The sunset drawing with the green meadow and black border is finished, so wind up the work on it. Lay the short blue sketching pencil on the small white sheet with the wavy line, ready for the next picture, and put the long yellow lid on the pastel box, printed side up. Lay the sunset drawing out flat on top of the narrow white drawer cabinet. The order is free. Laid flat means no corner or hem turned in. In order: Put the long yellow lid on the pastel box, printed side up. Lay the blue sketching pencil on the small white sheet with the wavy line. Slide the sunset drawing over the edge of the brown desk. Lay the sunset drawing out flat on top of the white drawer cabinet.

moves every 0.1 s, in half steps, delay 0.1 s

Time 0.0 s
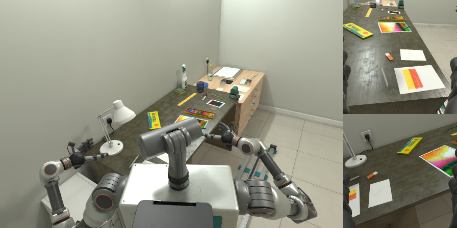C532 R552688490434508575575514565126t500425645i523574647m500574647r477574647e633725388 L396681452567513573574498433126t500576645i523426647m500426647r477426647e381738364

hold
R500496500 L500496500
R500488500e500488500 L500488500e500488500
R500476500e500476498 L500476500e502476500
R500466500e500464498 L500466500e502464500
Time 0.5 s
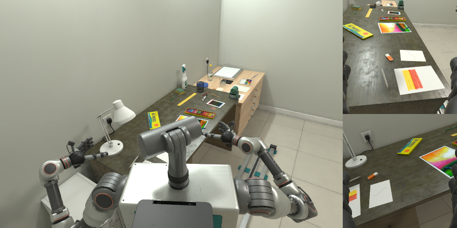C532 R552686490434508575575514565126t500425645i523574647m500574647r477574647e633724389 L396678453567513573574498433126t500576645i523426647m500426647r477426647e381737364

R500458500e500458502 L500456500e498458500
R500448500e501454506 L500448500e493454504
R500452500e501456504 L500454500e497456503
R500456500e500458502 L500456500e498458500
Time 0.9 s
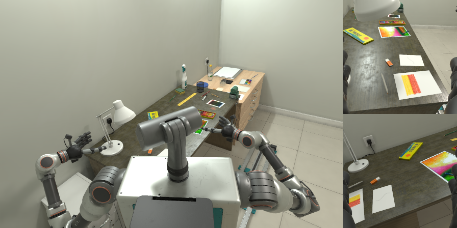C532 R552675490434508575575514565126t500425645i523574647m500574647r477574647e633715389 L396668452567513573574498433126t500576645i523426647m500426647r477426647e380728365

R500458500e500460500 L500458500e498458500
R500462500e500460498 L500462500e502460500
R500462500e500460498 L500462500e502460500
R500460500e500460500 L500460500e500460500
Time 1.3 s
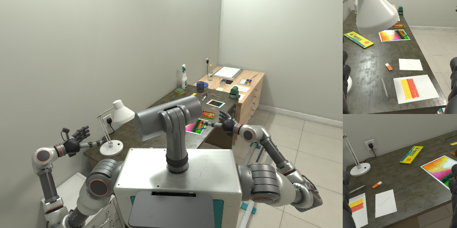C532 R552666490434508575575514565126t500425645i523574647m500574647r477574647e633706389 L396659452567513573574498433126t500576645i523426647m500426647r477426647e380719365

R500458500e500460500 L500458500e498460500
R500460500e500460500 L500458500e500460500
R500460500e500460500 L500460500e502460500
R500460500e500458500 L500460500e502460500
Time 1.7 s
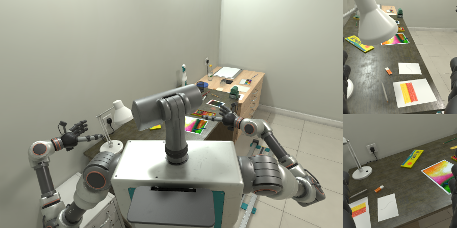C532 R552657490434508575575514565126t500425645i523574647m500574647r477574647e633697389 L396650452567513573574498433126t500576645i523426647m500426647r477426647e379709365

R500460500e500458500 L500460500e502460500
R500460500e500460500 L500460500e500460500
R500462500e500460500 L500462500e500460500
R500464500e500462498 L500464500e502462498
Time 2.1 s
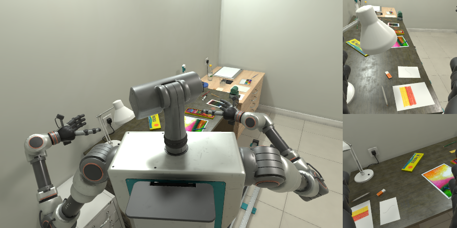C532 R552648490434508575575514565126t500425645i523574647m500574647r477574647e633688389 L396641452567513573574498433126t500576645i523426647m500426647r477426647e380700365

R500472500e499464494 L500472500e507466496
R500482500e499476494 L500482500e509478496
hold
hold
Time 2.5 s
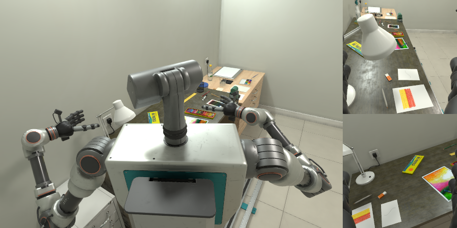C532 R552643490434508575575514565126t500425645i523574647m500574647r477574647e633680388 L396636452567513573574498433126t500576645i523426647m500426647r477426647e381693364

hold
hold
hold
B500500501
B503499505
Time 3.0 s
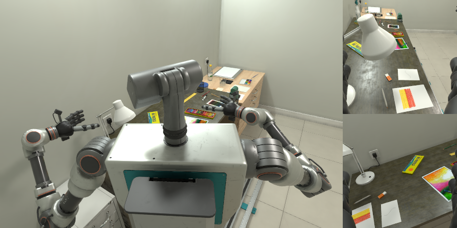C532 R552643490434508575575514565126t500425645i523574647m500574647r477574647e633680388 L396636452567513573574498433126t500576645i523426647m500426647r477426647e381693364

B507496513
B510493521
B515492529
B519490536
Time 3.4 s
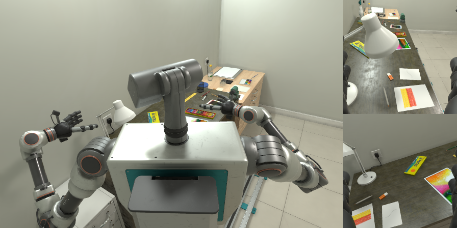C532 R549643494431508572572514568126t500425645i523574647m500574647r477574647e633680396 L393636451564512576576498435126t500576645i523426647m500426647r477426647e382693362

B522486543
B525483550
B529479556
B531475562
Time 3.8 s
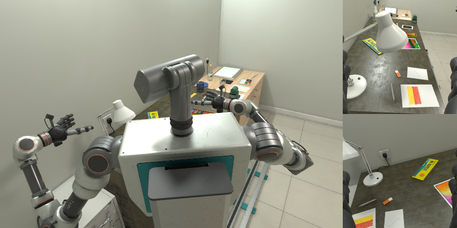C532 R536643508422508563563514576126t500425645i523574647m500574647r477574647e632680422 L387636445554512583584498446126t500576645i523426647m500426647r477426647e388693356

B533472567
B534468571
B535463574
B535460577
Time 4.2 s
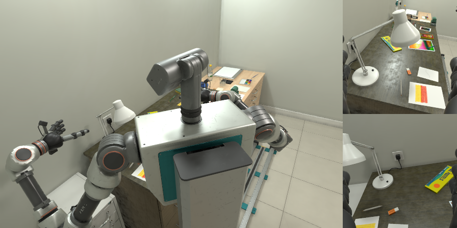C532 R516643527411508545546514588126t500425645i523574647m500574647r477574647e628680461 L384636435536513592593498464126t500576645i523426647m500426647r477426647e402693347

B533456580
B530453581
B528451582
B525450581
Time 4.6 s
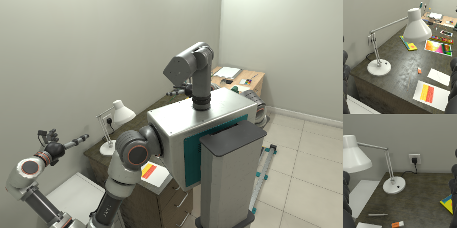C532 R493643542403508523523514596126t500425645i523574647m500574647r477574647e618680506 L387636421512513598599498488126t500576645i523426647m500426647r477426647e426693340

B521449580
B517449578
B514451575
B510454572
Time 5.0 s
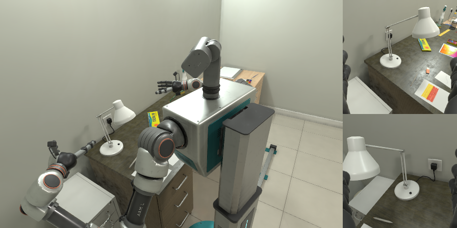C532 R472643548400508498499514599126t500425645i523574647m500574647r477574647e602680544 L399636404488513598599498513126t500576645i523426647m500426647r477426647e457693336

B506457568
B504460563
B502464557
B500468552
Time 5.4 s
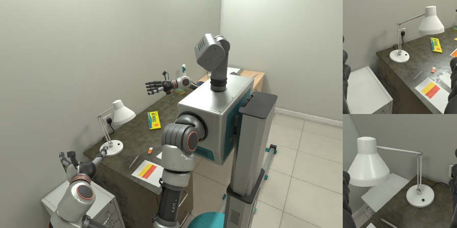C532 R458643546403508477478514597126t500425645i523574647m500574647r477574647e585680569 L417636390467513594594498533126t500576645i523426647m500426647r477426647e487693335

B498473545
B498478538
B498483531
B498487523
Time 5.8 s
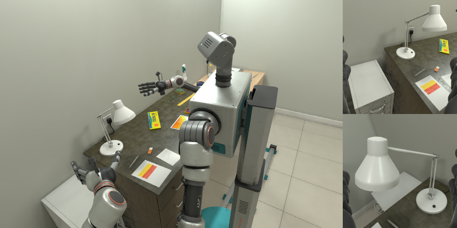C532 R450643541407508463465514592126t500425645i523574647m500574647r477574647e573680582 L431636381454513588589498546126t500576645i523426647m500426647r477426647e509693337

B499491515
B499496507
hold
hold
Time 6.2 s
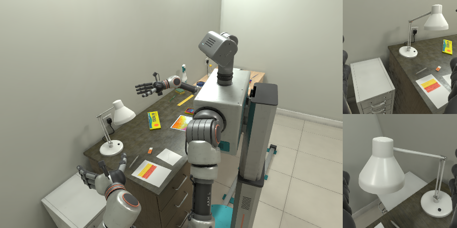C532 R447643539409508459460514591126t500425645i523574647m500574647r477574647e568680586 L437636378450513586586498551126t500576645i523426647m500426647r477426647e517693338

hold
hold
hold
hold
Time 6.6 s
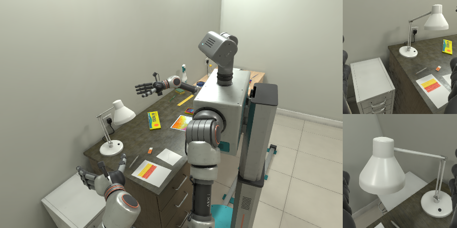C532 R447643538409508459460514591126t500425645i523574647m500574647r477574647e568680586 L437636378450513586586498551126t500576645i523426647m500426647r477426647e517693337

hold
hold
Ri500503499r500503499
Ri500512495r500512495
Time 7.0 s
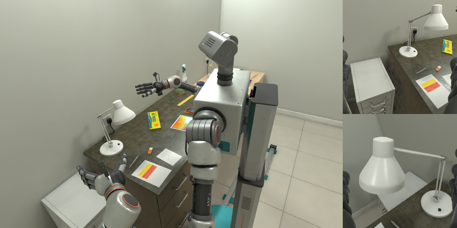C532 R447643538409508459460514591126t500425645i523574647m500574647r477574647e568680586 L437636378450513586586498551126t500576645i523426647m500426647r477426647e517693338

Ri500518491r500518491
Ri500518490r500518490
Ri500518487r500518487
hold
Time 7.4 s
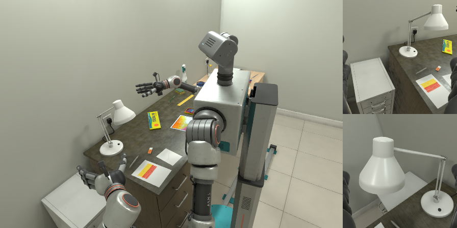C532 R447643538409508459460514591126t500425645i523590639m500574647r477590639e568680586 L437636378450513586586498551126t500576645i523426647m500426647r477426647e517693338

hold
hold
hold
R500498500498500500500
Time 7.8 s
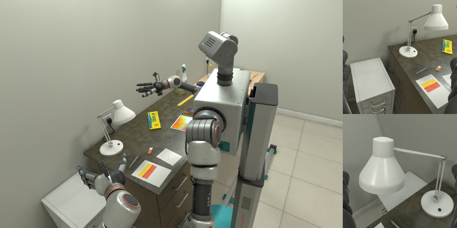C532 R447643538409508459460514591126t500424645i523602630m500574647r477602630e568680586 L437636378450513586586498551126t500576645i523426647m500426647r477426647e517693338

R498496500494500499500
R496490499485500499500
R496482499475502499500e494508493
R494476499465502500500e494510491
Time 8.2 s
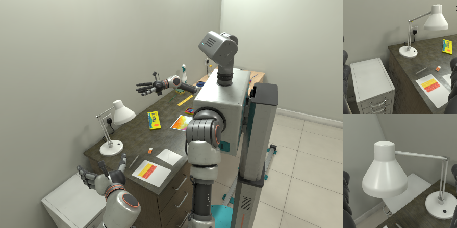C532 R447641538409505458460522589126t500424645i523602630m500574647r477602630e567681585 L437636378450513586586498551126t500576645i523426647m500426647r477426647e517693337

R492468500455500500500e489514486
R490464502447500500500e485518481
R489458507438500497500e483520477
R488454513430498497500e482522473
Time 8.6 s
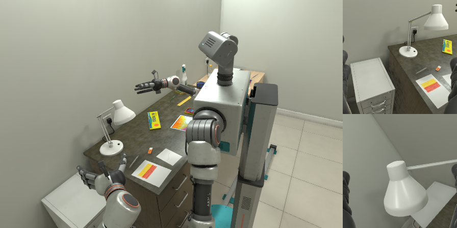C532 R445634539409491460461553575126t500424645i523602630m500574647r477602630e565684582 L437636378450513586586498551126t500576645i523426647m500426647r477426647e517693337

R489450517420496499500e481526469
R491450523412492499500e478528466
R490450531406488500500e475528462
R491450541400486502500e474528457
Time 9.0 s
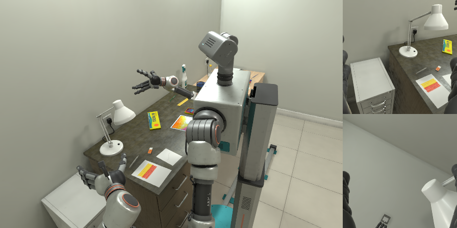C532 R443622543411470467460588527126t500424645i523602630m500574647r477602630e560689576 L437636378450513586586498551126t500576645i523426647m500426647r477426647e517693337

R492454549394482503500e473528453
R492462557389478506500e473530451
R494472565383474509500e470530447
R493482571380472512500e471528443
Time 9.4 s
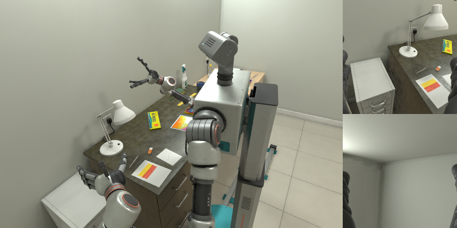C532 R441612555415448488461576447126t500424645i523602630m500574647r477602629e555695567 L437636378450513586586498551126t500576645i523426647m500426647r477426647e517693338

R494494575379470517500e470524439
R495510579378468521500e470524437
R496524583377466527500e470522437
R492538586376468534500e468516439
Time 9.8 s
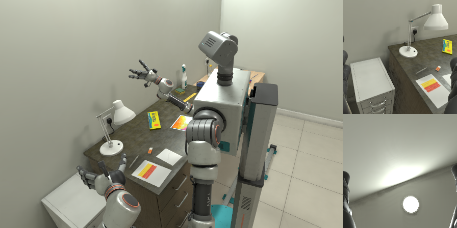C532 R440612573421442521478496403126t500424645i523602630m500574647r477602629e548700554 L437636378450513586586498551126t500576645i523426647m500426647r477426647e517693338

R492552592375474538500e467508444
R493566606376482542500e463502455
R493582618379492545500e460494466
R495596626381504547500e454488479
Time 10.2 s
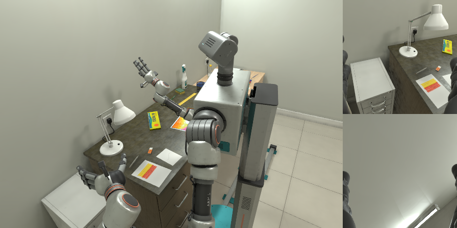C532 R438625596430457557509416447126t500424645i523602629m500574647r477602629e541702543 L437636378450513586586498551126t500576645i523426647m500426647r477426647e517693338

R501608625384514550500e450480488
R508620611388522551500e452476494
R512622590396530548500e452474496
R515622566404536546500e452472498
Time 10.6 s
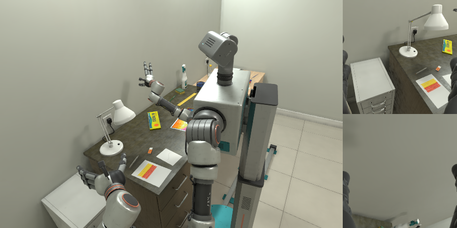C532 R439650623448497585544413523126t500424645i523602629m500574647r477602629e532699540 L437636378450513586586498551126t500576645i523426647m500426647r477426647e517693338

R514620544411540542500e454472498
R515612523420542538500e458474497
R513604505427542533500e463474498
R513592493434542527500e465474500
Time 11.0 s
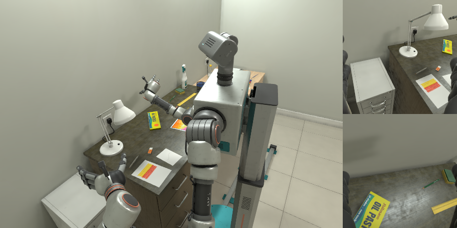C532 R443677631468540586577458548126t500424645i523602629m500574647r477602629e523694539 L437636378450513586586498551126t500576645i523426647m500426647r477426647e517693338

R511578485443540521500e469476499
R510568479452536517500e473480498
R509554475462532513500e479482498
R507542476467528509500e482484500
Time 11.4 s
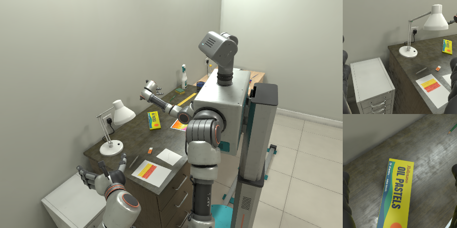C532 R446695627482568571594490534126t500424645i523602629m500574647r477602629e517689538 L437636378450513586586498551126t500576645i523426647m500426647r477426647e517693337

R506532480475522506500e484486502
R505524485482516502500e490490500
R502514489488510501500e492492502
hold
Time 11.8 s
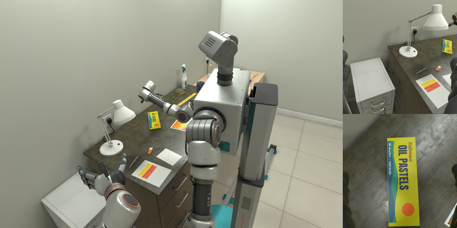C532 R447702623489579560598498520126t500424645i523602629m500574647r477602629e514686538 L437636378450513586586498551126t500576645i523426647m500426647r477426647e517693337

R502500498498502500500
R500500500
hold
hold
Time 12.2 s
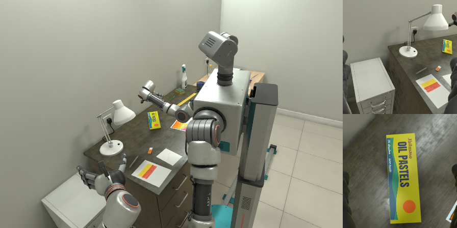C532 R447702622490580559598499518126t500424645i523602629m500574647r477602629e513686538 L437636378450513586586498551126t500576645i523426647m500426647r477426647e517693337

R500512500t500505500m500495500
R502530500
R502556500t500505500m500496500
R502578500t500501500
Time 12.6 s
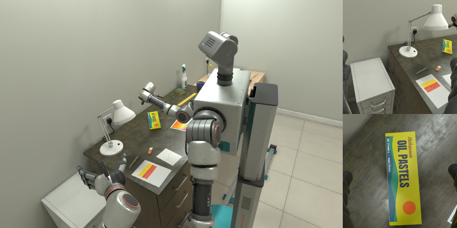C532 R447707622490580559598499518122t500429645i523602629m500569647r477602629e514687538 L437636378450513586586498551126t500576645i523426647m500426647r477426647e517693337

R502592500t500509502i500499501m500485503r500499501
R502600500t500501500i500500499m500499500r500500499
R502598500t500507502i500499501m500490502r500499501
R502594500t500498499i500501499m500506498r500501499
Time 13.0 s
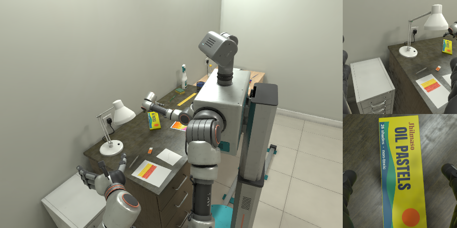C532 R448728622491580559598498518111t500433646i523601631m500562648r477601631e518691537 L437636378450513586586498551126t500576645i523426647m500426647r477426647e517693337

R502578500i500503497r500503497
R502556500i500502498r500502498
R502532500i500503498r500502498
Ri500503497r500503497
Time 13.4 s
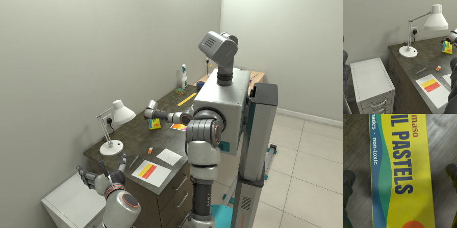C532 R448743622490580559598498518117t500432646i523600631m500566647r477600631e520692537 L437636378450513586586498551126t500576645i523426647m500426647r477426647e517693337

R500502500i500502498
hold
Rt500501500m500499500r500502498
R500506500t500505500m500495500
R500518500
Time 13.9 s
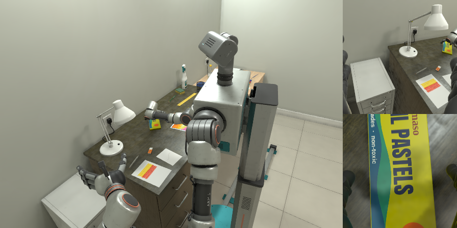C532 R448744622490580559598499518117t500432645i523603629m500567647r477600631e521692537 L437636378450513586586498551126t500576645i523426647m500426647r477426647e517693337

R500526500m500496500
R502526500t500499500i500499501m500498500
R502518500t500503501i500496503m500492502r500501499
R500508500t500499500i500499500m500499500r500503497
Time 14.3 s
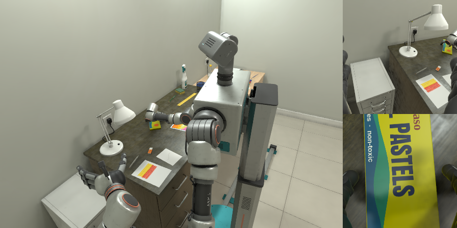C532 R448749622490580559598499518107t500436645i523603629m500561647r477600632e521692538 L437636378450513586586498551126t500576645i523426647m500426647r477426647e517693337

Rt500503500i500499501m500495500r500502498
Rt500507501i500497503m500491501r500499500
Rt500500499i500501499m500499499r500502498
Rt500498499i500503497m500494500r500502498
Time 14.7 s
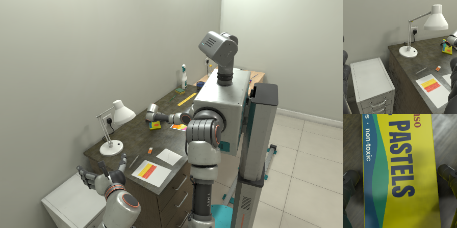C532 R448749622490580559598499518099t500438646i523601631m500555648r477598634e521692538 L437636378450513586586498551126t500576645i523426647m500426647r477426647e517693337

Rt500503500i500504497m500494500r500502498
Rt500509502
R500500500t500509502i500501499m500494500r500502498
Rt500509501m500494500r500502498
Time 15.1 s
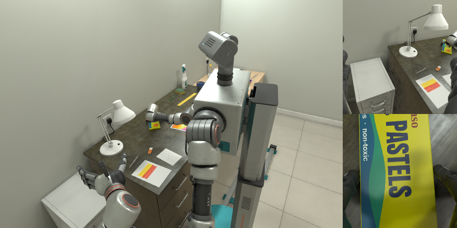C532 R448749622490580559598499518091t500440646i523604628m500548648r477595636e521692538 L437636378450513586586498551126t500576645i523426647m500426647r477426647e517693337

Rt500509501r500502498
Rr500502498
Rt500509501
Rr500502498
Rt500509501
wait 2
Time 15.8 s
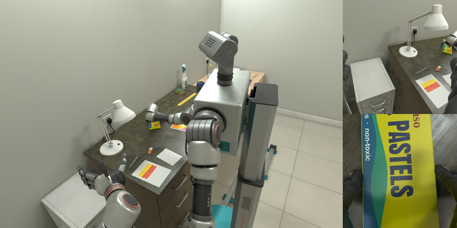C532 R448749622490580559598499518087t500445647i523604628m500550647r477593637e521692538 L437636378450513586586498551126t500576645i523426647m500426647r477426647e517693337

R500484500e505502503
R502462502
R511438504500498500500r500502498
R528426504502494500500r500502498
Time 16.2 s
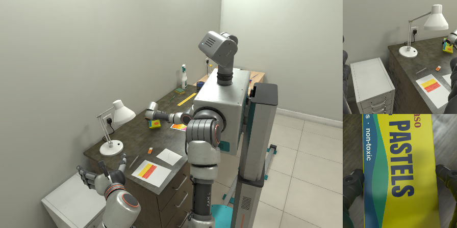C532 R449744622490580559598499518087t500446647i523604628m500551647r477591638e522693538 L437636378450513586586498551126t500576645i523426647m500426647r477426647e517693338

R557444510502486498500r500502498
R585472516502478498500r500502498
R599490521502474498500r500502499e590548499
R603498520500474498500e595542505
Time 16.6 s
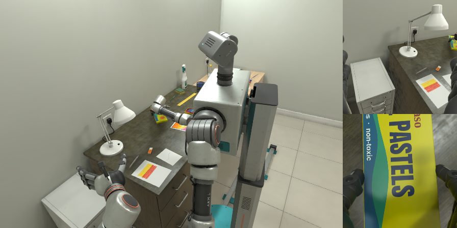C532 R463734625483579558595498531087t500446647i523604628m500551647r477588641e532700535 L437636378450513586586498551126t500576645i523426647m500426647r477426647e517693338

R603500520500474498500e596536507
R603500520502474498500e598528509
R600500519502474498500e599520513
R602502518502474498500e602514514
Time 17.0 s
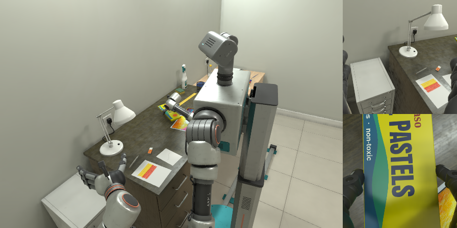C532 R485733629473579554587496550087t500446647i523604628m500551647r477590639e553708537 L437636378450513586586498551126t500576645i523426647m500426647r477426647e517693337

R603502520500474498500e604506516
R601502521500474498500e607498519
R601500521500476498500e609492519
R602500518500476498500
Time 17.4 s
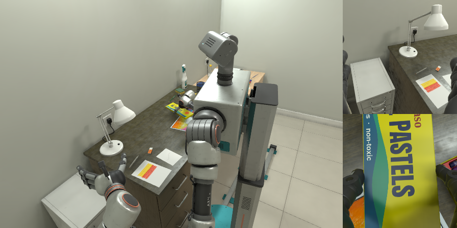C532 R508734633464579549575494566087t500446647i523604628m500551647r477590639e577709540 L437636378450513586586498551126t500576645i523426647m500426647r477426647e517693338

R602500518500474498500
R603500520502472498500
R601500521502474498500
R598502519500476498500
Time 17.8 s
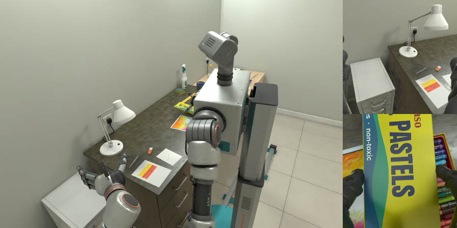C532 R530734637456580541560492580087t500446647i523604628m500551647r477590639e600705544 L437636378450513586586498551126t500576645i523426647m500426647r477426647e517693338

R592510517500476498500
R579520515501480496500
R547530510503488495500
R517534502503496495500
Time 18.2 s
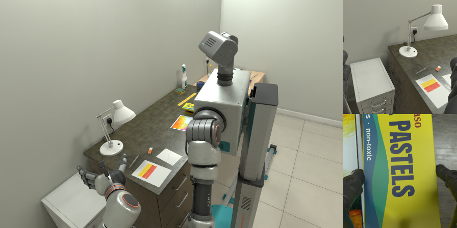C532 R549737641452581534546490588087t500446647i523604628m500551647r477590639e617697546 L437636378450513586586498551126t500576645i523426647m500426647r477426647e517693338

R502524500
hold
hold
hold
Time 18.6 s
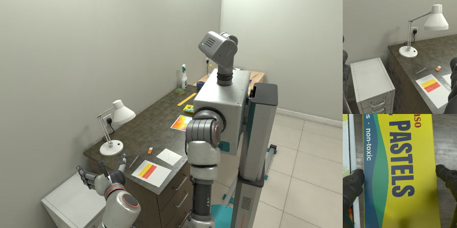C532 R549741641453581535545488589087t500446647i523604628m500551647r477590639e618697546 L437636378450513586586498551126t500576645i523426647m500426647r477426647e517693337

R502510500500500498500
R502518502
R505516505
R509512504
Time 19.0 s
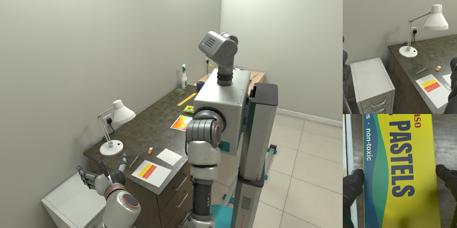C532 R550743641453581535545488589087t500446647i523604628m500551647r477590639e617697546 L437636378450513586586498551126t500576645i523426647m500426647r477426647e517693337

R511508504
R511504504
R511502502
R509504502498500502500
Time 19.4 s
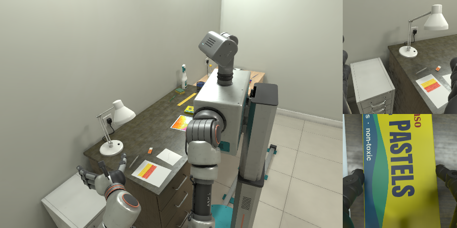C532 R552745642453581535545488589087t500446647i523604628m500551647r477590639e618697546 L437636378450513586586498551126t500576645i523426647m500426647r477426647e517693337

R505506503495500505500
R503506503493500508500e508492510
R502508502493500508500
R502510500495500505500
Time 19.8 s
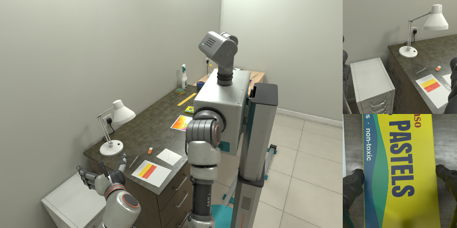C532 R553746643450580532545493589087t500446647i523604628m500551647r477590639e619696547 L437636378450513586586498551126t500576645i523426647m500426647r477426647e517693337

R500510500497500505500
R500510500
R500506500498500502500
hold
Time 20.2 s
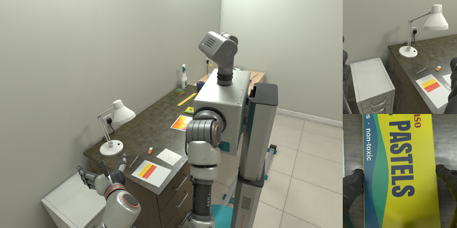C532 R553748643447580530545497589087t500446647i523604628m500551647r477590639e619696547 L437636378450513586586498551126t500576645i523426647m500426647r477426647e517693337

hold
hold
hold
hold
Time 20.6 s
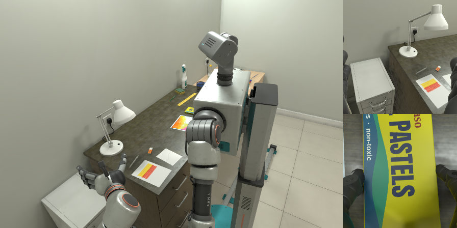C532 R553748643447579529545497589087t500446647i523604628m500551647r477590639e619696547 L437636378450513586586498551126t500576645i523426647m500426647r477426647e517693337

hold
hold
hold
hold
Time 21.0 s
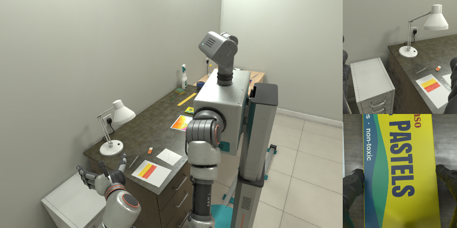C532 R553748643447579530545497589087t500446647i523604628m500551647r477590639e619696547 L437636378450513586586498551126t500576645i523426647m500426647r477426647e517693337

hold
hold
hold
hold
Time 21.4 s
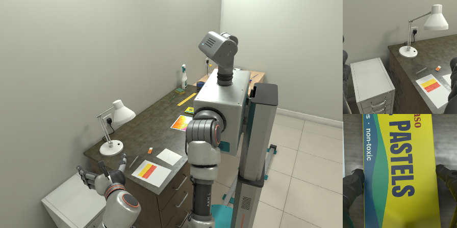C532 R553748643447579530545497589087t500446647i523604628m500551647r477590639e619696547 L437636378450513586586498551126t500576645i523426647m500426647r477426647e517693337

hold
hold
hold
hold
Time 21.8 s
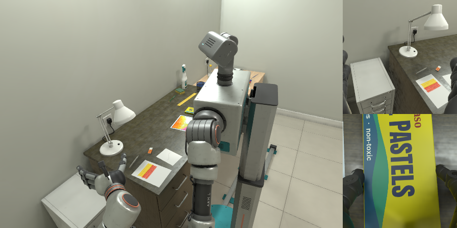C532 R553748643447579529545497589087t500446647i523604628m500551647r477590639e619696547 L437636378450513586586498551126t500576645i523426647m500426647r477426647e517693337

hold
hold
hold
hold
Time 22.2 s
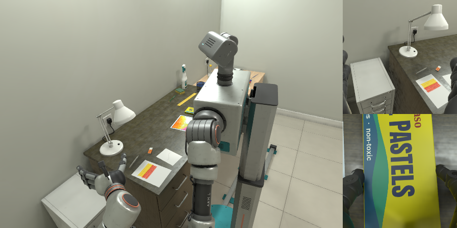C532 R553748643447579530545497589087t500446647i523604628m500551647r477590639e619696547 L437636378450513586586498551126t500576645i523426647m500426647r477426647e517693337

hold
Rt500505500m500494500r500501499
Rt500501500m500498500
Rt500499500m500501500r500501500
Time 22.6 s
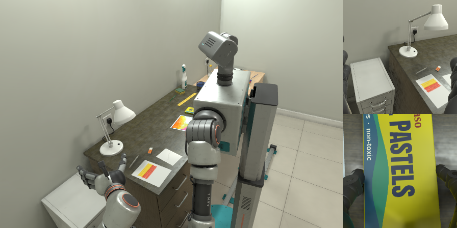C532 R553748643447579529545497589088t500446647i523604628m500552647r477590640e619696547 L437636378450513586586498551126t500576645i523426647m500426647r477426647e517693337

Rt500498500m500501500
Rt500498500m500502500r500502499
Rt500497500m500502500
Rt500494499m500506500r500503498
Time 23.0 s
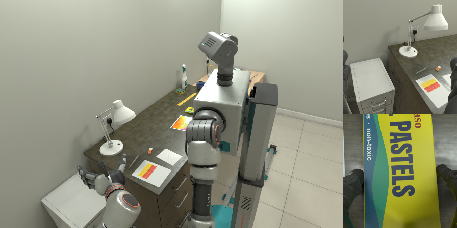C532 R553748643447579530545497589092t500444647i523604628m500554647r477590639e619696547 L437636378450513586586498551126t500576645i523426647m500426647r477426647e517693337

Rt500493499i500499501m500507500r500507495
Rr500508494
Rt500496499m500504500r500507495
Rt500498499r500505495
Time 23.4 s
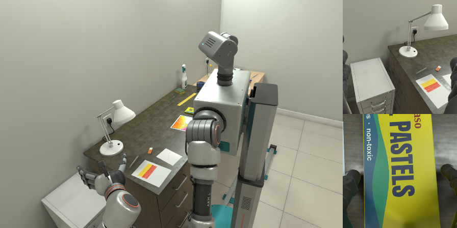C532 R553748643447579530545497589104t500438646i523603628m500560647r477597634e619696547 L437636378450513586586498551126t500576645i523426647m500426647r477426647e517693337

Rm500501499r500504496
R500498500
R500482500r500502498
R500462500
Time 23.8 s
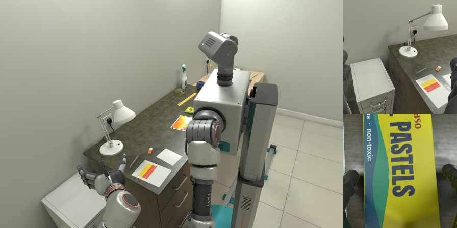C532 R553748643447579529545497589107t500437645i523603629m500561647r477598633e619696547 L437636378450513586586498551126t500576645i523426647m500426647r477426647e517693337

R500438500
R500420500r500503498
R500408500
R500404500r500504497
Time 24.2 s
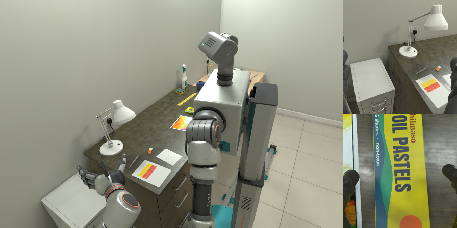C532 R553733643447579530546497589107t500437645i523603629m500562646r477597634e622693549 L437636378450513586586498551126t500576645i523426647m500426647r477426647e517693337

R498404500r500505496
R498404502
R500404502
R500404500
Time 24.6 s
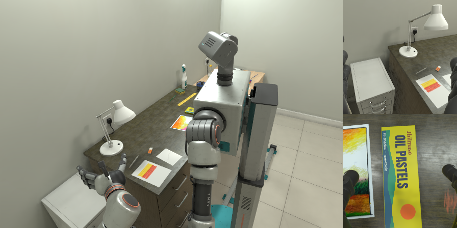C532 R553711643447579530546497589107t500437645i523603629m500562646r477602630e626688553 L437636378450513586586498551126t500576645i523426647m500426647r477426647e517693337

R498410500
R498420500
R500438502
R500460502
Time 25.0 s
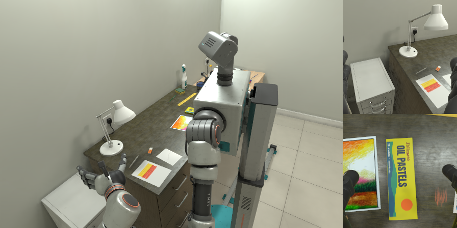C532 R553692642447579530546497589107t500437645i523603629m500562646r477603629e627683560 L437636378450513586586498551126t500576645i523426647m500426647r477426647e517693337

R500482500
hold
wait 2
B500499500
B499495500
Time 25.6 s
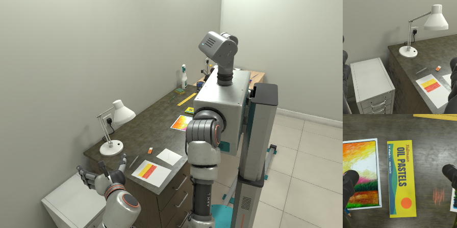C532 R553689643447579530545497589107t500437645i523603629m500562646r477603629e627681562 L437636378450513586586498551126t500576645i523426647m500426647r477426647e517693337

B498490501
B497484502
B496479502
B495474502
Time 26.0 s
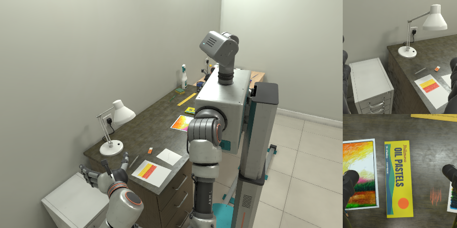C532 R555688646447579530545497589107t500437645i523603629m500562646r477603629e629681566 L439636380450513586586498551126t500576645i523426647m500426647r477426647e519693341

B493470503
B492465503
B493461503
B491457504
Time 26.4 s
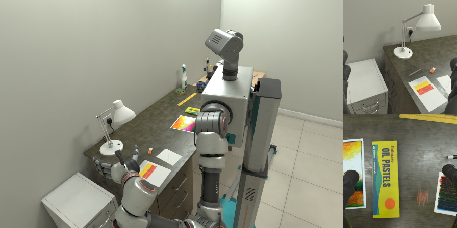C532 R561688657447579529544497590107t500437645i523603629m500562646r477603629e636681577 L447636390449513585586498552126t500576645i523426647m500426647r477426647e528693352

B489453505
B489449505
B488446505
B487443505
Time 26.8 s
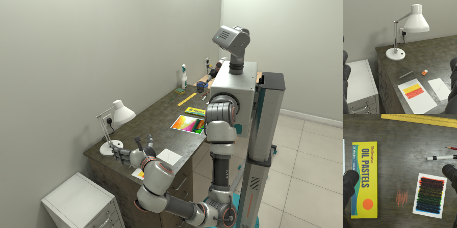C532 R570689674446579528543497590107t500437645i523603629m500562646r477603629e646681596 L460636407448513584585498553126t500576645i523426647m500426647r477426647e541693369

B486440505
B486437506
B485435506
B483433506
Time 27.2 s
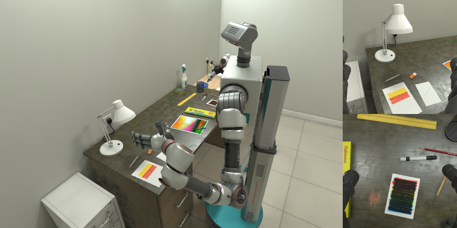C532 R581689697446579527542497591107t500437645i523603629m500562646r477603629e659681620 L476636427447513584584498554126t500576645i523426647m500426647r477426647e558693391

B483431506
B483430507
B482430507
B481430507
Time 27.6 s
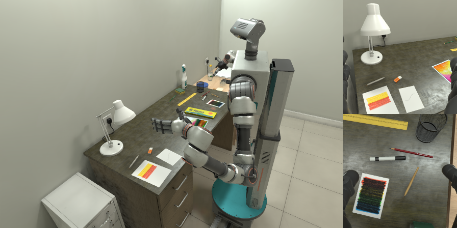C532 R595689723445579526540497592107t500437645i523603629m500562646r477603629e674681647 L495636451445513582583498556126t500576645i523426647m500426647r477426647e577693416

B481430506
B481430506
B480430507
B480431507
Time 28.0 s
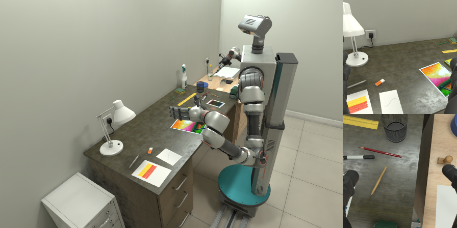C532 R609689749445579525538497592107t500437645i523603629m500562646r477603629e689681675 L515636475443513581582498557126t500576645i523426647m500426647r477426647e597693442

B481433506
B481435506
B480437506
B481439506
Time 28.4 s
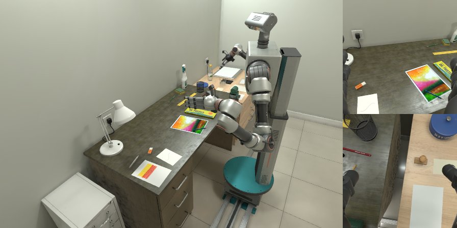C532 R622689775444579524536497593107t500437645i523603629m500562646r477603629e704681702 L533636499442513580581498559126t500576645i523426647m500426647r477426647e617693467

B482442505
R498500500 B482445505
B484448505
B485452505
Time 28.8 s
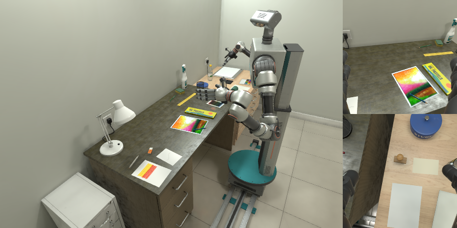C532 R634689797444579523535497594107t500437645i523603629m500562646r477603629e718681726 L550636520440513579580498560126t500576645i523426647m500426647r477426647e634693489

B485456504
B486460504
B488464503
B489468503
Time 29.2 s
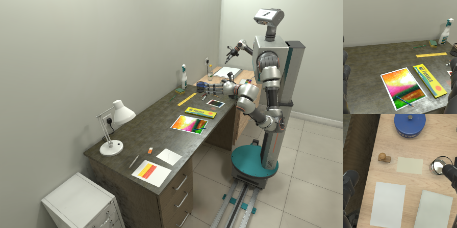C532 R643689814443579522533497594107t500437645i523603629m500562646r477603629e727681744 L563636536439513578579498562126t500576645i523426647m500426647r477426647e647693506

B490472503
B492477502
B494482502
B496487501
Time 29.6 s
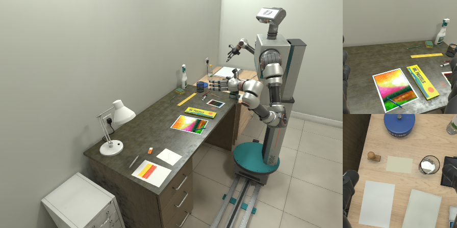C532 R649689825443579522532497595107t500437645i523603629m500562646r477603629e734681755 L571636546439513578578498562126t500576645i523426647m500426647r477426647e656693517

B497492501
hold
hold
hold
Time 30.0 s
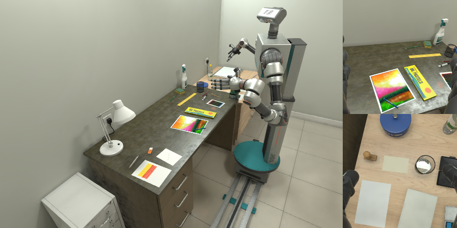C532 R651689828443579521532497595107t500437645i523603629m500562646r477603629e736681759 L573636549438513578578498562126t500576645i523426647m500426647r477426647e658693521

hold
hold
hold
hold
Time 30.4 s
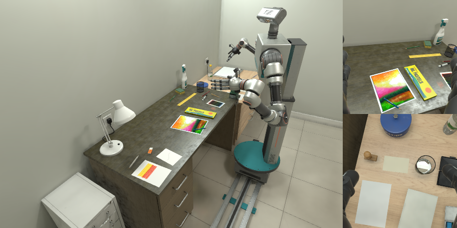C532 R651689828443579522532497595107t500437645i523603629m500562646r477603629e736681759 L573636549438513578578498562126t500576645i523426647m500426647r477426647e658693520

hold
hold
Li500496498r500496498
Li500487494r500487494
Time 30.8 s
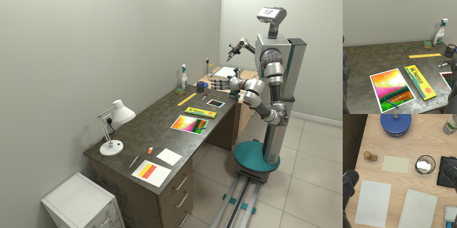C532 R651689828443579522532497595107t500437645i523603629m500562646r477603629e736681759 L573636549438513578578498562126t500576645i523426647m500426647r477426647e658693520

Li500481490r500481490
Li500477486r500477486
Li500485490r500485490
Li500490492r500490492
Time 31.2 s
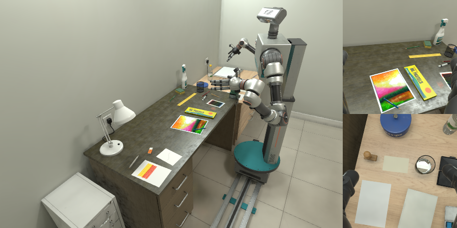C532 R651689828443579522532497595107t500437645i523603629m500562646r477603629e736681759 L573636549438513578578498562126t500576645i523407637m500426647r477407637e658693520

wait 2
Li500498498r500498498
L498500500502500500500
L497496503505500497500
L492492508511498495500i500497497r500497497
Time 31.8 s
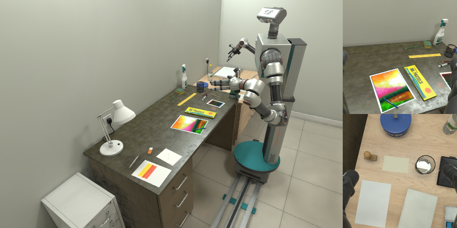C532 R651689828443579522532497595107t500437645i523603629m500562646r477603629e736681759 L573636549438512578578498562126t500576645i523399631m500426647r477399631e658693521

L487490513519498492500
L483486516526498488500e497504507
L480482519531496485500e499504506
L476478522537498484500e494508510
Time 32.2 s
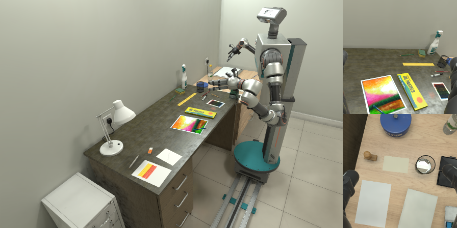C532 R651689828443579522532497595107t500437645i523603629m500562646r477603629e736681759 L570633552438505578577484562126t500576645i523399631m500426647r477399631e657694522

L473474525545498480500e491510514
L471472527552500476500e491512516
L469468527559502472500e490514519
L467466528566504467500e488514519
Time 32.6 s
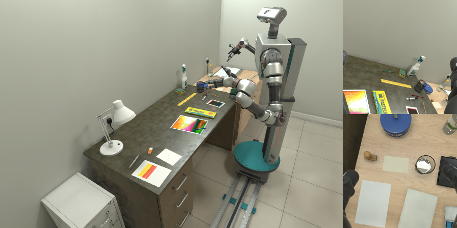C532 R651689828443579522532497595107t500437645i523603629m500562646r477603629e736681759 L564627557437489577571453552126t500576645i523399631m500426647r477399631e655696524

L465466526572508466500e489514523
L465466526576512463500e487516525
L464468524581516459500e486516528
L464472522587518458500e486516528
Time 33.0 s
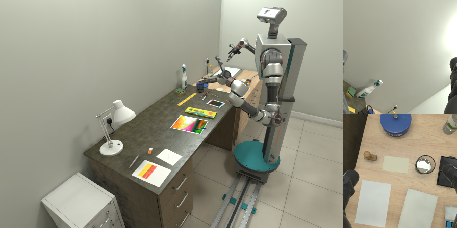C532 R651689828443579522532497595107t500437645i523603629m500562646r477603629e736681759 L557619563436467569555417512126t500576645i523399631m500426647r477399631e652698528

L463476518592524455500e486516530
L461482517596528454500
L461488517598532454500
L461498517603534455500
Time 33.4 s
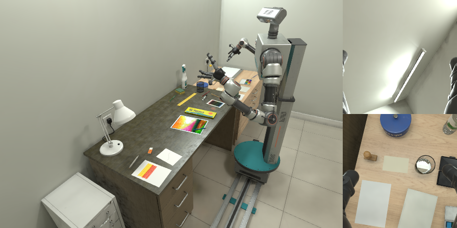C532 R651689828443579522532497595107t500437645i523603629m500562646r477603629e736681759 L548613567432447550521420444126t500576645i523399631m500426647r477399631e648701534

L459508519605536454500
L460518521607538456500e481514535
L462530525609538455500
L465540528609538457500e484510528
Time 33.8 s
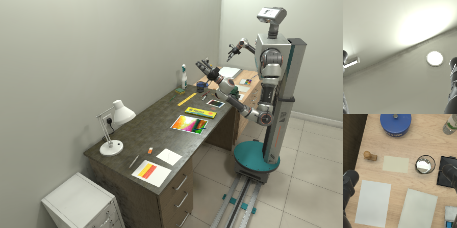C532 R651689828443579522532497595107t500437645i523603629m500562646r477603629e736681759 L539614570423442525480486403126t500576645i523399631m500426647r477399631e644704541

L469552534608536460500e484508530
L476560538608532462500e484508528
L481566543608528462500e483506524
L483576545604524461500e482504522
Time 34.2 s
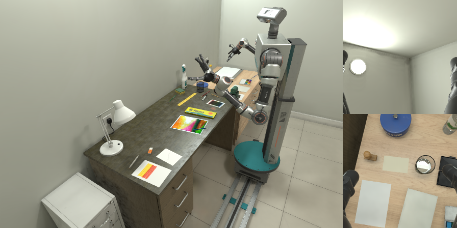C532 R651689828443579522532497595107t500437645i523603629m500562646r477603629e736681759 L532625577410456503464568436126t500576645i523399631m500426647r477399631e640706548

L486586540600516459500e486502520
L489598533595508458500e489502515
L491610523591500457500e492500510
L495618513587492456500e493500506
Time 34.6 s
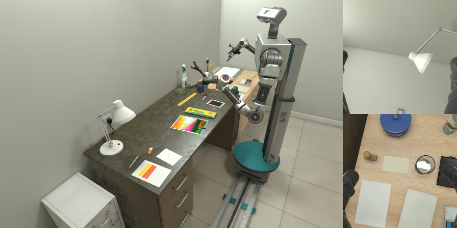C532 R651689828443579522532497595107t500437645i523603629m500562646r477603629e736681759 L528645585401486492486599509126t500576645i523399631m500426647r477399631e637707553

L502622508580486456500e495500503
L508622507570480456500e495500503
L515616505562476458500e495500503
L523606501555472461500e496500501
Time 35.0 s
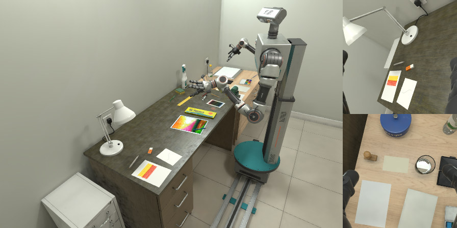C532 R651689828443579522532497595107t500437645i523603629m500562646r477603629e736681759 L528673588404525486510575565126t500576645i523399631m500426647r477399631e637707554

L528596498547470463500e496500501
L532586495540468467500e496498501
L532576495532468470500e498498500
L531566493527470474500e498498500
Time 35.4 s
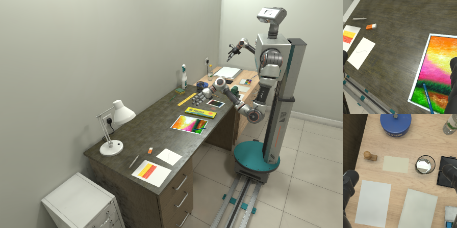C532 R651689828443579522532497595107t500437645i523603629m500562646r477603629e736681759 L535695587419555481508542590126t500576645i523399631m500426647r477399631e637707553

L531554491521474477500e498500498
L527544492516478480500e498500498
L521534493511482483500e498500500
L515524495508486488500e498500500
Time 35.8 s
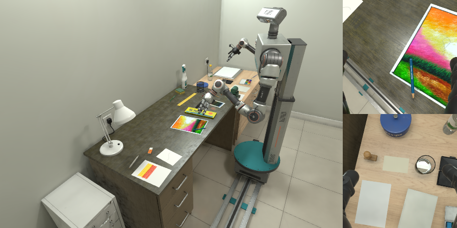C532 R651689828443579522532497595107t500437645i523603629m500562646r477603629e736681759 L542708585434572477494525597126t500576645i523399631m500426647r477399631e638707553

L510514498505490493500e498500500
L506506499
L502502500
hold
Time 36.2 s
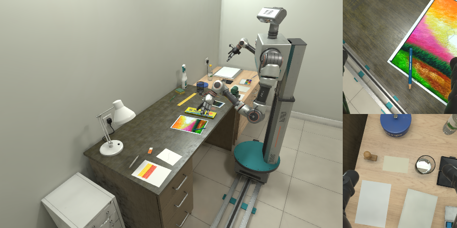C532 R651689828443579522532497595107t500437645i523603629m500562646r477603629e736681759 L544712585440576475488522597126t500576645i523399631m500426647r477399631e638707553

L500500500502500500500
hold
L500504500t500494500i500499499m500506500r500499499
L500510500t500489500m500511500
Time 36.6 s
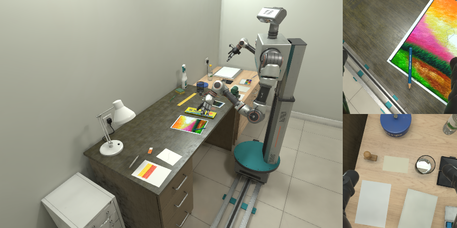C532 R651689828443579522532497595107t500437645i523603629m500562646r477603629e736681759 L544712585440576476488521597126t500576645i523399630m500426647r477399630e638707553

L500518500t500489500m500511500
L500524500t500490499i500498498m500511499r500498498
L500532500t500492500m500511500
L500540502t500494500m500511500e513502493
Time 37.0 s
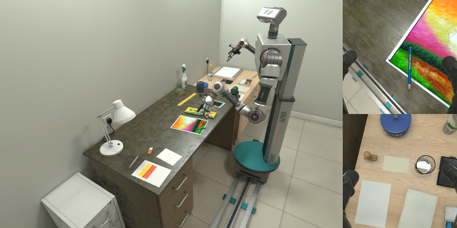C532 R651689828443579522532497595107t500437645i523603629m500562646r477603629e736681759 L544716585440576476488521597106t500563645i523400631m500440647r477400631e640707553

L500546502500498500500t500494500m500512500e515502493
L500550500t500493499m500512497e518502496
L500552500t500492499m500512492e518502496
L500552500t500492500m500513486
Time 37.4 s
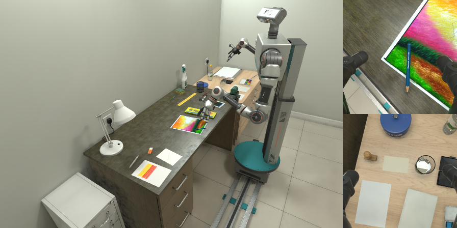C532 R651689828443579522532497595107t500437645i523603629m500562646r477603629e736681759 L544726585441577475487522597084t500556645i523400632m500454646r477400632e643708552

L502550500t500492499m500512487
L502550500t500491496m500510492
L500550500t500490492m500510497
L500546502500498500500t500490489m500510499e506500501
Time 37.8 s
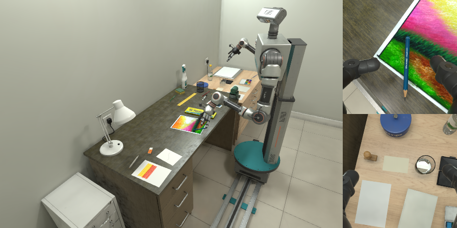C532 R651689828443579522532497595107t500437645i523603629m500562646r477603629e736681759 L544737585441577475487522597058t500547644i523400632m500470631r477400632e647709552

L500540502t500489487m500505500
L500532500t500490491m500505500
L502526500t500492495m500504500
L500518500t500493499m500503500
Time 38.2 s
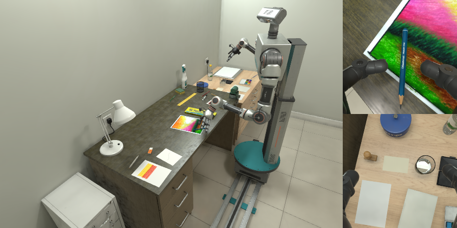C532 R651689828443579522532497595107t500437645i523603629m500562646r477603629e736681759 L544746585441577474486522597036t500532630i523400632m500479631r477400632e648709553

L500510498t500494500
Lt500493501
Lt500495500
L500500500t500495500
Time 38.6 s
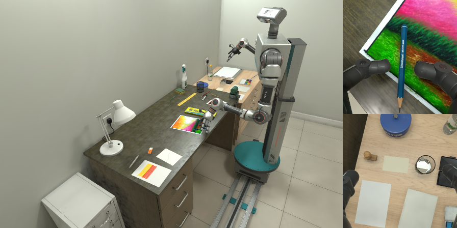C532 R651689828443579522532497595107t500437645i523603629m500562646r477603629e736681759 L544749585441577474486522597025t500525629i523400632m500482631r477400632e648709553

Lt500500499m500503499
L500502500t500499500m500501500
L500506500t500498499i500498498m500504498r500498498
L500510500t500498500i500496497m500499500r500496497
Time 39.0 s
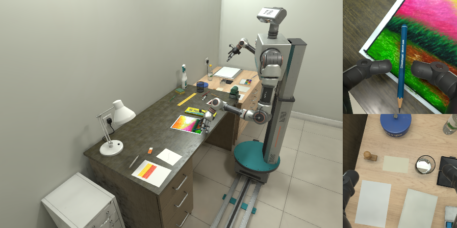C532 R651689828443579522532497595107t500437645i523603629m500562646r477603629e736681759 L544749585441577475486522597021t500522629i523400632m500483630r477400632e648709553

L502510500
L502510500i500498498r500498498
L500510500
L500512502
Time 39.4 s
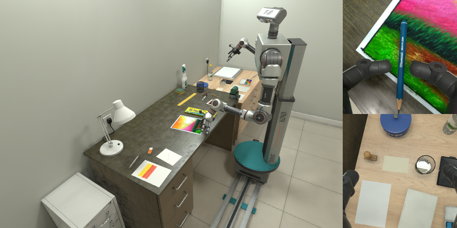C532 R651689828443579522532497595107t500437645i523603629m500562646r477603629e736681759 L545751585441577474486522597020t500520629i523398629m500483630r477398629e649709553

L500510502
L500500500
hold
Lt500501501
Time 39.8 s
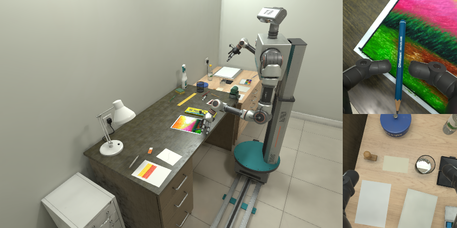C532 R651689828443579522532497595107t500437645i523603629m500562646r477603629e736681759 L545752585441577475486521597019t500519628i523398629m500482630r477398629e649709553

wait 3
Lt500499500m500501500
Lt500495500m500504500
hold
Lt500496500m500504500
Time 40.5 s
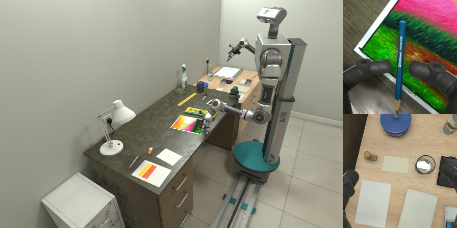C532 R651689828443579522532497595107t500437645i523603629m500562646r477603629e736681759 L545752585441577475486521597017t500518629i523398629m500484630r477398629e649709553

Lt500496500m500504500
Lm500504500
Lt500497500m500504500
Lt500496500m500505501
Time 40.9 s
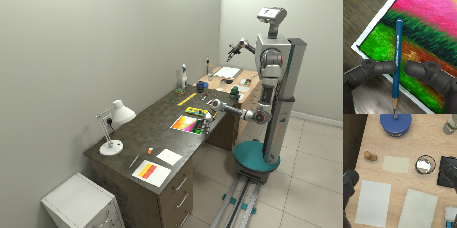C532 R651689828443579522532497595107t500437645i523603629m500562646r477603629e736681759 L545752585441577475486522597008t500514629i523398629m500488630r477398629e649709554

Lt500496500
Lt500496500m500505500
L500502500t500500499m500502498
Lt500498497i500503503m500505496r500503503
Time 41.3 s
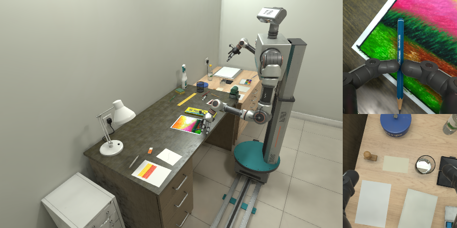C532 R651689828443579522532497595107t500437645i523603629m500562646r477603629e736681759 L545752585441577475486522597001t500511630i523398629m500492632r477398629e649709554

L500504500i500506505m500506496r500506505
Lt500497498i500506505r500506505
L502504500i500506505m500506497r500506505
Li500506505r500506505
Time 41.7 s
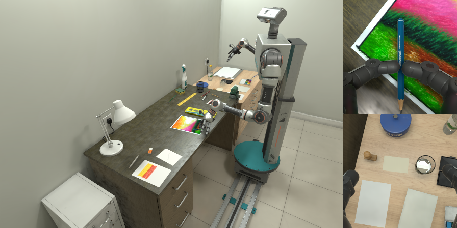C532 R651689828443579522532497595107t500437645i523603629m500562646r477603629e736681759 L545752585441576475486522597002t500512629i523402633m500492631r477402633e649709554

Li500507505r500507505
Li500503502r500503502
hold
Li500502501r500502501
hold
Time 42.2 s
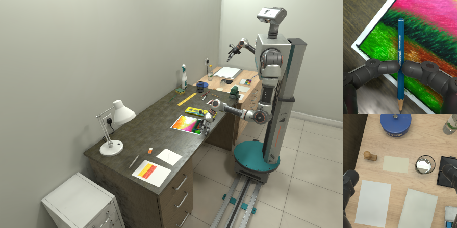C532 R651689828443579522532497595107t500437645i523603629m500562646r477603629e736681759 L545752585441576475486522597002t500512629i523410639m500492631r477410639e649709554

L500500500i500504502r500504502
L500494500i500504502r500504502
L500486498i500504502r500504502
L500472498i500504502r500504502
L498460500
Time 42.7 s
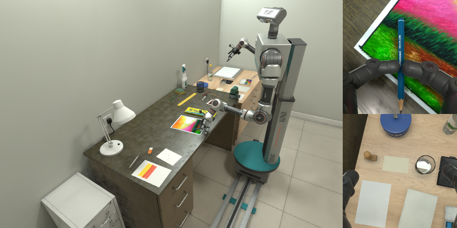C532 R651689828443579522532497595107t500437645i523603629m500562646r477603629e736681759 L545750585441577475486522597002t500512629i523415641m500492631r477415641e649709554

L492444493e487496488
L484430481500502500500e477492480
L466448458500504500500e473486469
L447480436500506500500e468480458
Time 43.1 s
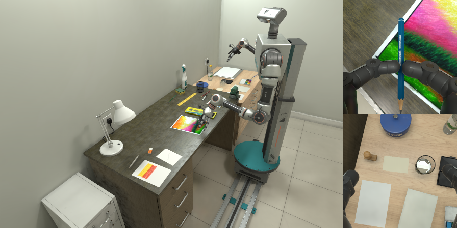C532 R651689828443579522532497595107t500437645i523603629m500562646r477603629e736681759 L542737582440576476487521597002t500512629i523417642m500492631r477417642e647708551

L436498422500508500500e467476452
L433502421500508500500e467474454
L435504420500508500500e468472456
L435504420500508500500e466472458
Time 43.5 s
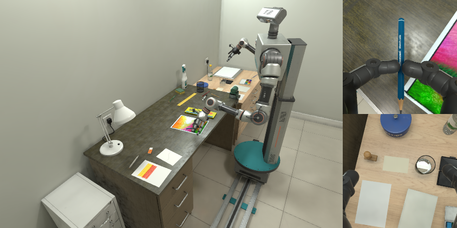C532 R651689828443579522532497595107t500437645i523603629m500562646r477603629e736681759 L528737565439576479493522597002t500512629i523417643m500492631r477417643e639703542

L436504422500508500500e465470461
L436504422500508500500e464470465
L435504420500508502500e462468469
L435506420500506502500e459468474
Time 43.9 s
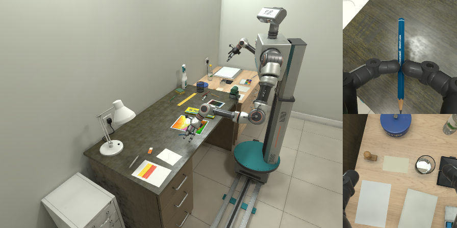C532 R651689828443579522532497595107t500437645i523603629m500562646r477603629e736681759 L514738548438577482499522598002t500512629i523417643m500492631r477417643e631697533

L435506420500508500500
L435506420500508500500
L433504421500508502500
L436504422500508500500
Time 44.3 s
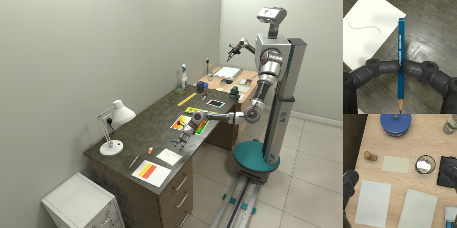C532 R651689828443579522532497595107t500437645i523603629m500562646r477603629e736681759 L499739530437577486504521598002t500512629i523417643m500492631r477417643e621690529

L438504426500506500500
L441506429500506500500
L452504441500506500500
L466502458
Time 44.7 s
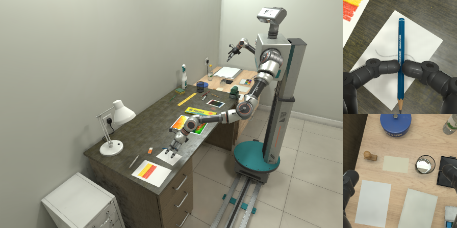C532 R651689828443579522532497595107t500437645i523603629m500562646r477603629e736681759 L486740514437577490510521597002t500512629i523417643m500492631r477417643e608681530

L483502477498502500500
L494500493
hold
hold
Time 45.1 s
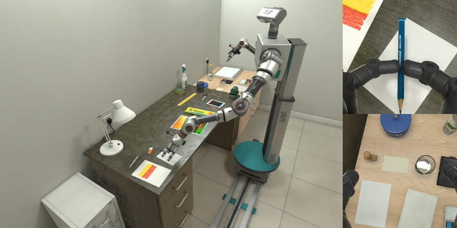C532 R651689828443579522532497595107t500437645i523603629m500562646r477603629e736681759 L482740510436577491511521597002t500512629i523417643m500492631r477417643e601677532

L500520500
L500540500
L500546502
L502542502
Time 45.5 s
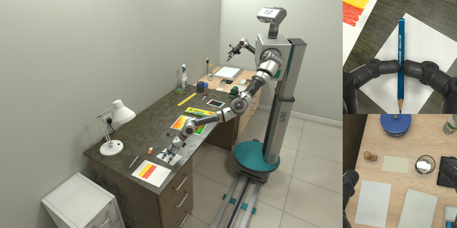C532 R651689828443579522532497595107t500437645i523603629m500562646r477603629e736681759 L482746510436577490511521597002t500512629i523417643m500492631r477417643e599678535

L502534502
L500522500
hold
L500504500
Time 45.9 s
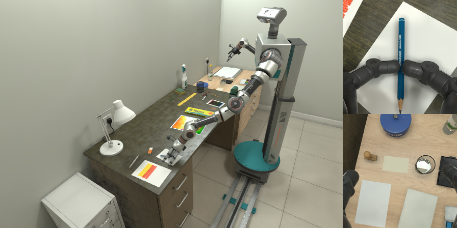C532 R651689828443579522532497595107t500437645i523603629m500562646r477603629e736681759 L482752510436576490511521597002t500512629i523417643m500492631r477417643e596677540

hold
L500500500
Lm500504498
Lt500499499m500502499
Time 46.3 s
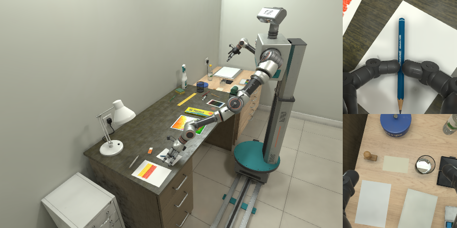C532 R651689828443579522532497595107t500437645i523603629m500562646r477603629e736681759 L482752510436577490511522597002t500512629i523417643m500492631r477417643e595677541

Lt500501500m500499500
Lt500502500
Lt500503500m500497500
Lt500503500m500497500
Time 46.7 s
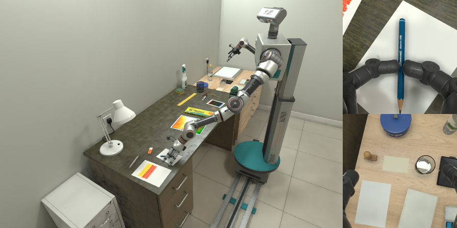C532 R651689828443579522532497595107t500437645i523603629m500562646r477603629e736681759 L482752510436577490511522597003t500513629i523417643m500492631r477417643e595677541

Lt500505500i500496498m500493500r500496498
Lt500503500i500489493m500495500r500489493
Li500485491r500487491
Li500488491r500488491
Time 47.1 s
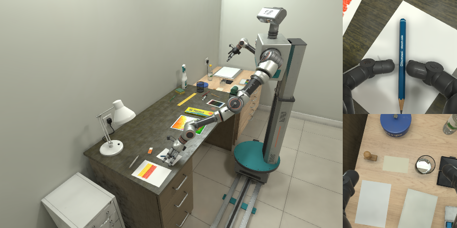C532 R651689828443579522532497595107t500437645i523603629m500562646r477603629e736681759 L482752510436577490511522597013t500517629i523410639m500486631r477410639e595677541

L500498500i500491493r500490493
L500486500
L500468500i500496497r500497497e522502469
L500448500r500499499e529500457
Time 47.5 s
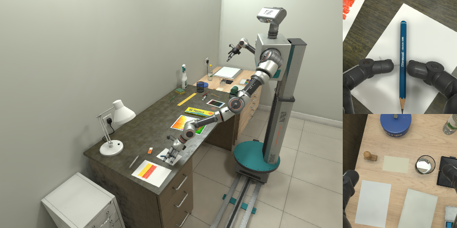C532 R651689828443579522532497595107t500437645i523603629m500562646r477603629e736681759 L482750510436577490511522597014t500517629i523399630m500485631r477398630e596678540

L502432500r500499499e529496455
L500426502e525490457
L500430502r500497497e517486464
L500446500
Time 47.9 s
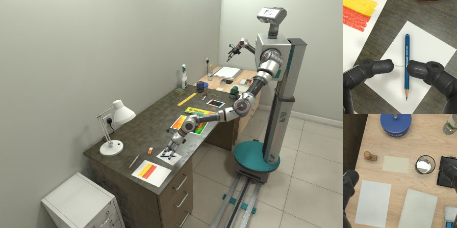C532 R651689828443579522532497595107t500437645i523603629m500562646r477603629e736681759 L483735510436576490511522597014t500517629i523397629m500485631r477399631e602677530

L500464498
L498482500r500497497
hold
hold
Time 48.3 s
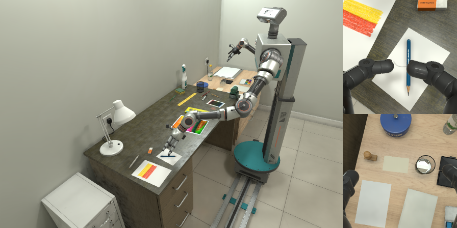C532 R651689828443579522532497595107t500437645i523603629m500562646r477603629e736681759 L483728510436577490511522597014t500517629i523397629m500485631r477400631e604675526

hold
Lt500502502m500498502
Lt500514512m500485511
Lt500532518m500464517
Lt500547514m500452513
Lt500543506m500458504
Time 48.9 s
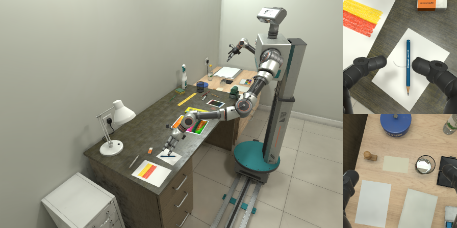C532 R651689828443579522532497595107t500437645i523603629m500562646r477603629e736681759 L483728510436577490511522597042t500529640i523397629m500469643r477400631e604675526

Lm500474498
Lt500517497
hold
hold
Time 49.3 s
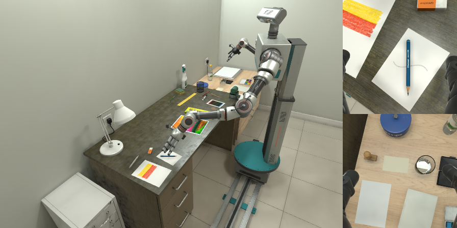C532 R651689828443579522532497595107t500437645i523603629m500562646r477603629e736681759 L483728510436577490511522597126t500572646i523397629m500427647r477400631e604675526

L510500516496506501500t500496499m500506500r500498498
L522498536492512502500t500489499m500511500
L535498558488518501500t500490499m500512500
L546500576484524500500t500491499m500511499r500497497
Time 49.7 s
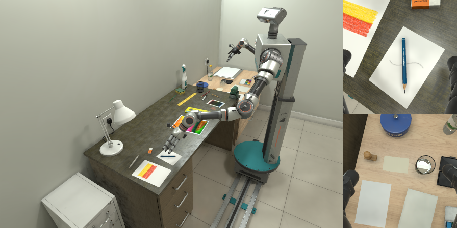C532 R651689828443579522532497595107t500437645i523603629m500562646r477603629e736681759 L485728514435576491515525596119t500570646i523397629m500433647r477400632e607676525

L550500587482528500500t500492500m500511500e547512473
L551500591482532500500t500493500m500511500
L553500591482532500500t500493500m500512500
L553500591482530500500t500493500m500512500
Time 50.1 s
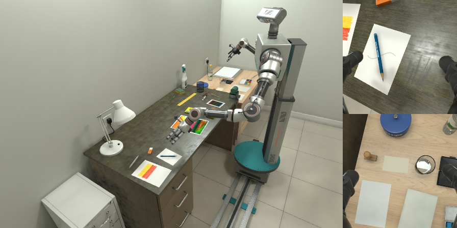C532 R651689828443579522532497595107t500437645i523603629m500562646r477603629e736681759 L495728532434575494534537586095t500560645i523397629m500447647r477401632e617680519

L553498591482530500500t500492500m500512500
L553500591482532500500t500492500m500512500e519502492
L551500591482532500500t500491500m500512500e513500493
L551498591482532500500t500491500m500512500e508504500
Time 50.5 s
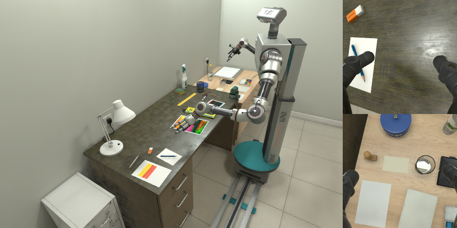C532 R651689828443579522532497595107t500437645i523603629m500562646r477603629e736681759 L507727553432574498552549570072t500552645i523398629m500462647r477401632e623682518

L553500591480530500500t500491500m500512500e505508505
L553500591480530500500t500491500m500505500
L551498591482530500500t500491500m500505500
L551500591482530500500t500489499
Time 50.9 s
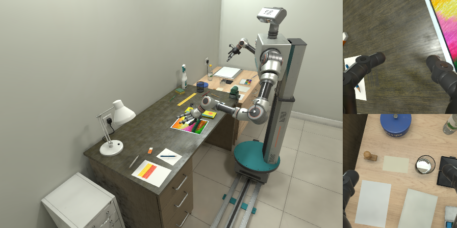C532 R651689828443579522532497595107t500437645i523603629m500562646r477603629e736681759 L519727573432573502565559548050t500542646i523398629m500474647r477401632e625683519

L551510589482530500500t500488499
L547522582484528500500t500488500e493516526
L534548560487520499500t500498499i500501501m500505498r500497497e499520525
L520572535492512500500t500499500i500500499m500500499r500496497e510524525
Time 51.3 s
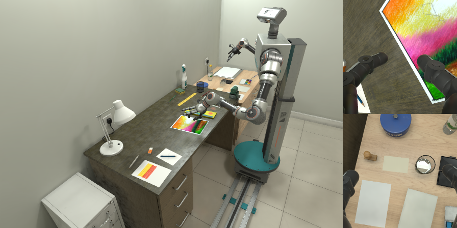C532 R651689828443579522532497595107t500437645i523603629m500562646r477603629e736681759 L530729593433574507573564523035t500530645i523398629m500477647r477401632e624687524

L510568516t500499500m500500501
L503548503t500495499i500501501m500504499r500498498
L502526500502502500500t500493499i500502502m500507498r500503503
Lt500497500i500497497m500498500r500499499
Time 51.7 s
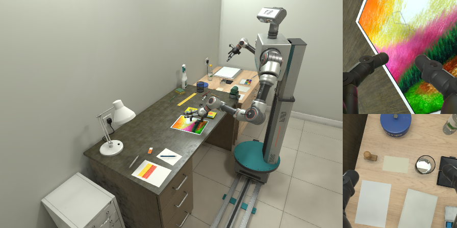C532 R651689828443579522532497595107t500437645i523603629m500562646r477603629e736681759 L532742597433574507574565517031t500528645i523401632m500479646r477399630e626692529

hold
Li500496496
Li500497498
L500508500
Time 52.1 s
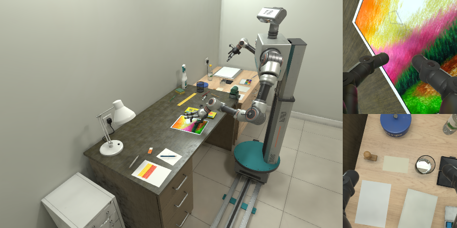C532 R651689828443579522532497595107t500437645i523603629m500562646r477603629e736681759 L533743597433574508574565517029t500525645i523401632m500478646r477398630e626692529

L500516500i500497497
L500518500
L504518499500498498500
L513510495
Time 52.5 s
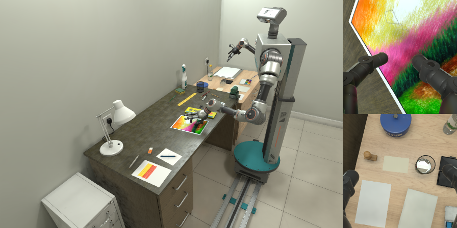C532 R651689828443579522532497595107t500437645i523603629m500562646r477603629e736681759 L533746597433574508574565517029t500524645i523398630m500477646r477398629e627693529

L522506487t500503501
L533504480t500505502
L544504478t500506502
L553504472t500507502e535484462
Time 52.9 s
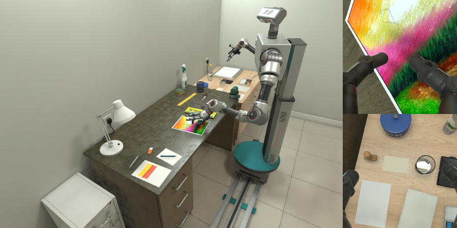C532 R651689828443579522532497595107t500437645i523603629m500562646r477603629e736681759 L537747595434575508575564517025t500520643i523397629m500477646r477398629e630692527

L559504469t500508502e538480457
L561504468e540480458
L559504469t500509502
L553504472t500510503
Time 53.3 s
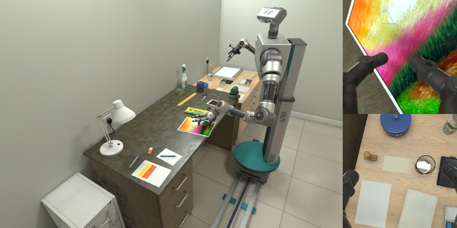C532 R651689828443579522532497595107t500437645i523603629m500562646r477603629e736681759 L549747589434574508574565517026t500521644i523397629m500477646r477398629e638689518

L544504476
L535506480t500510503
L526506486t500510502
Lt500511502
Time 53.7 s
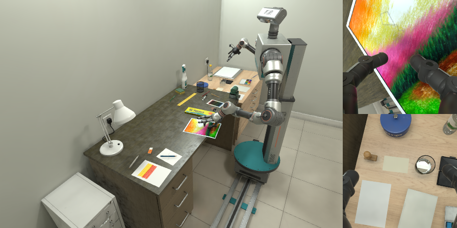C532 R651689828443579522532497595107t500437645i523603629m500562646r477603629e736681759 L559746584434574508574565517027t500522644i523397629m500477646r477398629e645685512

L505506497
Lt500512502
Lt500512503
L502504498
L503488497t500513503
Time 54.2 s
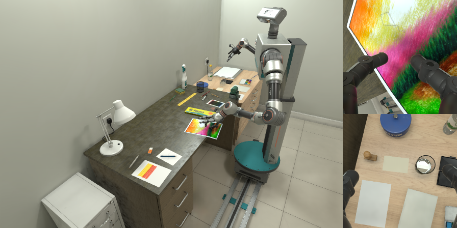C532 R651689828443579522532497595107t500437645i523603629m500562646r477603629e736681759 L561746583433574508574565517028t500523644i523397629m500477646r477398629e646684512

L509474496498502502500
L536474488490504510500e520480479
L567482479484508520500t500495499e543476474
L584490473481510525500t500491498e560476474
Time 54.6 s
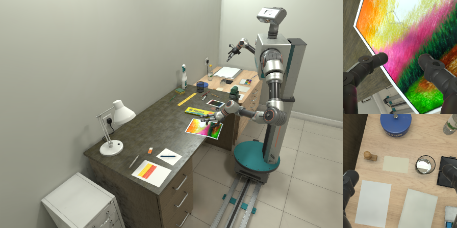C532 R650689828443579522532497595107t500437645i523603629m500562646r477603629e736681759 L564742582431573506573567514039t500534647i523397629m500477646r477398629e648681509

L590496472479510527500e563478478
L590500472477510528500e557478481
L586504473477508528500e550480487
L565516477483508526500e538492498
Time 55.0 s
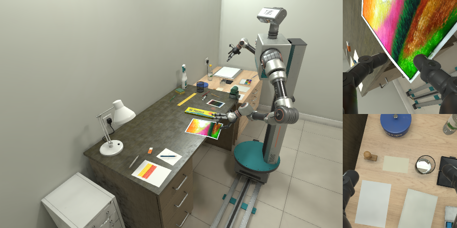C532 R651689828443579522532497595107t500437645i523603629m500562646r477603629e736681759 L583740576419559502559581497031t500526645i523397629m500477646r477398629e661676503

L540532487489506523500
L519542494494506518500
L506546499497504515500
L497546503499504515500
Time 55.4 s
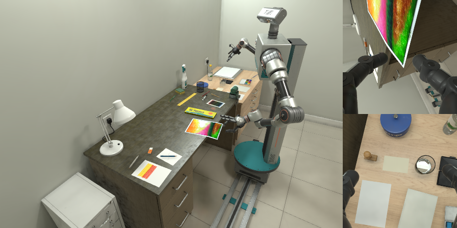C532 R651689828443579522532497595107t500437645i523603629m500562646r477603629e736681759 L593746573410544501544589487030t500525645i523397629m500477646r477398629e668677505

L491542504499504513500
L479528509500502508500
L468512513501500506500
L461502517501500504500
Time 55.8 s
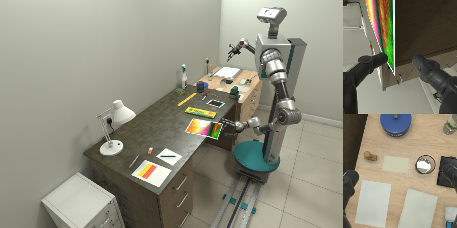C532 R651689828443579522532497595107t500437645i523603629m500562646r477603629e736681759 L591754574406535503534593485030t500525645i523397629m500477646r477398629e667683510

L461500517
L464500514502500502500
L472498512502500502500
L483498508
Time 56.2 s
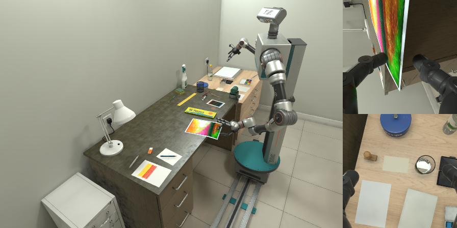C532 R651689828443579522532497595107t500437645i523603629m500562646r477603629e736681759 L582755577406533503532594486030t500525645i523397629m500477646r477398629e665687514

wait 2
L500500500
Lt500496499m500502500
Lt500494499m500504500
hold
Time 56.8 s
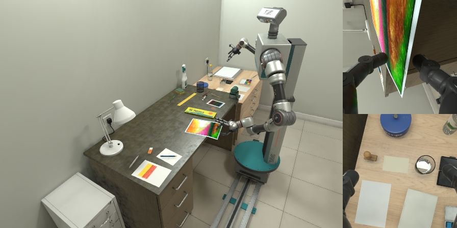C532 R651689828443579522532497595107t500437645i523603629m500562646r477603629e736681759 L580754578405532503532594486030t500525645i523397629m500477646r477398629e664688514

Lt500495500m500504500
Lt500496500m500504500
Lt500496500m500504500
Lt500496500m500504500
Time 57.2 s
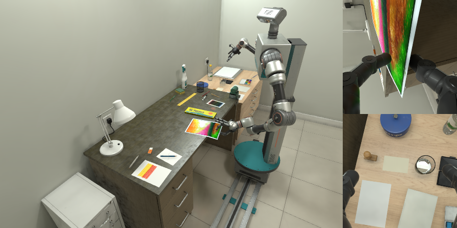C532 R651689828443579522532497595107t500437645i523603629m500562646r477603629e736681759 L580754578405532503532594486019t500519645i523397629m500482646r477398629e664688514

Lt500496500m500504500
Lt500496500m500504500
Lt500496500m500504500
Lt500496500m500504500
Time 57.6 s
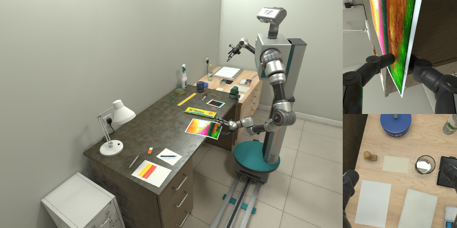C532 R651689828443579522532497595107t500437645i523603629m500562646r477603629e736681759 L580754578405532503532594486010t500515645i523397629m500487646r477398629e664688514

Lt500496500m500504500
Lt500496500m500504500
Lt500496500m500504500
Lt500496500m500505500
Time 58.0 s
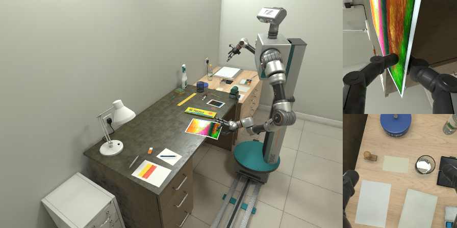C532 R651689828443579522532497595107t500437645i523603629m500562646r477603629e736681759 L580754578405532503532594486001t500510645i523397629m500491646r477398629e664688514

Lt500496500m500505500
Lt500495500m500506500
Lt500494500m500507499
Lt500496498m500506497
Lt500491496i500503503m500513494r500503502
Lt500488494i500506505m500518491r500506505
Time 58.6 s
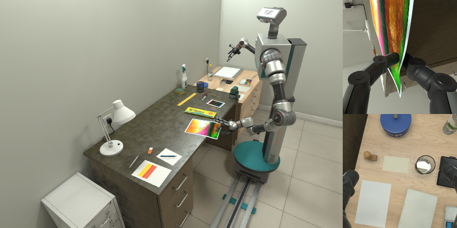C532 R651689828443579522532497595107t500437645i523603629m500562646r477603629e736681759 L580754578405532503532594486000t500509646i523397629m500492648r477398629e664688514

Lt500487494i500506505m500519491r500506505
Li500506505r500506505
Li500506505r500506505
Li500507505r500507505
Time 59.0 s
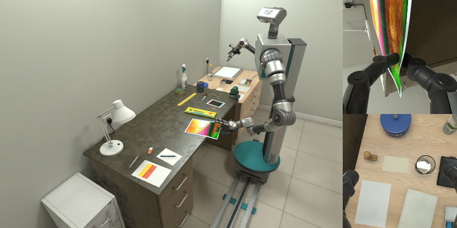C532 R651689828443579522532497595107t500437645i523603629m500562646r477603629e736681759 L580754578405532503532594486000t500509646i523404635m500493648r477405635e664688514

Li500507505r500507504
Lr500507504
L500498500i500505503r500507504
L496482501i500503502r500507504
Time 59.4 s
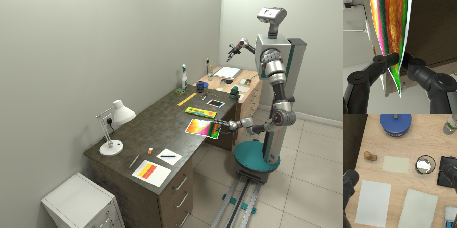C532 R651689828443579522532497595107t500437645i523603629m500562646r477603629e736681759 L580754578405532503532594486000t500509646i523411640m500493648r477413641e664688514

L493460504500500498500i500502501r500506503e492484483
L491436504499500496500i500502501r500504502
L487418507497500497500r500503501
L483406508497500497500i500502501r500503501
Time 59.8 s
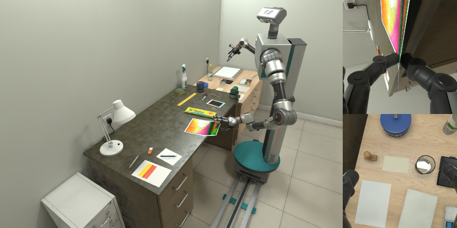C532 R651689828443579522532497595107t500437645i523603629m500562646r477603629e736681759 L578744579406535503534593486000t500509646i523415642m500493648r477420644e663685511

L477402507497500497500i500502501e482472475
L468404503497500495500i500502501e472474477
L461406500i500502501e469476480
L452410498499500496500i500502501e462478484
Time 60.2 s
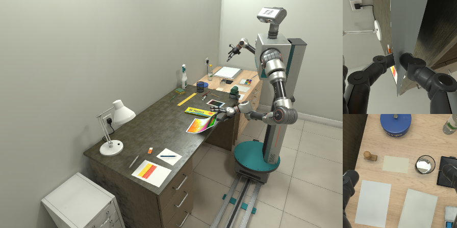C532 R651689828443579522532497595107t500437645i523603629m500562646r477603629e736681759 L573722580408539503538591484000t500509646i523417643m500493648r477422645e659679505

L443414494497500495500i500502501e456480487
L436420490497500495500e450478488
L431426487497498497500e444474490
L428432479497498497500i500501500
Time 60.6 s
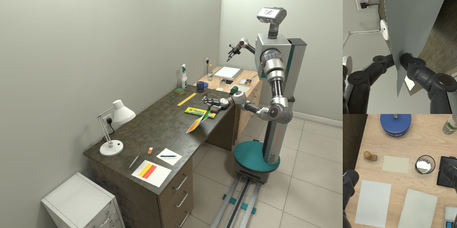C532 R651689828443579522532497595107t500437645i523603629m500562646r477603629e736681759 L560704578409542502541589482000t500509646i523419644m500493648r477422645e649673502

L425438474499500494500
L421444466499500494500i500502500
L420450460497500495500i500503501
L423460458497500495500
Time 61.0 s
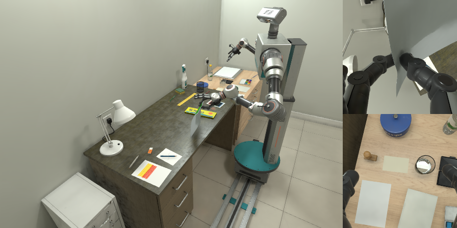C532 R651689828443579522532497595107t500437645i523603629m500562646r477603629e736681759 L543691572411546501545587481000t500509646i523421644m500493648r477423645e638664499

L429468458497500495500
L445474465
L464482477500498498500
L483492489
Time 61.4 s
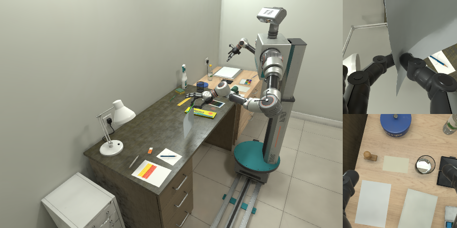C532 R651689828443579522532497595107t500437645i523603629m500562646r477603629e736681759 L529684563413549500548585479000t500509646i523422645m500493648r477423645e631655496

hold
hold
hold
hold
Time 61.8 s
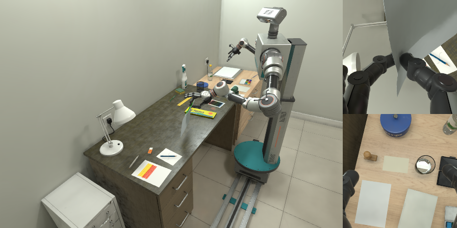C532 R651689828443579522532497595107t500437645i523603629m500562646r477603629e736681759 L527684563413549500548585479000t500509646i523422645m500493648r477423645e630655496

hold
L500500500
hold
hold
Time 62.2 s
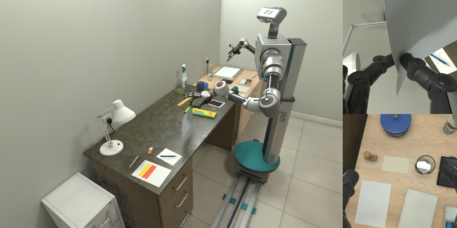C532 R651689828443579522532497595107t500437645i523603629m500562646r477603629e736681759 L527684563413549500548585479000t500509646i523422645m500493648r477423645e630655496

hold
hold
hold
hold
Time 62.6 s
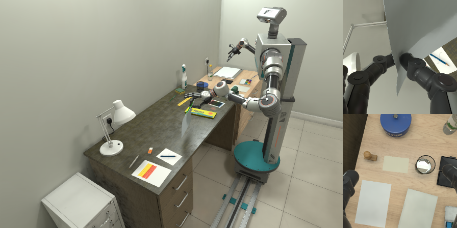C532 R651689828443579522532497595107t500437645i523603629m500562646r477603629e736681759 L527684563413549500548585479000t500509646i523422645m500493648r477423645e630655496

B501502500
B502506499
B504511499
L499502496 B506516499
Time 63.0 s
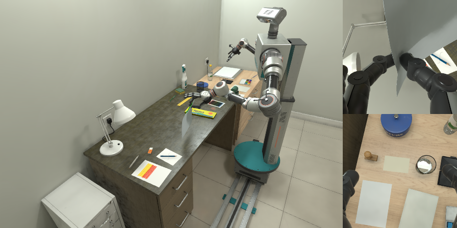C532 R650689827443579522532497595107t500437645i523603629m500562646r477603629e735681758 L526684562413549500548585479000t500509646i523422645m500493648r477423645e629655495

B507520498
B508524498
B509528497
B511532497
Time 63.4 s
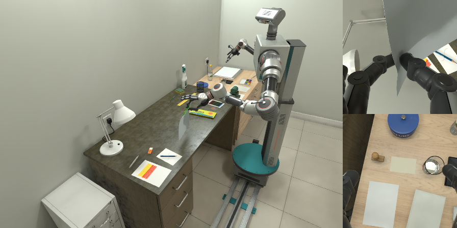C532 R646689818443579522533497594107t500437645i523603629m500562646r477603629e731681750 L521684554413549500548585479000t500509646i523422645m500493648r477423645e624655488

B513536497
B514540496
B515544496
B516547496
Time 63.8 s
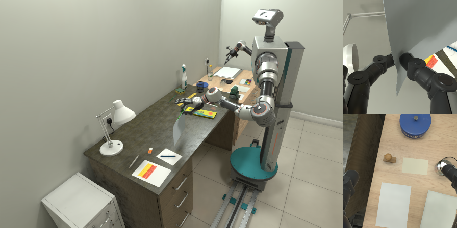C532 R638689804444579523534497594107t500437645i523603629m500562646r477603629e723681736 L510684541413549501548585478000t500509646i523422645m500493648r477423645e613655475

B516550495
B517553495
B519556495
B519559494
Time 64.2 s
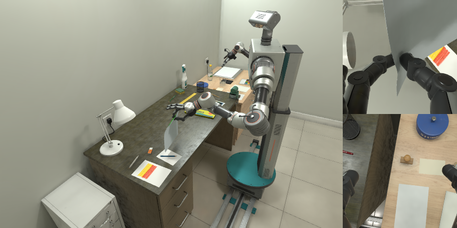C532 R628689785444579523535497594107t500437645i523603629m500562646r477603629e712681715 L496684523413549502548585478000t500509646i523422645m500493648r477423645e598655456

B519562494
B520563494
B520565494
B520567494
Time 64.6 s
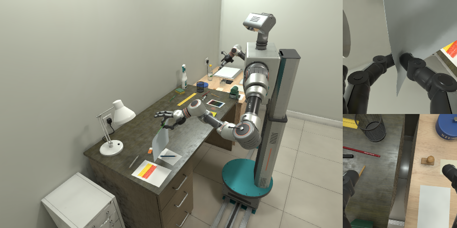C532 R615689761444579525537497593107t500437645i523603629m500562646r477603629e698681691 L478684502413549504547585477000t500509646i523422645m500493648r477423645e580655434

B520569494
B520570494
B520570493
B520571493
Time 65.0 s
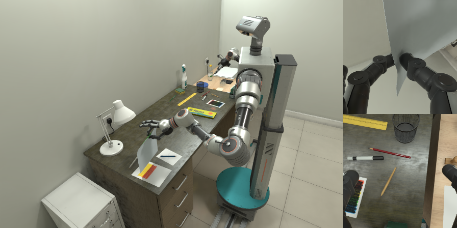C532 R601689735445579526539497592107t500437645i523603629m500562646r477603629e683681663 L459684479413549506547585476000t500509646i523422645m500493648r477423645e560655409

B520571494
B519571494
B518570493
B518570493
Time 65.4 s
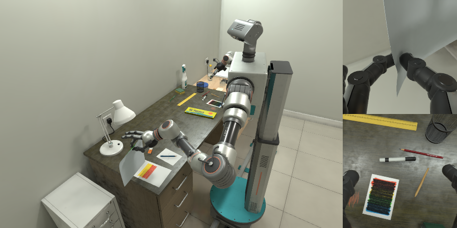C532 R587689708445579527541497591107t500437645i523603629m500562646r477603629e667681635 L440684455413549507546585475000t500509646i523422645m500493648r477423645e539655383

B518569494
B517568494
B515566494
B515564494
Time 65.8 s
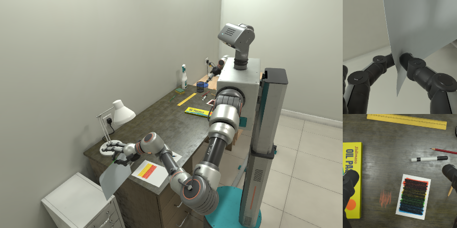C532 R573689682446579528542497591107t500437645i523603629m500562646r477603629e652681607 L421684432414549509546585474000t500509646i523422645m500493648r477423645e519655358

B515562495
B514560495
B513557495
B511554495
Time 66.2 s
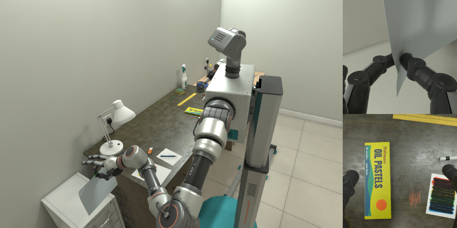C532 R561689659446579529544497590107t500437645i523603629m500562646r477603629e638681583 L405684412414549511545585473000t500509646i523422645m500493648r477423645e501655335

B510551495
B511548495
B510544496
B508540497
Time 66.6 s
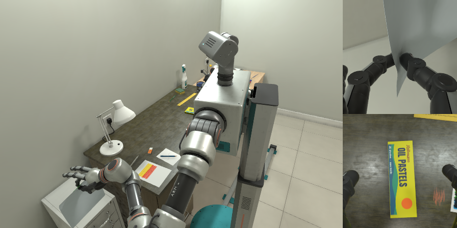C532 R551688640447579530545497589107t500437645i523603629m500562646r477603629e627681562 L392684395414549512545585473000t500509646i523422645m500493648r477423645e486655317

B507536497
B506532497
B505528497
B505524498
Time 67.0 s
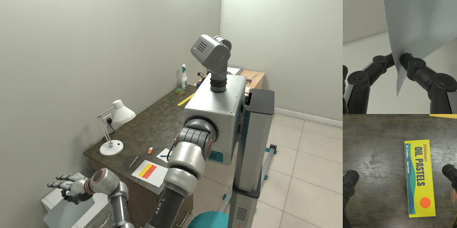C532 R544688627447579530546497589107t500437645i523603629m500562646r477603629e619681548 L383684383414549513545585472000t500509646i523422645m500493648r477423645e475655304

B504519498
B502515499
B502510499
B502505499
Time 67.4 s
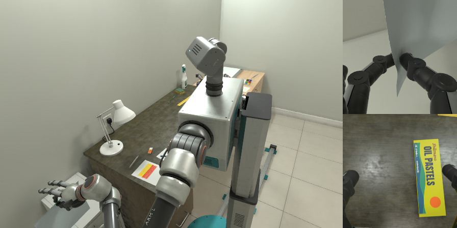C532 R541689620447579530547497588107t500437645i523603629m500562646r477603629e615681540 L378684378414549513545585472000t500509646i523422645m500493648r477423645e470655297

hold
hold
hold
hold
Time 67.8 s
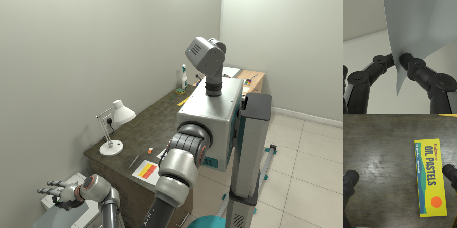C532 R541689620447579530547497588107t500437645i523603629m500562646r477603629e614681539 L377684378414549513545585472000t500509646i523422645m500493648r477423645e468655296

hold
hold
hold
hold
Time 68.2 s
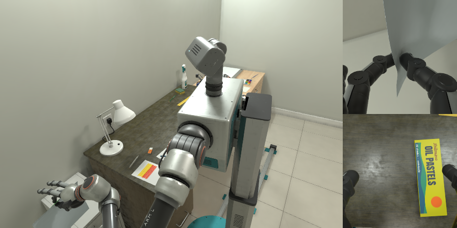C532 R541689620447579530547497588107t500437645i523603629m500562646r477603629e614681539 L377684377414549513545585472000t500509646i523422645m500493648r477423645e468655296

hold
hold
hold
hold
R500504500 L500504500
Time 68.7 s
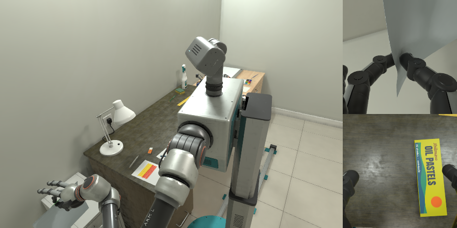C532 R541689620447579530547497588107t500437645i523603629m500562646r477603629e614681539 L377684377414549513545585472000t500509646i523422645m500493648r477423645e468655296

R500516500e500516500 L500516500e500516500
R500532500e500534500 L500532500e500532500
R500544500e500542500 L500544500e500542500
R500550500e499544496 L500550500e502546502
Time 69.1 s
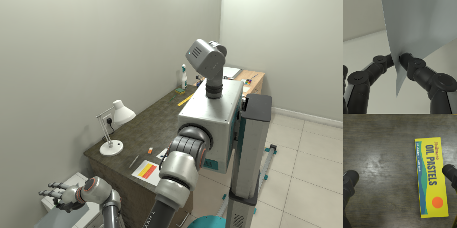C532 R541693620447579530547497588107t500437645i523603629m500562646r477603629e614685538 L377688378414549513545585472000t500509646i523422645m500493648r477423645e469659296

R500548500e499542496 L500546500e502546502
R500540500e500540500 L500540500e500540500
R500534500e500538502 L500534500e498536498
R500522500e501532506 L500522500e497528497
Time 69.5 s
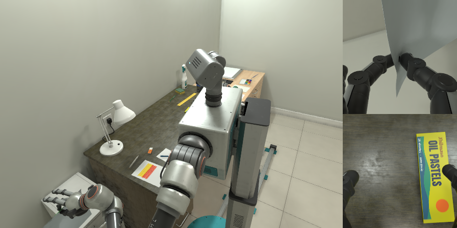C532 R541703620447579530547497588107t500437645i523603629m500562646r477603629e614694538 L377698378414549513545585472000t500509646i523422645m500493648r477423645e469668296

hold
L500500500
hold
hold
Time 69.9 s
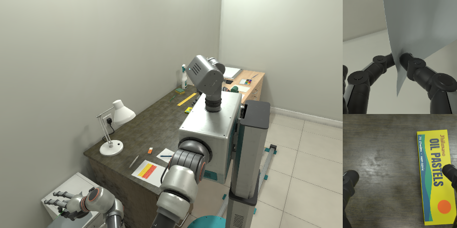C532 R541705620447579530547497588107t500437645i523603629m500562646r477603629e614698539 L377701378414549513544585472000t500509646i523422645m500493648r477423645e468672296

hold
hold
hold
L489504517
L477508536502502502500
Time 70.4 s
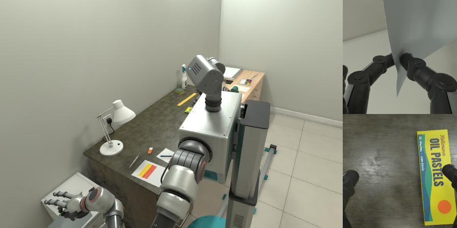C532 R541706620447579530547497588107t500437645i523603629m500562646r477603629e614698539 L377701378414549513544585472000t500509646i523422645m500493648r477423645e468672296

L462512558503504503500
L451516574505504505500
L445518586505504505500
L444518588505504505500e458558589
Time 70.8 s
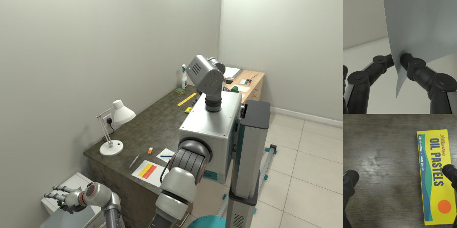C532 R541706620447579530547497588107t500437645i523603629m500562646r477603629e614698539 L369703389413547516542587473000t500509646i523422645m500493648r477423645e463686308

L444518590505504505500e460546589
L444518590505504505500e465540590
L444518588506506507500e467532589
L443518586506506507500
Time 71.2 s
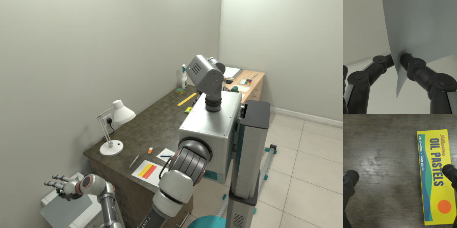C532 R541706620447580530547497588107t500437645i523603629m500562646r477603629e614698539 L357707409412544520539589475000t500509646i523422645m500493648r477423645e454697328

L443520586505504505500
L444520588505504505500
L444518588505504505500
L443518586505504505500e474498594
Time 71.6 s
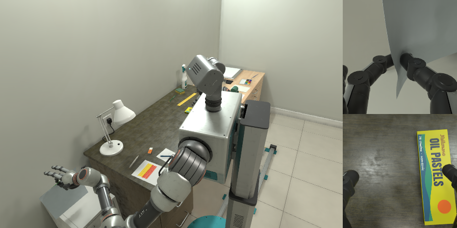C532 R541706620447580530547497588107t500437645i523603629m500562646r477603629e614698539 L344712429412540525534591477000t500509646i523422645m500493648r477423645e447702349

L443520586507506505500e474490596
L443520586507506505500e480488603
L441520587506504507500e482480611
L443520584506504507500
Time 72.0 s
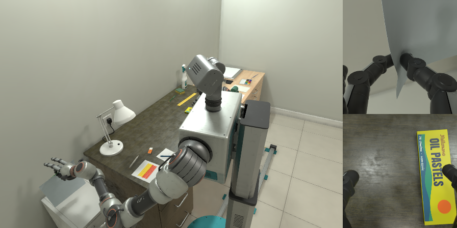C532 R541706620447579530547497588107t500437645i523603629m500562646r477603629e614698539 L331715449411535530531593480000t500509646i523422645m500493648r477423645e442700372

L451526576505504503500
L468536560504504501500
L500546527500502500500
L526552490497502497500
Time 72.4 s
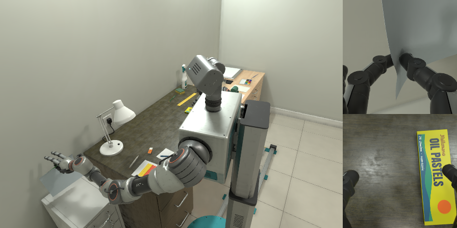C532 R541706620447580530547497588107t500437645i523603629m500562646r477603629e614698539 L320721466411531533527595482000t500509646i523422645m500493648r477423645e439692397

L542550468499500494500
L551546462499500494500
L562550458494500493500
L570558454492500490500e532544421
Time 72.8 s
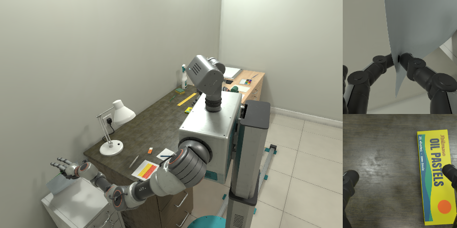C532 R541705620447579530547497588107t500437645i523603629m500562646r477603629e614698539 L329731461412535533530593481000t500509646i523422645m500493648r477423645e444701389

L570566454491500488500e531536428
L564572455491500486500e532530442
L556578459490500484500e529524457
L551584464490500484500e526518470
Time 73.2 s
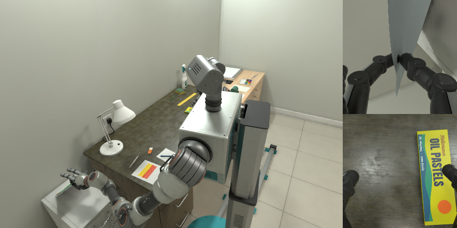C532 R541706620447579530547497588107t500437645i523603629m500562646r477603629e614698539 L344746451416545531538589475000t500509646i523422645m500493648r477423645e452710374

L544588470488500482500e518514482
L538588475485500481500e511508493
L529578481487500480500
L522566487488500482500
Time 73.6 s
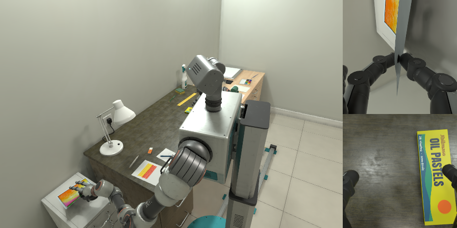C532 R541706620447579530547497588107t500437645i523603629m500562646r477603629e614698539 L354765444423558526549581467000t500509646i523422645m500493648r477423645e456713370

L514554491488500484500
L509542494491500488500
L503522497496500493500
L502506500
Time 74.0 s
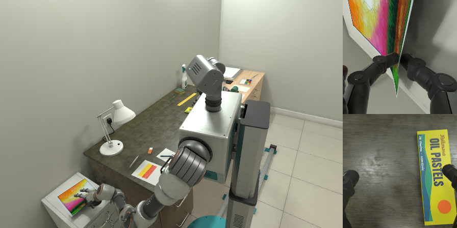C532 R541706620447579530547497588107t500437645i523603629m500562646r477603629e614698539 L358778442430568521558572461000t500509646i523422645m500493648r477423645e456713373

hold
hold
hold
L498500500500496500500
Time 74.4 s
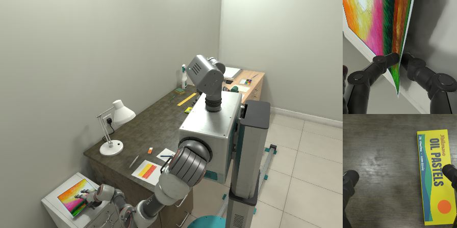C532 R541706620447579530547497588107t500437645i523603629m500562646r477603629e614698539 L358778442431569521559571461000t500509646i523422645m500493648r477423645e456713373

L498500502500492500500
L498500502500492500500
L498500502500492500500
L498500502500490500500
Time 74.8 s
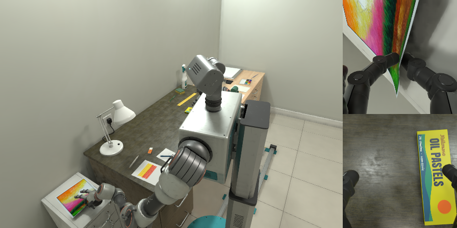C532 R541706620447579530547497588107t500437645i523603629m500562646r477603629e614698539 L358779442430569518561571464000t500509646i523422645m500493648r477423645e456713375

L498500502500490500500
L498500502500492500500
L498500502500494500500
L500500500
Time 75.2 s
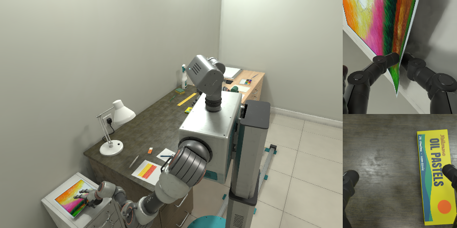C532 R541706620447579530547497588107t500437645i523603629m500562646r477603629e614698539 L358778443429569513563571468000t500509646i523422645m500493648r477423645e457713379

hold
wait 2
Lt500489495i500497499m500517492r500497499
Lt500498497i500489494m500506496r500489494
Lt500507499i500482490m500495498r500484491
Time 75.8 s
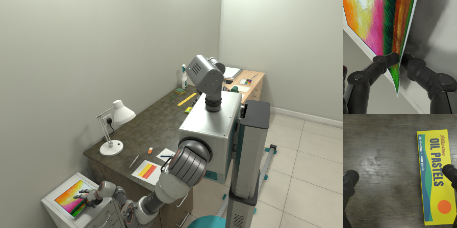C532 R541706620447579530547497588107t500437645i523603629m500562646r477603629e614698539 L358778442429569513563571469000t500509646i523421644m500493648r477421644e457713379

Lt500510499i500486492m500490499r500482489
Lt500511500i500487491m500489500r500485489
Lt500506500i500492494m500493500r500491492
Li500494494m500498500
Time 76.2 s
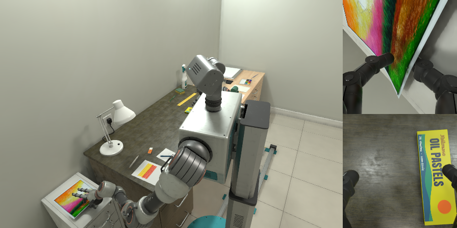C532 R541706620447579530547497588107t500437645i523603629m500562646r477603629e614698539 L358779442429569513563571469016t500518645i523402634m500484647r477401632e457713379

hold
L500500500497498497500i500496497
L500498500494498491500i500498498
L502496500493500485500i500496497r500496496
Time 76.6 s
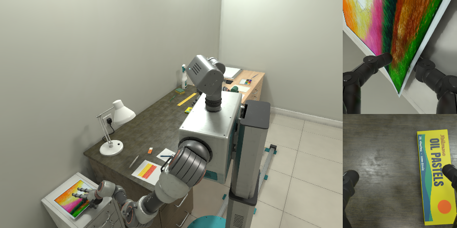C532 R541706620447579530547497588107t500437645i523603629m500562646r477603629e614698539 L358779442430571511565569468018t500519645i523400631m500483647r477402633e457713380

L505496497489500480500
L507496496486500474500i500499499
L510496498486500472500r500494494
L517494494489498478500
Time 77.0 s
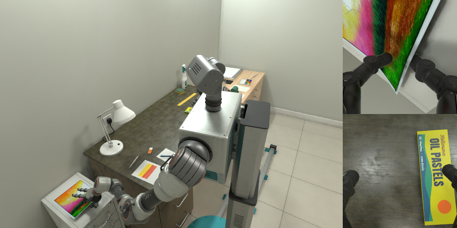C532 R541706620447579530547497588107t500437645i523603629m500562646r477603629e614698539 L359778442442582505575555463018t500519645i523399630m500483647r477402633e453710382

L530496487493498487500i500498498r500496496e498502480
L536492480i500497497r500496496e509512459
L538488479500500500500
L539474481503500505500r500496496
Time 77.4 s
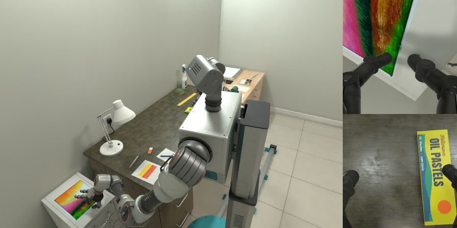C532 R541706620447579530547497588107t500437645i523603629m500562646r477603629e614698539 L366776439449586501579547461018t500519645i523399631m500483647r477402633e453711379

L539456481507500513500
L540442479508500517500
L540436479508500519500
L535442482508500517500r500496496
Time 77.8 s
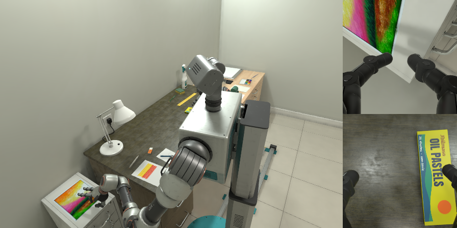C532 R541706620447579530547497588107t500437645i523603629m500562646r477603629e614698539 L375766434441580505574557464018t500519645i523399631m500483647r477402633e459715365

L524456489507500511500
L513474495504500507500
L505490497r500494494
hold
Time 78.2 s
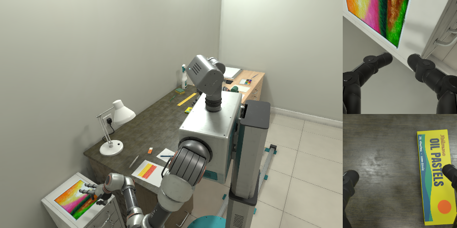C532 R541706620447579530547497588107t500437645i523603629m500562646r477603629e614698539 L380757432435575509569564466018t500519645i523399631m500483647r477402633e464717357

Lr500496496
Lr500496496
hold
Lr500496496
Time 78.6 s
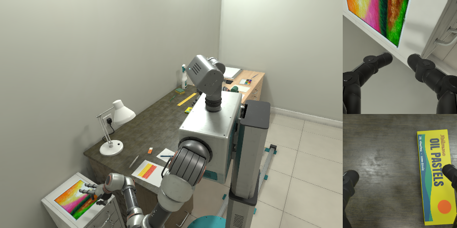C532 R541706620447579530547497588107t500437645i523603629m500562646r477603629e614698539 L380757432435575509569564466018t500519645i523399631m500483647r477402633e464717356

hold
hold
hold
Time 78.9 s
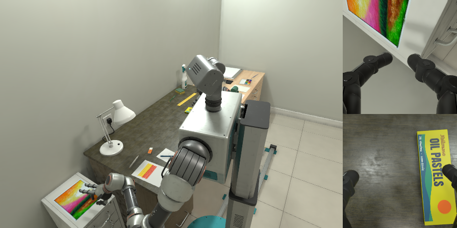C532 R541706620447579530547497588107t500437645i523603629m500562646r477603629e614698539 L380757432435575509569564466018t500519645i523399631m500483647r477402633e464717356

Lr500496496
hold
hold
hold
Lr500496496
hold
hold
hold
Lr500496496
hold
hold
hold
hold
Lr500496496
hold
hold
hold
Lr500496497
hold
hold
Lr500496496
hold
Lr500496497
Lr500498498
Lr500497497
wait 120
done
